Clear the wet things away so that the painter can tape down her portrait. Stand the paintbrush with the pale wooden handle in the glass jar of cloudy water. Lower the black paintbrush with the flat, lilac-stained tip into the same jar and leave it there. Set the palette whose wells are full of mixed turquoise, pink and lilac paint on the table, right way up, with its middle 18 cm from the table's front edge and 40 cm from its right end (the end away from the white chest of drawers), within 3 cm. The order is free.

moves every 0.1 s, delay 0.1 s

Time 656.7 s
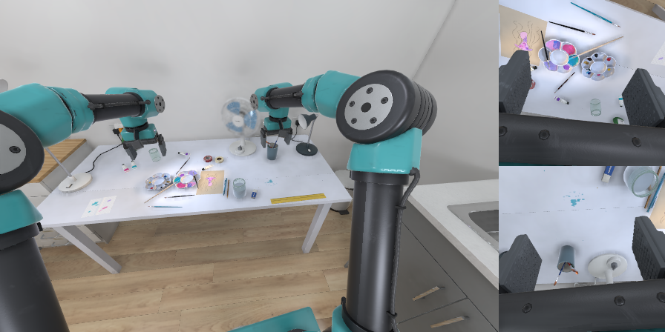C539 R529601411500600500403500477094 L407597385500600500403500477094

hold
R497502500 L498501500500501500500
R492505501500500500494 L495502500500503500500
R483510502501499500500 L489505501500507500500
R474516503501498500494 L482508501500511500500
R464521503501498500500 L476511501500514500500
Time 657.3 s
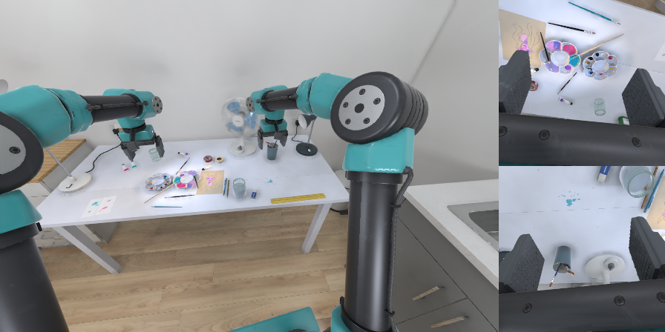C539 R523604411500600501403500476084 L404598385500600500401500484094

R459525504501498500495 L472512501500517500500
R455527505502497501500 L469513501500518500500
R454528505502497501500 L469513500500518500500
R454527504502497501500 L470513500500518500500
R454528505502497501497 L469513501500519500500
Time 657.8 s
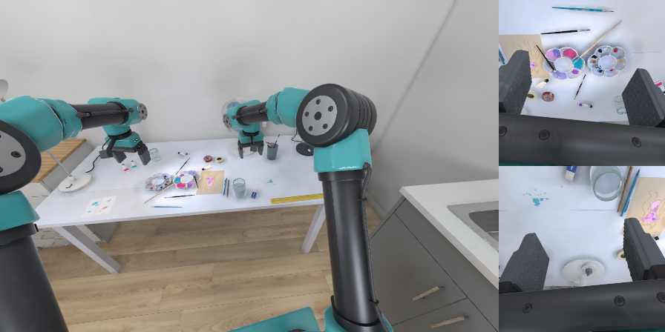C539 R500618414499600504404500472077 L388605385500600500401500517094

R454527505502497501500 L469513501500519500500
R455528504 L469513501500518500500
R454528504501498500500 L469513501501518500500
R454528505502497501500 L469513501501519500500
R453527505502497501500 L471513501500517500500
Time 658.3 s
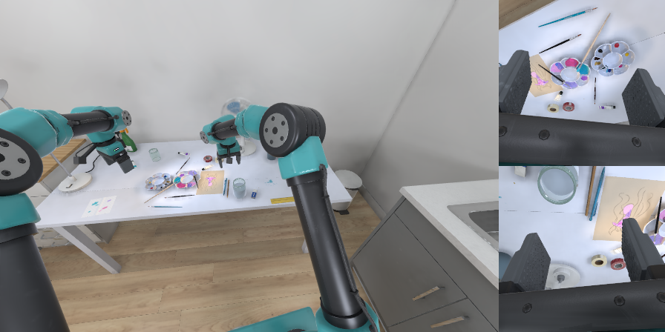C539 R475633416498600506406500467074 L371612386500600500414500550094

R455527504502497501500 L475511500500515500500
R453528504502497501500 L481508500500512500500
R455527505502497501500 L488505500500507501500
R454528505502497501500 L493503501500503501500
R455528504502497501500 L497501500500501500500
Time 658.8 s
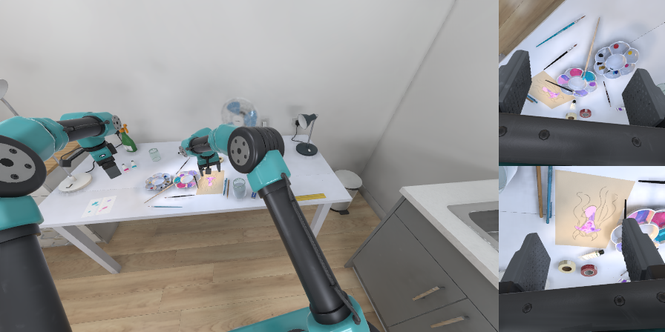C539 R449648419496600509408500462074 L360617386500600500427500568094

R459530504
R466531504501498501500
R476531503
R485530501501499500500
R493524500
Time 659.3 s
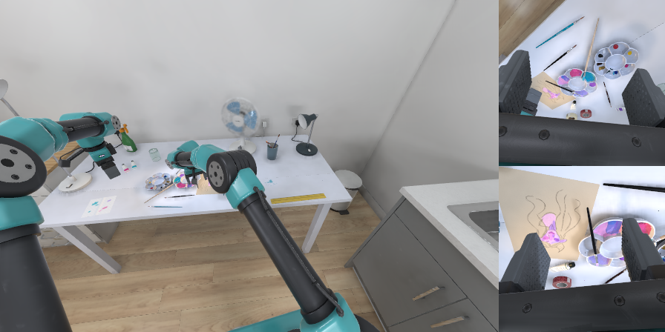C539 R431664421495599511409500459074 L360617386500600500427500568094

R498516500
R500509500
hold
hold
R500500501500500500496
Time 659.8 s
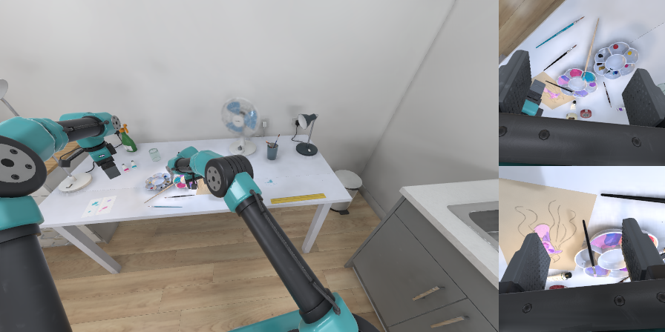C539 R430671421495599511409500458074 L360617386500600500427500568094

R499502502
R499504503500500500489
R498507505
R497510507500500500482
R496514510
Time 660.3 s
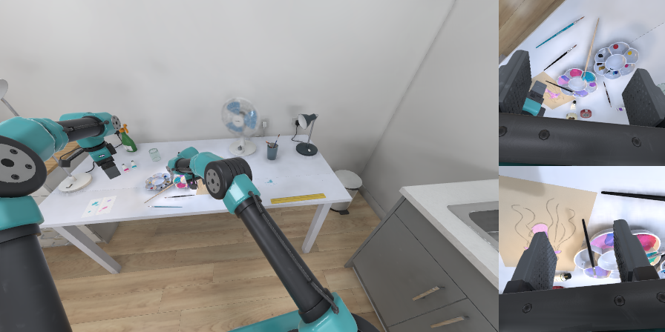C539 R429673422495599511409500458055 L360617386500600500427500568094

R496516512500500500479
R496518511
R496518509500501500488
R497517507
R498516504
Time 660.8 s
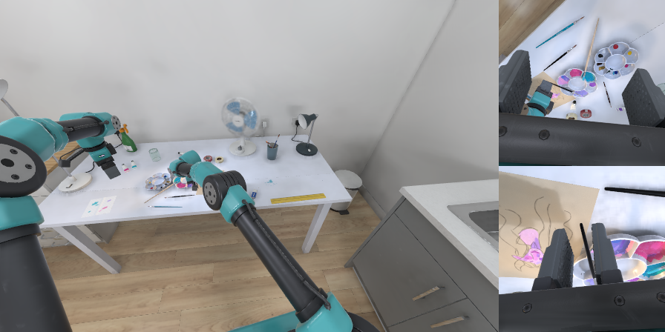C539 R427682428496599511409500459023 L360617386500600500427500568094

R499514502
R500510501
R500506500
R500504500
hold
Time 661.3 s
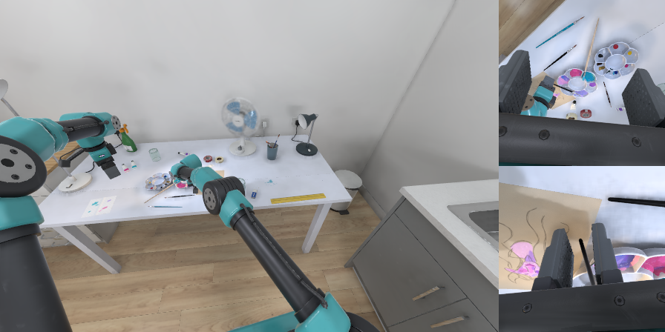C539 R427688429496599511409500459023 L360617386500600500427500568094

hold
R500500500500500500478
hold
hold
hold
hold
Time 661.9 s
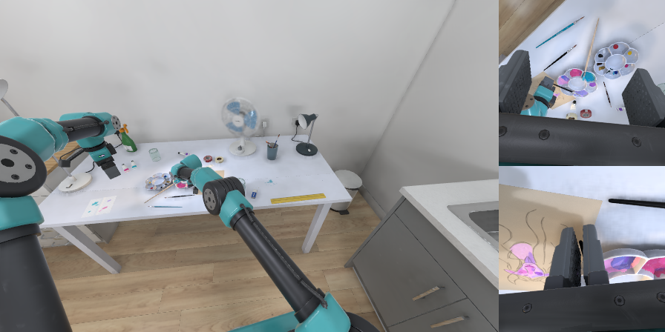C539 R427688429496599511409500459005 L360617386500600500427500568094

hold
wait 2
R500496500
R500491500
R501484500
R502479500501498499500
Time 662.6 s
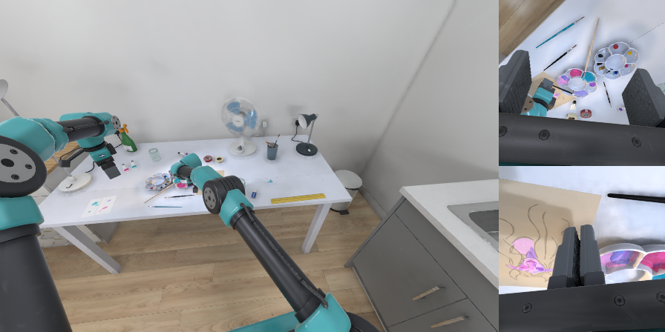C539 R427685429496599511409500459003 L360617386500600500427500568094

R506476500501496497500
R511478500501493495500
R517481501502490492500
R521485500503488490500
R523486500503487489500
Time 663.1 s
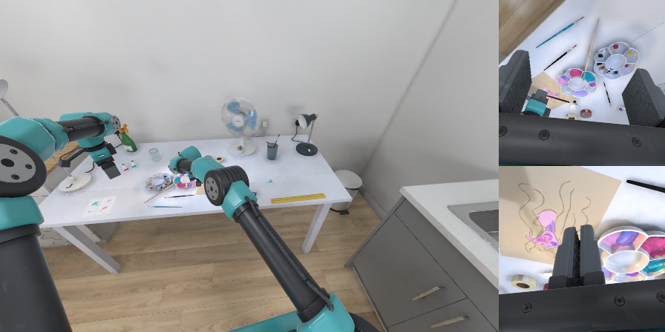C539 R433674429503599514415510448003 L360617386500600500427500568094

R524486501502486489500
R524486501502486488500
R523486500502486489500
R523484501502486489500
R523482502501486488500
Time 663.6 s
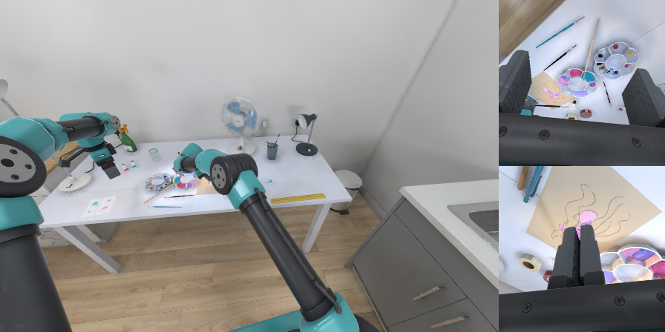C539 R446666429519596521436529429003 L360617386500600500427500568094

R523482501501486488500
R522482501501486488500
R522480501500486488500
R521480501500486488500
R521479502500486488500
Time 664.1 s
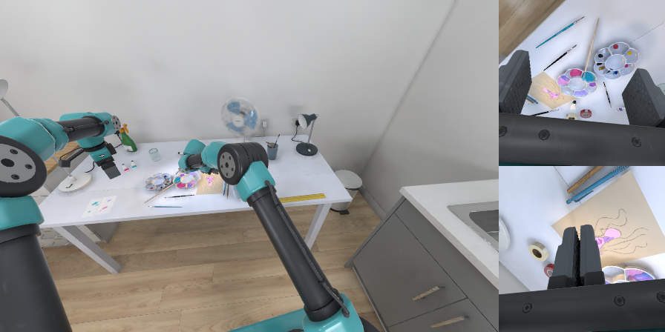C539 R458656430533589530465541416003 L360617386500600500427500568094

R520480502499487488500
R521479502499487488500
R520479501499486488500
R520479502499486488500
R519480502499486488500
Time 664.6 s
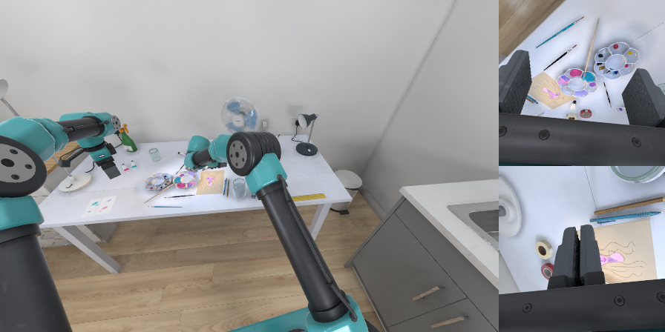C539 R469645430544581539498544410003 L360617386500600500427500568094

R519481502499487487500
R518482502499487487500
R518484502498487488500
R518485502498487488500
R517487502498488487500
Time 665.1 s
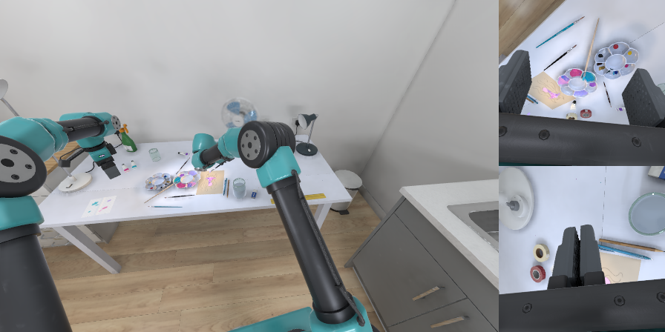C539 R479635432550571549530538413003 L360617386500600500427500568094

R517488502498488487500
R516489502498487488500
R516489502498487488500
R516491502498488487500
R516491502498488486500
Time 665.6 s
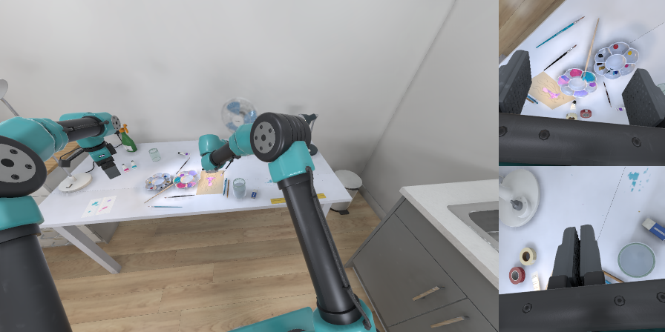C539 R488628433554561559558524422003 L360617386500600500427500568094

R515493502497487487500
R514495502497488487500
R513497502498490489500
R510498502499491491500
R507498501499493493500
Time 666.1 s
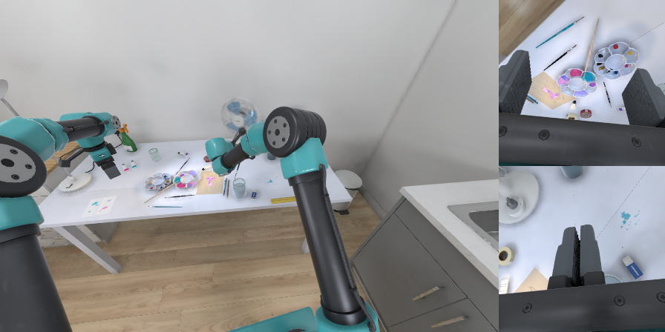C539 R496625434553551568577505436003 L360617386500600500427500568094

R504499501499496496500
R502500500
R501500500
R500500500500500499500
hold
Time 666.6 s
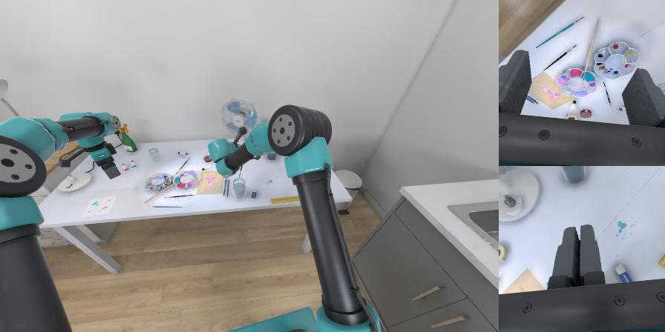C539 R498625434552548570580500440003 L360617386500600500427500568094

R500500500500500500500
R500500500
R500503500
R499508499
R498514498
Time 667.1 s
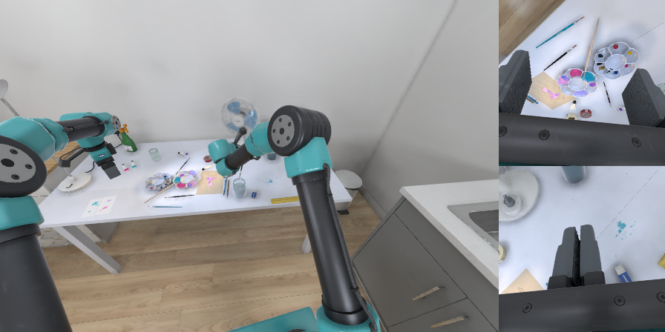C539 R498626434552548570580500440003 L360617386500600500427500568094

R498520497
R498526497
R498530496
R498531496
R498530496
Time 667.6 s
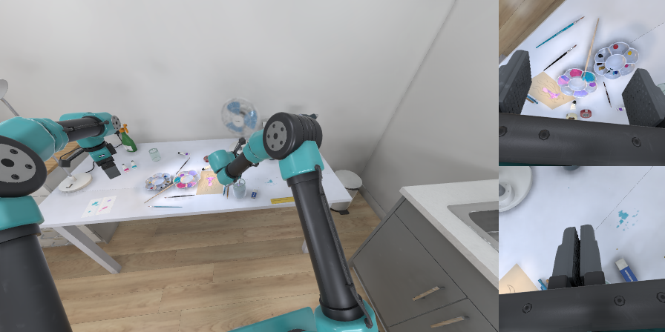C539 R496639432552548570580500440003 L360617386500600500427500568094

R497527497
R497522497
R499516498
R499511498
R500507499
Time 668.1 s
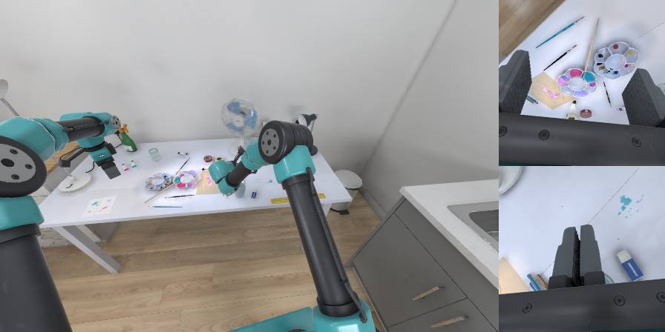C539 R495651431552548570580500440003 L360617386500600500427500568094

R500503500
hold
hold
hold
R500500500500500500519
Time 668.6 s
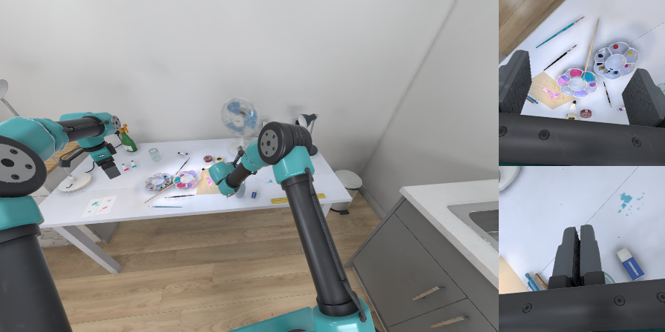C539 R495652431552548570580500440003 L360617386500600500427500568094

hold
hold
hold
hold
hold
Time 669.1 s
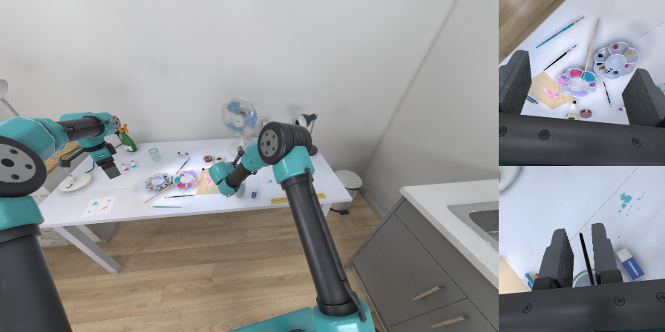C539 R495652431552548570580500440022 L360617386500600500427500568094

hold
hold
R498498497 L500506502500500500496
R495496493 L500513504500500500488
R491492487 L499525508
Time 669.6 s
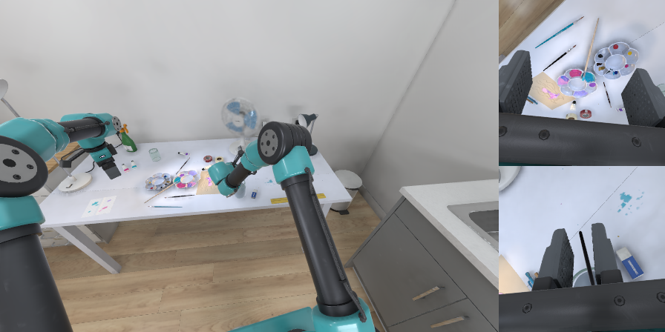C539 R495652430552548570580500440022 L360619386500600500427500568088

R489488483 L499535511500500500492
R494484481500502502500 L499544514
R503481481501505503504 L499549516
R517478486502509505500 L498553517
R530478491502512507514 L498553517
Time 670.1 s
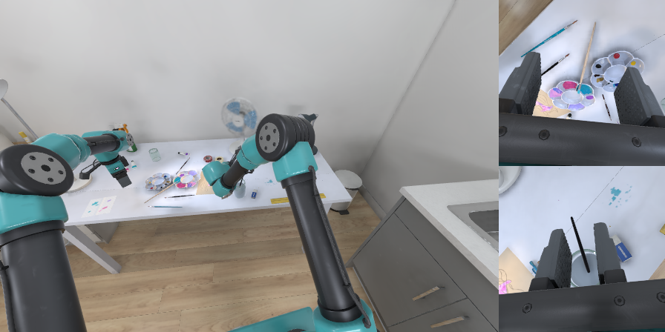C539 R493644420554549568577503437026 L359640394500600500427501568076

R541478495503514508500 L499552516
R547477496503515509526 L499551514
R548478497503515509500 L499545510
R547477497504515509530 L499536507
R546477497504515509500 L500525504
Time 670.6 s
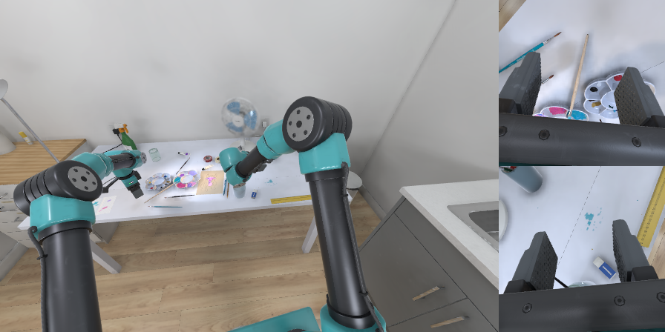C539 R516631418562555556556519419062 L358667401500600500427501568076

R547477497504515509524 L501515502
R546477497504515509500 L500506500
R545477497505515509509 L500502500
R544477498505515509500
R545477498505515509500
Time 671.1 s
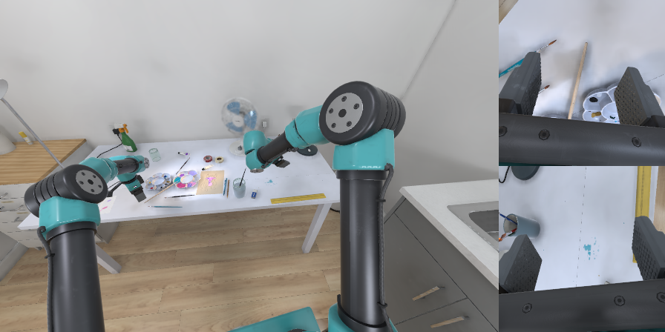C539 R541619416565562543527534410094 L359673402500600500427500568076

R545477498505515509500
R544477498505515509500
R543478499506515509500
R543477499506515509500
R542477499506514509500
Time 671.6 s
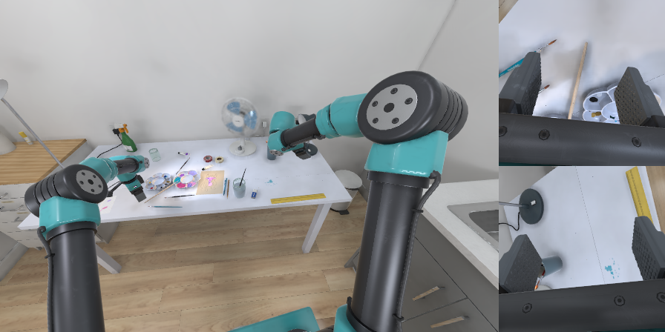C539 R566607415564570531495545411094 L359673402500600500427500568076

R542477500506514508500
R537480500506512507500
R530483500505510506500
R521488500503508504500
R513493500502505502500
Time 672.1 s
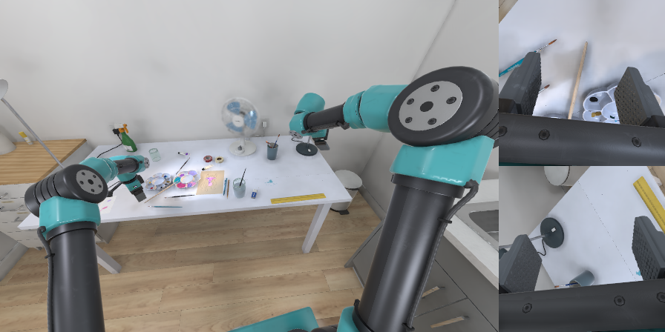C539 R585596415560576525468551420094 L359673402500600500427500568076

R506496500
hold
R500500500500500500500
hold
L500501500500500500495
L501502502
L503504504500500500485
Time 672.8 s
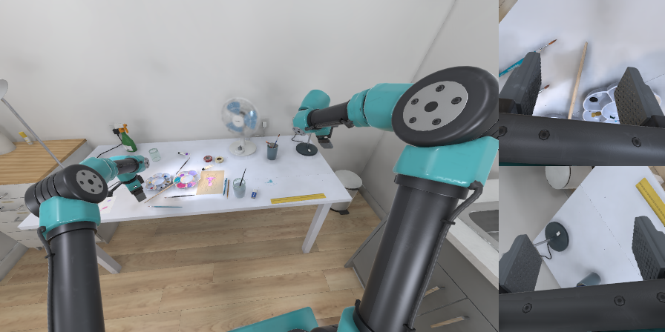C539 R588594415560576524465552422094 L359673402500600500427500568074

L505506506
L507509509500500500481
L510513512
L512516514500500500479
L511516513
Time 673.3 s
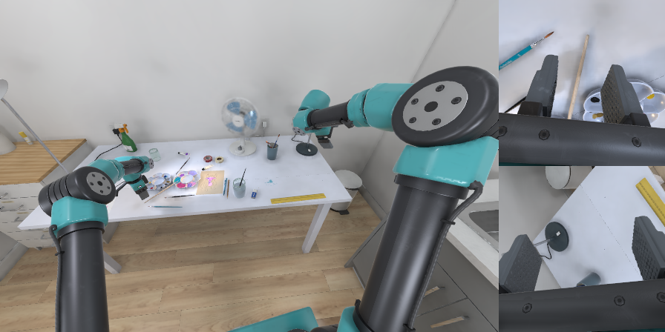C539 R588594415560576524465552422094 L362677406500600500427500568043

L509517512500501500489
L506517509
L504517506
R500500500 L502513502
L500510501
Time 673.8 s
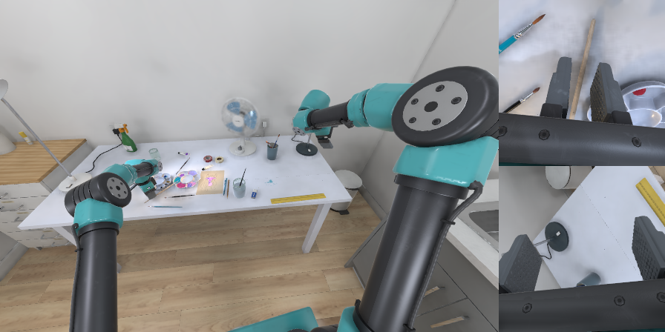C539 R588594415560576524465552422094 L366686411500600500428501569023

L500507500
L500504500500500500497
L500501500
L500501500500500500478
hold
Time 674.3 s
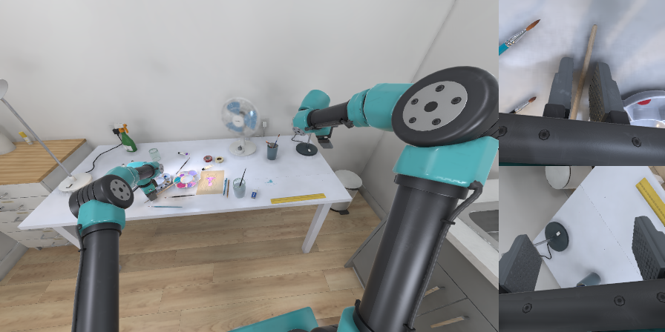C539 R588594415560576524465552422094 L366690412500600500428500569020

hold
hold
hold
hold
L500496500
L500490500
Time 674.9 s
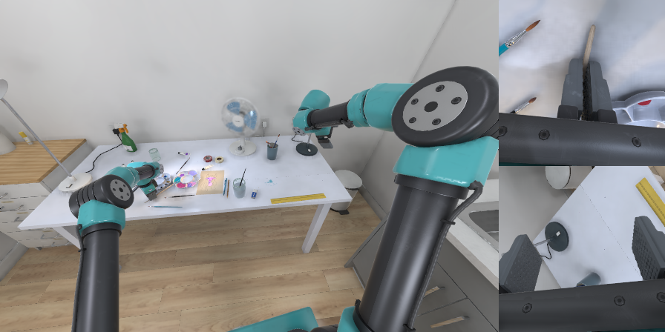C539 R588594415560576524465552422094 L366690412500600500428500569005

L501483500500500501500
L504478499499501501500
L509473498498504503500
L515470498497507506500
L521470497496510508500
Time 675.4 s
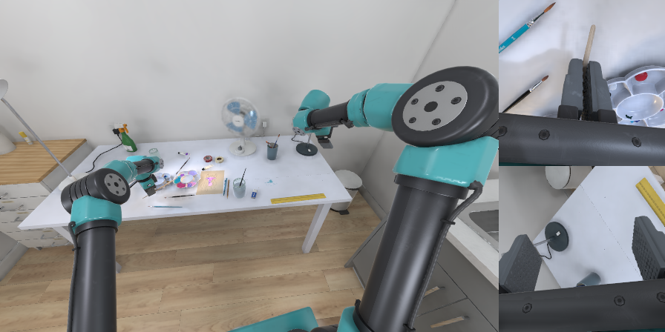C539 R588594415560576524465552422094 L369678411497600498430499572005

L526474496495512510500
L529474496495513511500
L529475497495513511500
L529475498496513512500
L529475500496514512500
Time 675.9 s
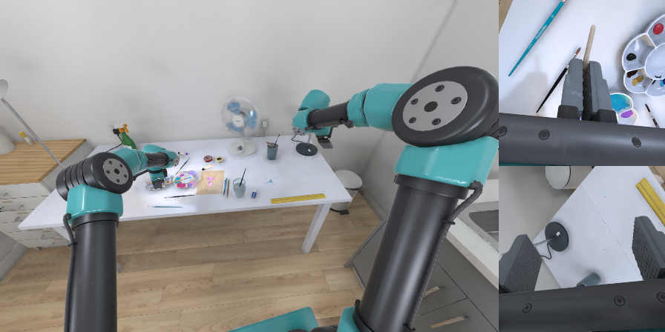C539 R588594415560576524465552422094 L383664409476597493449494586005

L529475501496514512500
L529475501497513512500
L530475502498513512500
L529476504498514512500
L530477505498514512500
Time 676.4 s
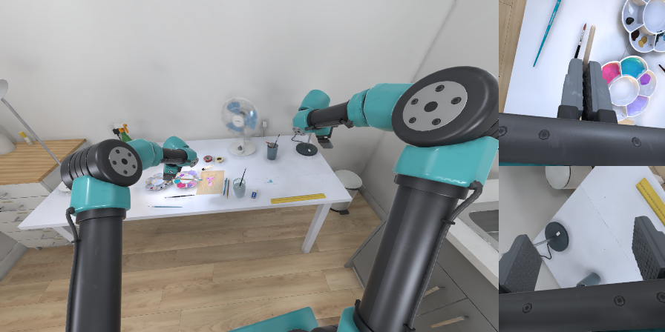C539 R588594415560576524465552422094 L400650410453588497475490596005

L530477505499513513500
L531477506499513513500
L532478507499514512500
L533479508500514512500
L533480509501514512500
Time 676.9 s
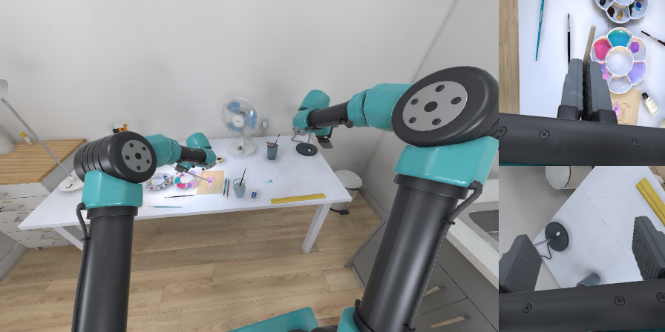C539 R588594415560576524465552422094 L417637414434575510503490599005

L534482510501514512500
L534484510502514512500
L536486510502514512500
L537487511502514512500
L538488512503514512500
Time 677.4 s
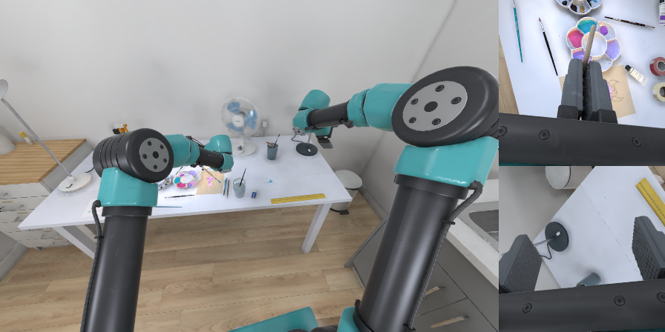C539 R588594415560576524465552422094 L436628419424558530531491595005

L539490512503514512500
L540491511503514511500
L540491511504515511500
L542493511504515511500
L543495511504514510500
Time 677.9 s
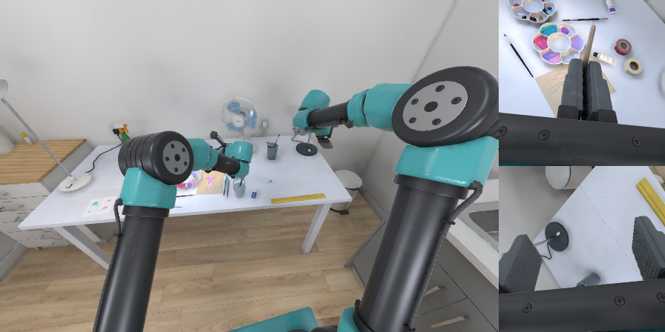C539 R588594415560576524465552422094 L458622425425538554557495582005

L538495510504513509500
L532497508504511508500
L524498506503508505500
L514499504502505503500
L507500502
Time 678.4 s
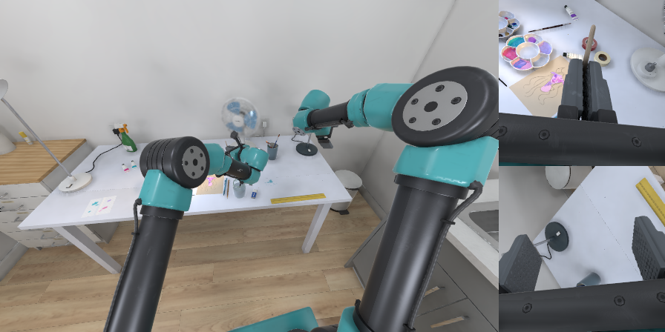C539 R588594415560576524465552422094 L475620430432524570572499570005

hold
hold
hold
L500503500
L501507499
L501514498
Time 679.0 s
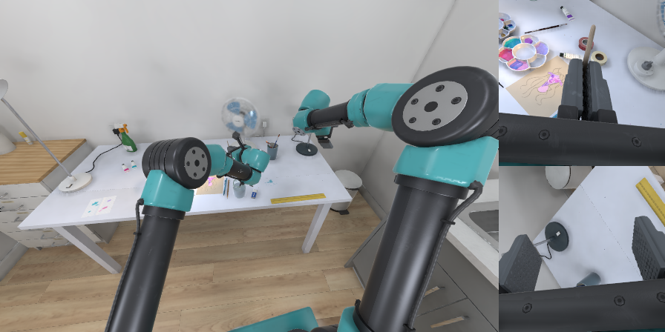C539 R588594415560576524465552422094 L476621430433523571572500569005

L502520497
L503526497
L504530496
L503531496
L503531496
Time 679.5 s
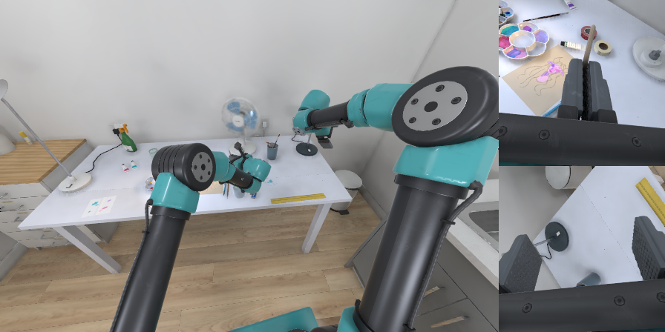C539 R588594415560576524465552422094 L478634428433523571572500569005

L503526497
L503522497
L502515498
L501511498
L501506499
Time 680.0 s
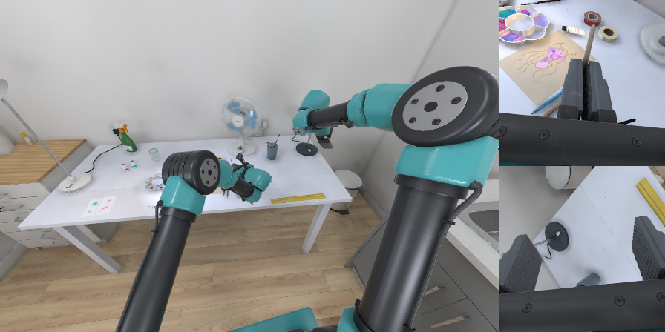C539 R588594415560576524465552422094 L479646427433523571572500569005

L501503500
L500501500
hold
hold
hold
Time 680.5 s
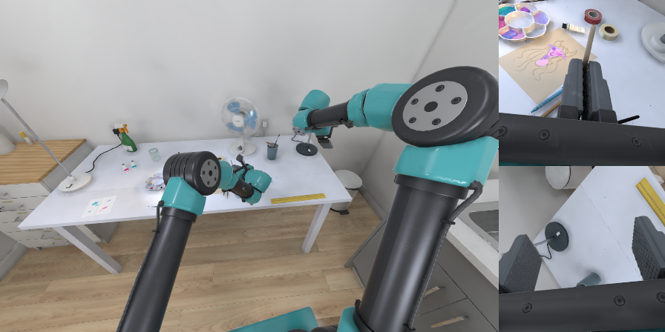C539 R588594415560576524465552422094 L479647426433523571572500569005

L500500500500500500517
hold
hold
hold
hold
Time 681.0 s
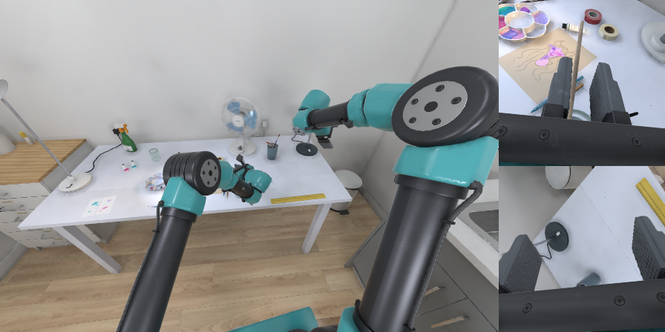C539 R588594415560576524465552422094 L479647426433523571572500569022

hold
hold
hold
L503498497
L507495493
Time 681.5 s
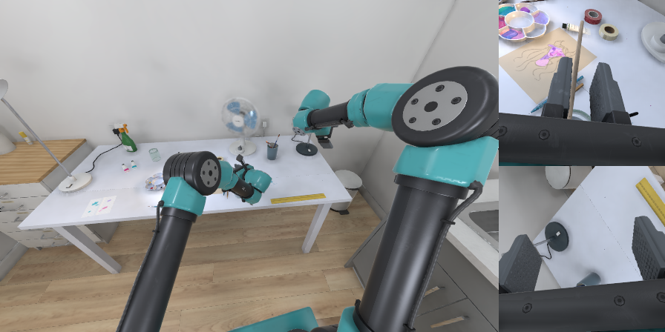C539 R588594415560576524465552422094 L480647426433523571572500569022

L511491487
L512489483
L505489481498498499500
L493493482496495498512
L475498486495493496500
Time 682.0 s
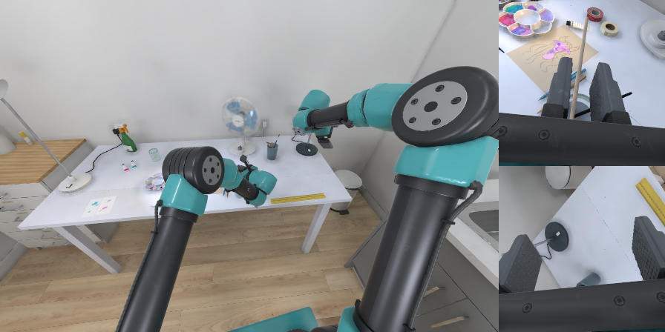C539 R588594415560576524465552422094 L483643418432525569571500570022

L461504491494492495528
L450507495493490493500
L448510498492490493526
L445511501493490492500
L446512504494490492514
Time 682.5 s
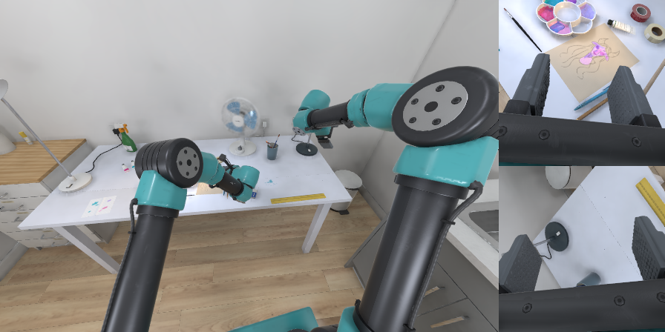C539 R588594415560576524465552422094 L460646415426541553559502581065

L446512507494491492500
L449513510494492492500
L449513513495492491500
L451514515496492491500
L451514517497493491500
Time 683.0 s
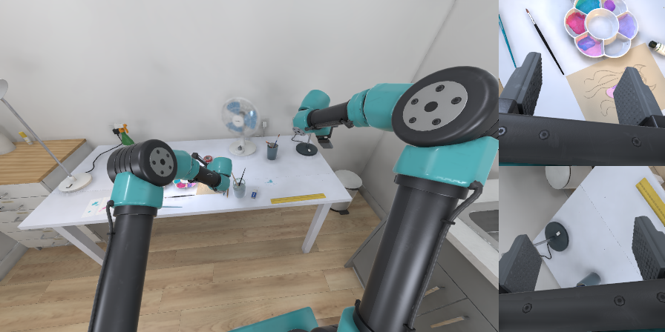C539 R588594415560576524465552422094 L431653420426557536545503589074

L452516519498494492500
L457518519499494493500
L464521517499495494500
L475523513499497496500
L485523508500498497500
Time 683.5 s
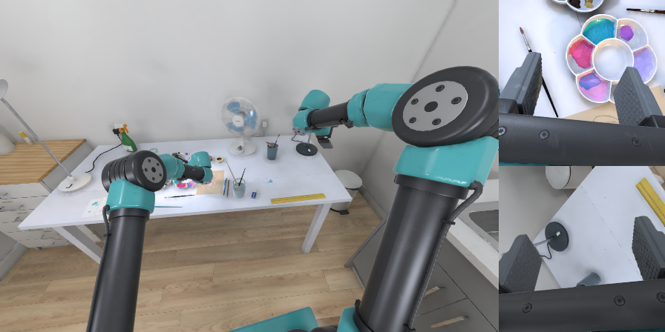C539 R588594415560576524465552422094 L408663429432568526535500594074

L494520504
L498513501
L500507500
L500502500
hold
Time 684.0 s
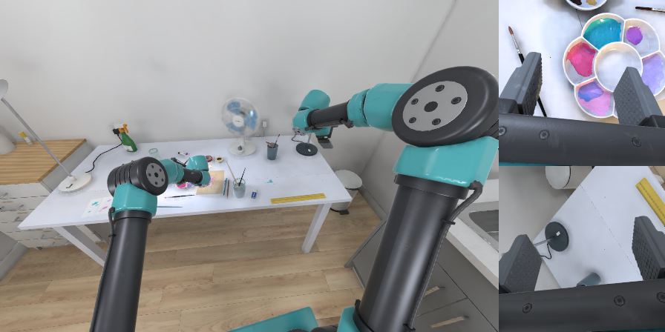C539 R588594415560576524465552422094 L405670431433570525534500594074

hold
L498502501
L495505502
L491509504
L487513507500500500497
L485517508
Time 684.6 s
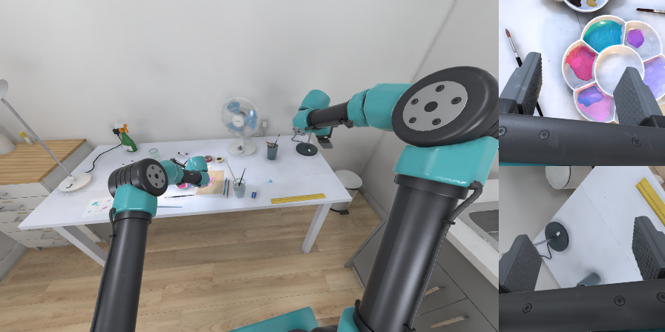C539 R588594415560576524465552422094 L403672432433570525534500594074

L485520507
L489520505
L493518504
L496515502
L498511501
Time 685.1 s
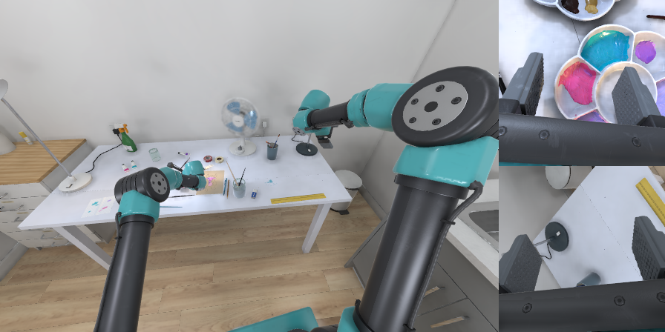C539 R588594415560576524465552422094 L396683435432570525534500594071

L500507501
L500504500
L500501500
hold
L500500500500500500460
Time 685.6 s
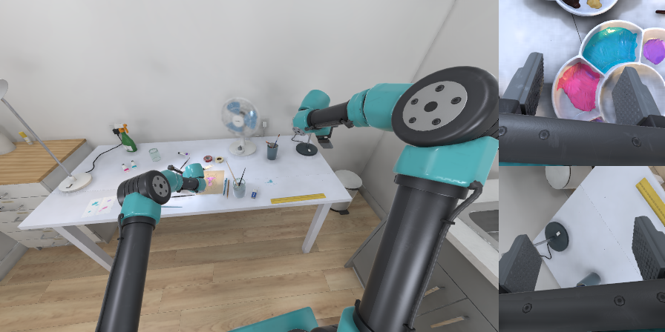C539 R588594415560576524465552422094 L396686435432569525534500594071

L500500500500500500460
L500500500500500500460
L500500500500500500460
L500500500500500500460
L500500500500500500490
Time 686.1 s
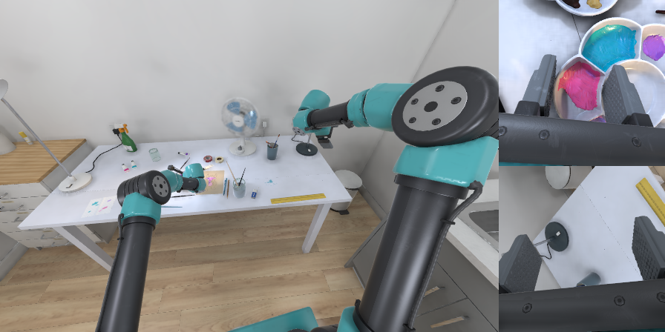C539 R588594415560576524465552422094 L396686435433570525534500594049

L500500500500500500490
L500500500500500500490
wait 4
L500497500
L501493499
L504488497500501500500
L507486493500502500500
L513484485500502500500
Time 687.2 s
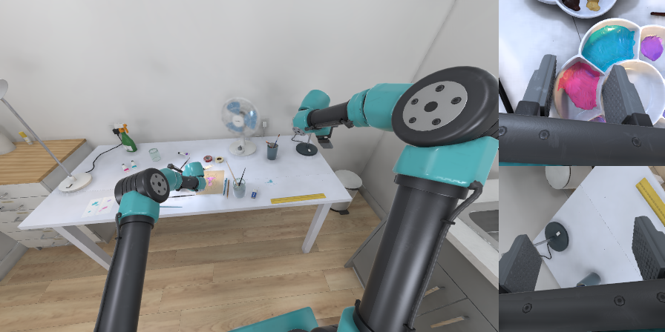C539 R588594415560576524465552422094 L397683434433569525535500594049

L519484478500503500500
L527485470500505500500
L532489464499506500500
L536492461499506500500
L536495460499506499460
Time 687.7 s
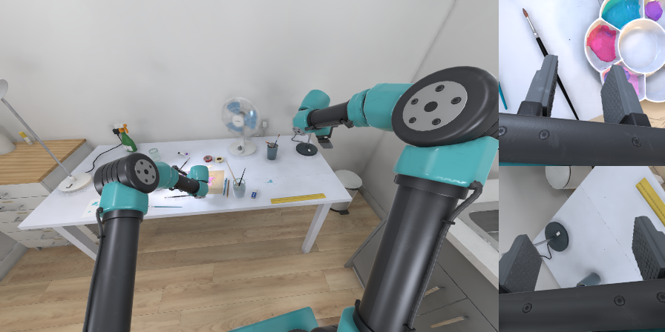C539 R588594415560576524465552422094 L410675420435569531543500590042

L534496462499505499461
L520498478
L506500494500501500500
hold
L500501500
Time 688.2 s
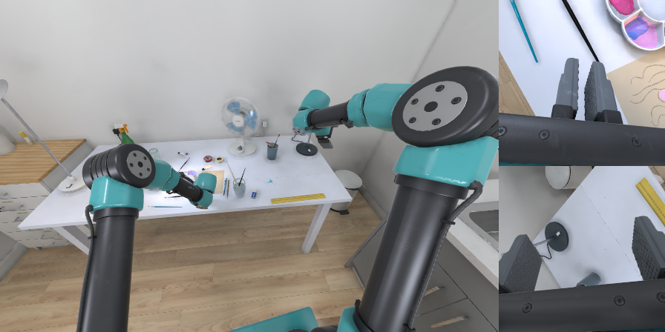C539 R588594415560576524465552422094 L421674408437569535549500587007

hold
L498499502500499500520
L495498506500498500500
L490496513499496500540
L484493522499494499540
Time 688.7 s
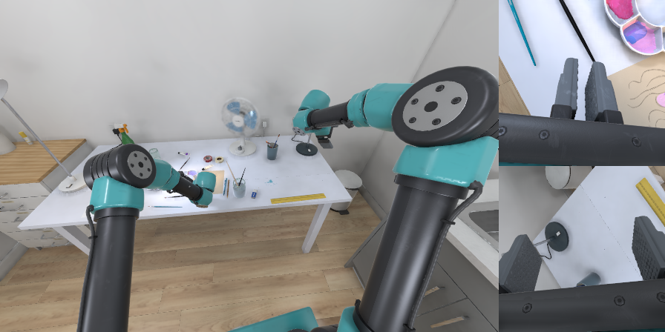C539 R588594415560576524465552422094 L420673410437569534547500588017

L479491530499492498540
L475491536498490497540
L477494536498491496535
L482498530499493496500
L487501522500495498500
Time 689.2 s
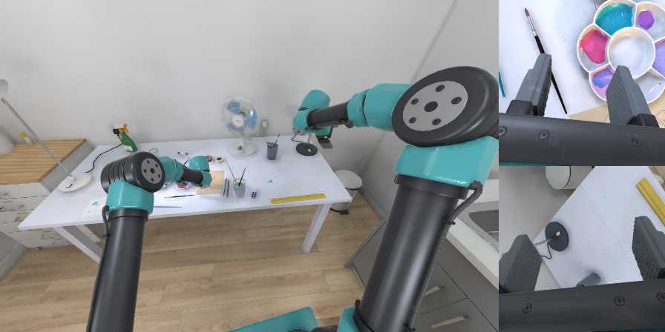C539 R588594415560576524465552422094 L408669426436574521532501595062

L493504513500497499500
L498504506
hold
hold
hold
L497503501
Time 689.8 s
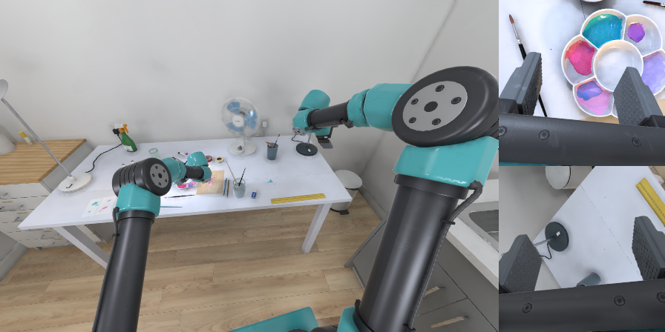C539 R588594415560576524465552422094 L405671431437575519529500596074

L495506502500500500497
L491510503
L488513505
L486519505
L488521505
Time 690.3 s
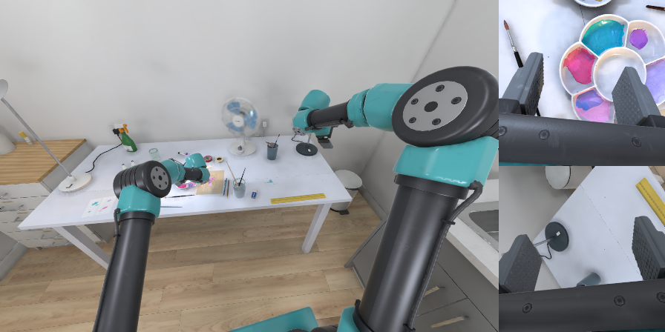C539 R588594415560576524465552422094 L402675433437575518529500596071

L490521504
L493519503
L497514501
L499511500
L500507500
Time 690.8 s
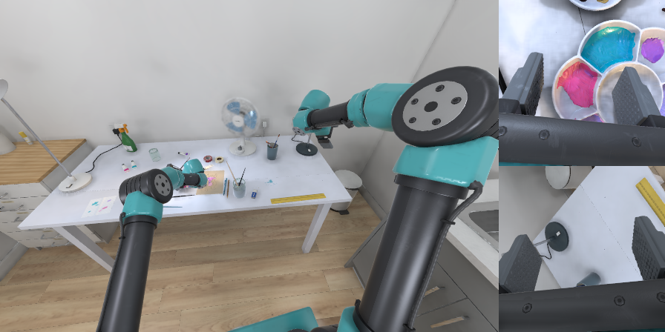C539 R588594415560576524465552422094 L397685434437575518529500596071

L500504500
L500502500
hold
L500502500500500499460
L500501500500500500460
L499501499500500500460
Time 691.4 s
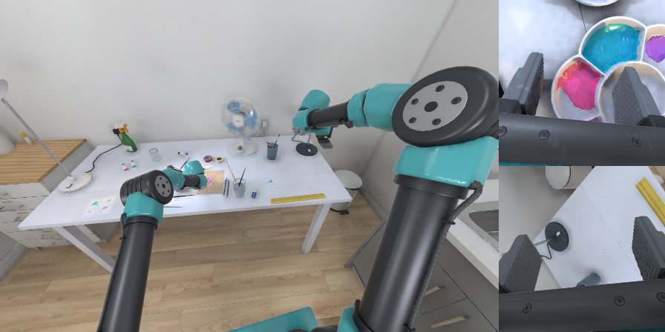C539 R588594415560576524465552422094 L397687435437576519529500596068

L500501499499500500460
L500501500499500500460
L500502500499500500490
L499502499499500500490
L499501499499500500490
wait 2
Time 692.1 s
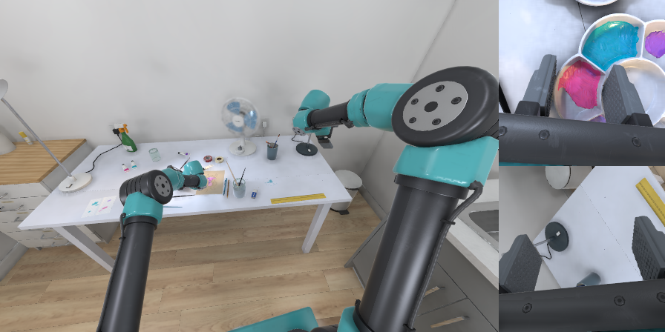C539 R588594415560576524465552422094 L397687435438576520529499596049

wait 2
L500499499
L500497499
L500492500
L500487501
L500485501
L500487500
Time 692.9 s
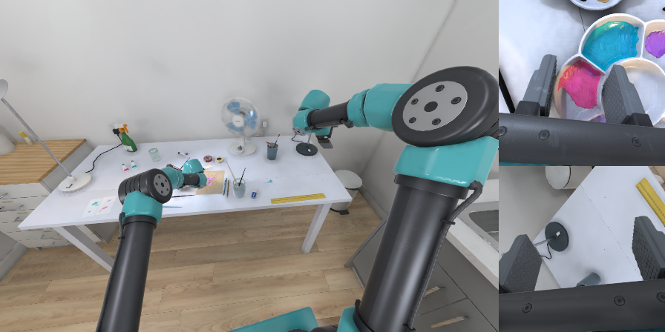C539 R588594415560576524465552422094 L397684434437576519529500596049

L500490500
L500493500
hold
hold
hold
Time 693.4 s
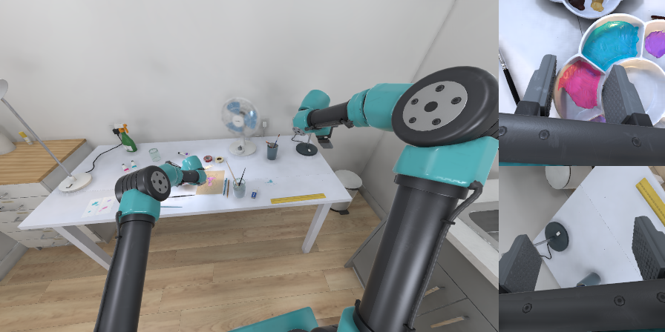C539 R588594415560576524465552422094 L397679434437576519529500596049

L503499497
L507498492500501500500
L513496484500502500500
L519495477500503500500
L525494470500504500500
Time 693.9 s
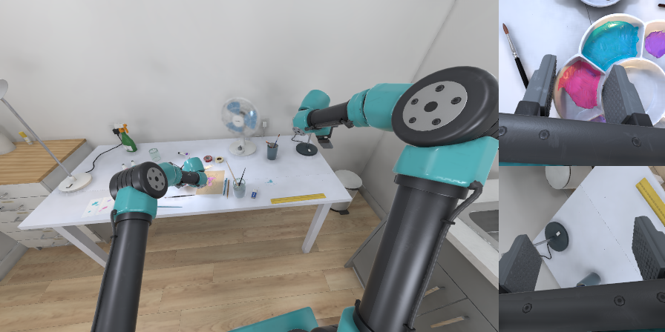C539 R588594415560576524465552422094 L401678429438575520531500595049

L529494464500505500500
L532494460500506500500
L534495458499506500500
L534496457499506499500
L535495457500506499500
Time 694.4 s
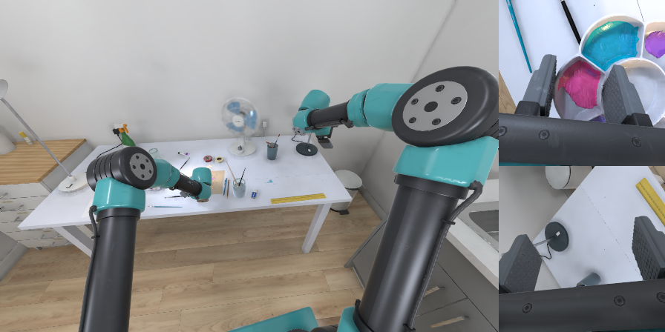C539 R588594415560577524465552422094 L418675409440575527541500591049

L534496458500505500500
L535497458499506500500
L534498459499506500500
L536497459500506500500
L538498461500506500500
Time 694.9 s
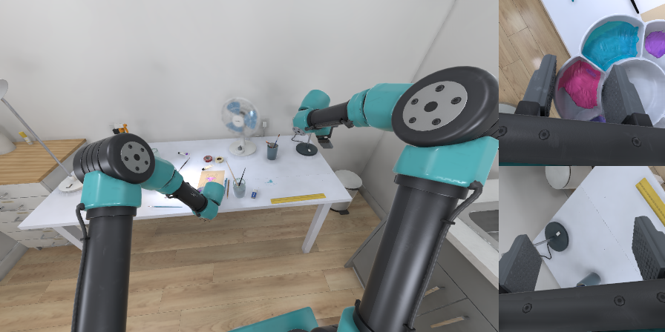C539 R588594415560576524465552422094 L437673387443575534551500586049

L539499464499505500500
L542499468499506500500
L545499473500506500500
L548500480500506500500
L551500487500506500500
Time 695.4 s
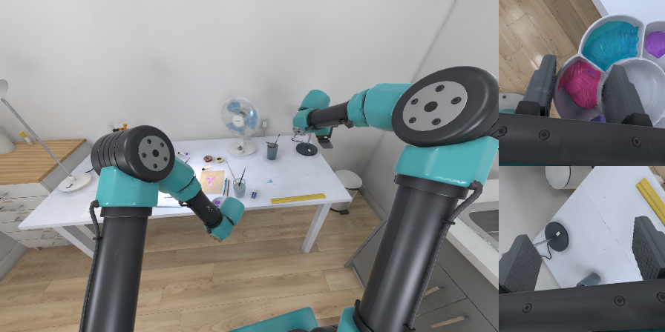C539 R588594415560576524465552422094 L460673369448575540561500579049

L552500495500506500500
L553501502500506500500
L553501510500506499500
L550501517500506499500
L548501524500506500500
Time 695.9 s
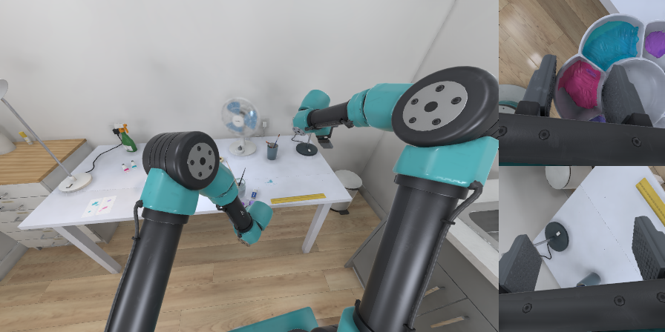C539 R588594415560576524465552422094 L489673370453575546569500572049

L544502530500506500500
L540502536500506499500
L535502540500506499500
L530503545501506500500
L525503549501507500500
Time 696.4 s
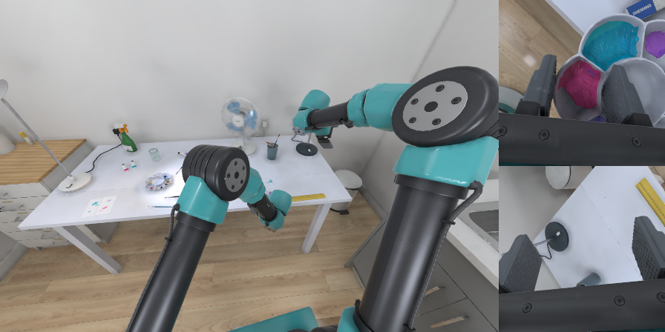C539 R588594415560576524465552422094 L511674388458576550577500564049

L519503551501507500500
L515503553501506499500
L512505554501506499500
L509505554501506500500
L507507554501506500500
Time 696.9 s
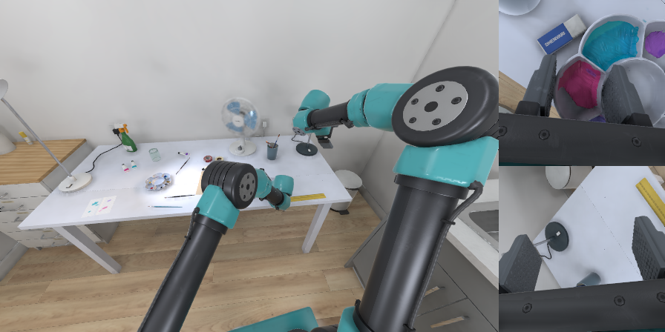C539 R588594415560576524466552422094 L520676416464576554583500555049

L506508551501505500500
L504511544501504500500
L503513534501504500500
L502515525
L500515515501502500500
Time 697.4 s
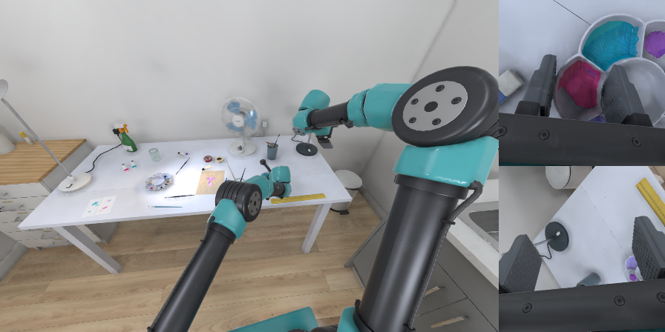C539 R588594415560576524465552422094 L523682439468576557588500548049

L499512507
L499509503
L500506501
hold
L499502500
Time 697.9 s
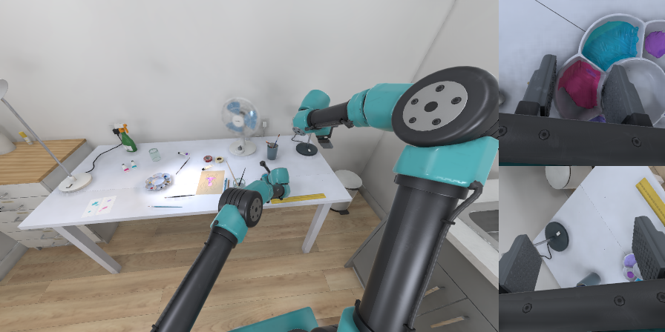C539 R588594415560576524465552422094 L523687442470575558588499547049

hold
hold
L500500500500500500500
hold
hold
hold
L500500500500500500517
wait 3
L500499500
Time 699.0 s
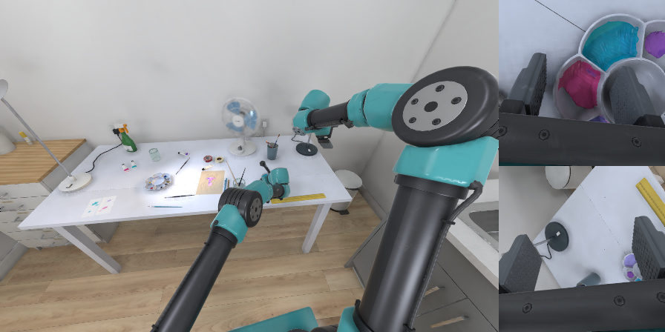C539 R588594415560576524465552422094 L523687442470575558588499547066

L499496500
L499491498499500501500
L500483495
L501476490500500500504
L500472480
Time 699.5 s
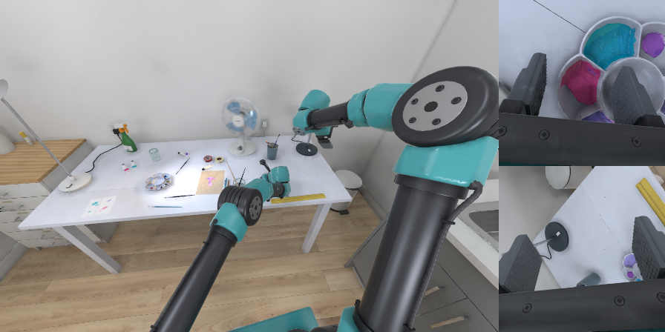C539 R588594415560576524465552422094 L523683441469576558588500547066

L500472470500499500507
L501473460
L501475454499500500505
L501475451
L501477451499500500504
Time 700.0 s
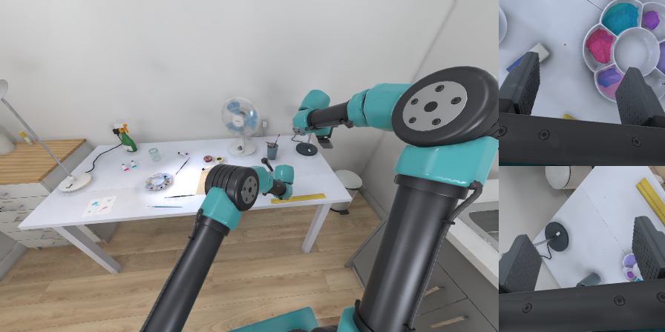C539 R588594415560576524465552422094 L524668423469575558588500547079

L501476450
L501476451499499500505
L501475451
L500477452500500501504
L497477454500499501500
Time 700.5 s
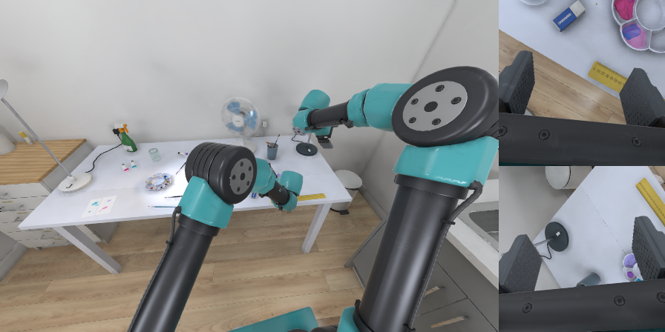C539 R588594415560577524465552422094 L525655397469575558588499547088

L490478458499497500500
L479481466499496500500
L468484474499494500500
L458487481499492500500
L450487485500491500500
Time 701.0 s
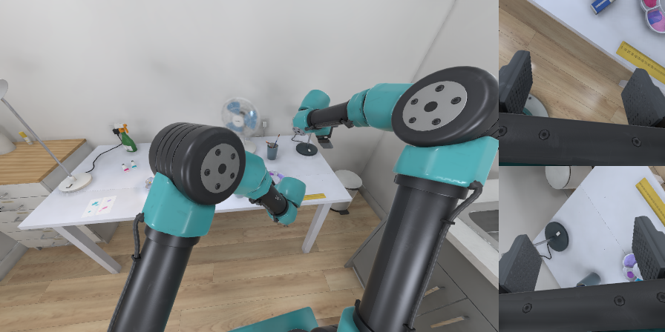C539 R588594415560576524465552422094 L516644376466575556586500552092

L447488487500491501500
L446488487499491501500
L447489487499490500500
L446488487500490500500
L448488487500491500500
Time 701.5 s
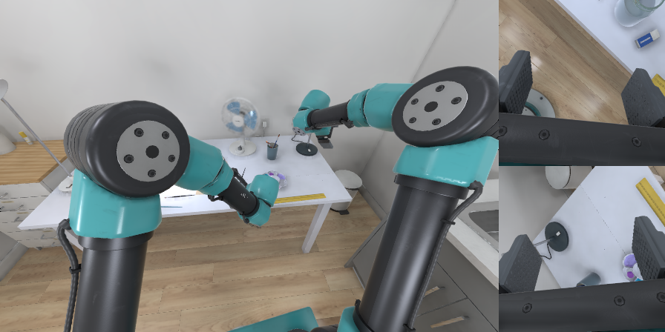C539 R588594415560576524465552422094 L488637369457576550576500565092

L448488488500491500500
L448488488500490501500
L447488487500490501500
L447488487500491500500
L448488487499491500500
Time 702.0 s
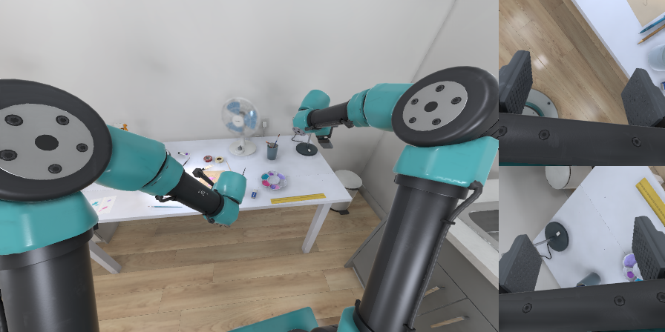C539 R588594415560576524465552422094 L460630361449575542563500578092

L449489487499491501500
L450489487500491501500
L457490490500492500500
L466492492500494500500
L476494494500496500500
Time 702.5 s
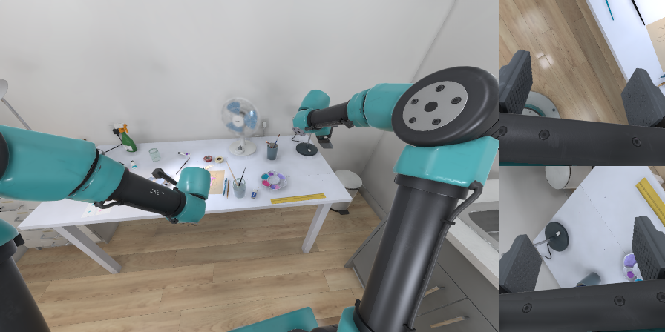C539 R588594415560576524465552422094 L432624355443576532550500587092

L486497496500497500500
hold
L499500500
hold
hold
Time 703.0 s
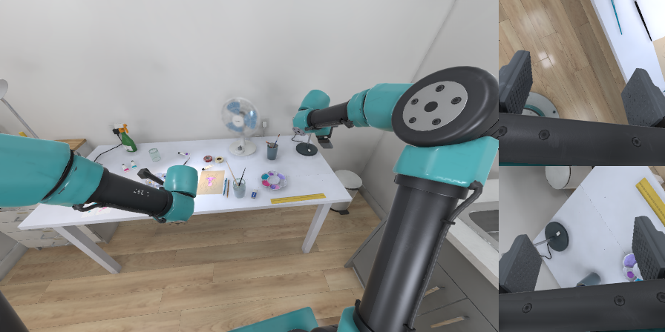C539 R588594415560576524465552422094 L425623353442576530546500589092

hold
hold
hold
hold
hold
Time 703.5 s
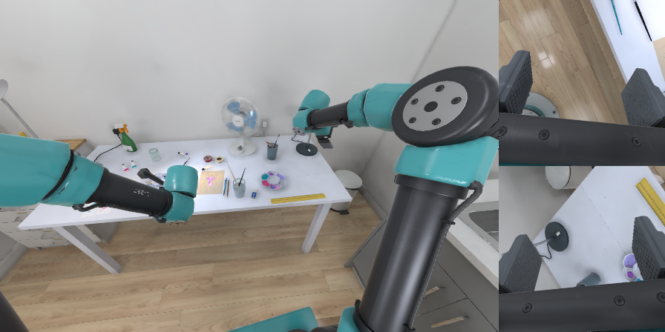C539 R588594415560576524465552422094 L425623353442576530546500589092

hold
hold
hold
hold
hold
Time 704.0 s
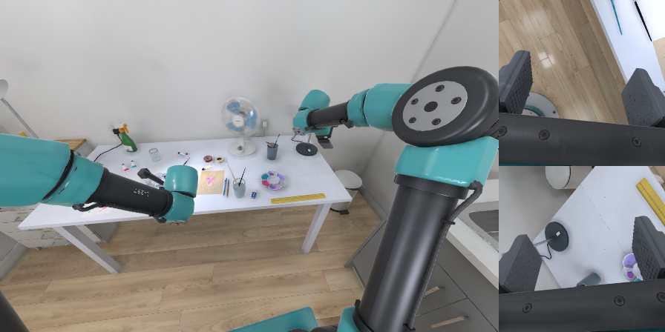C539 R588594415560576524465552422094 L425623353442576530546500589092

done
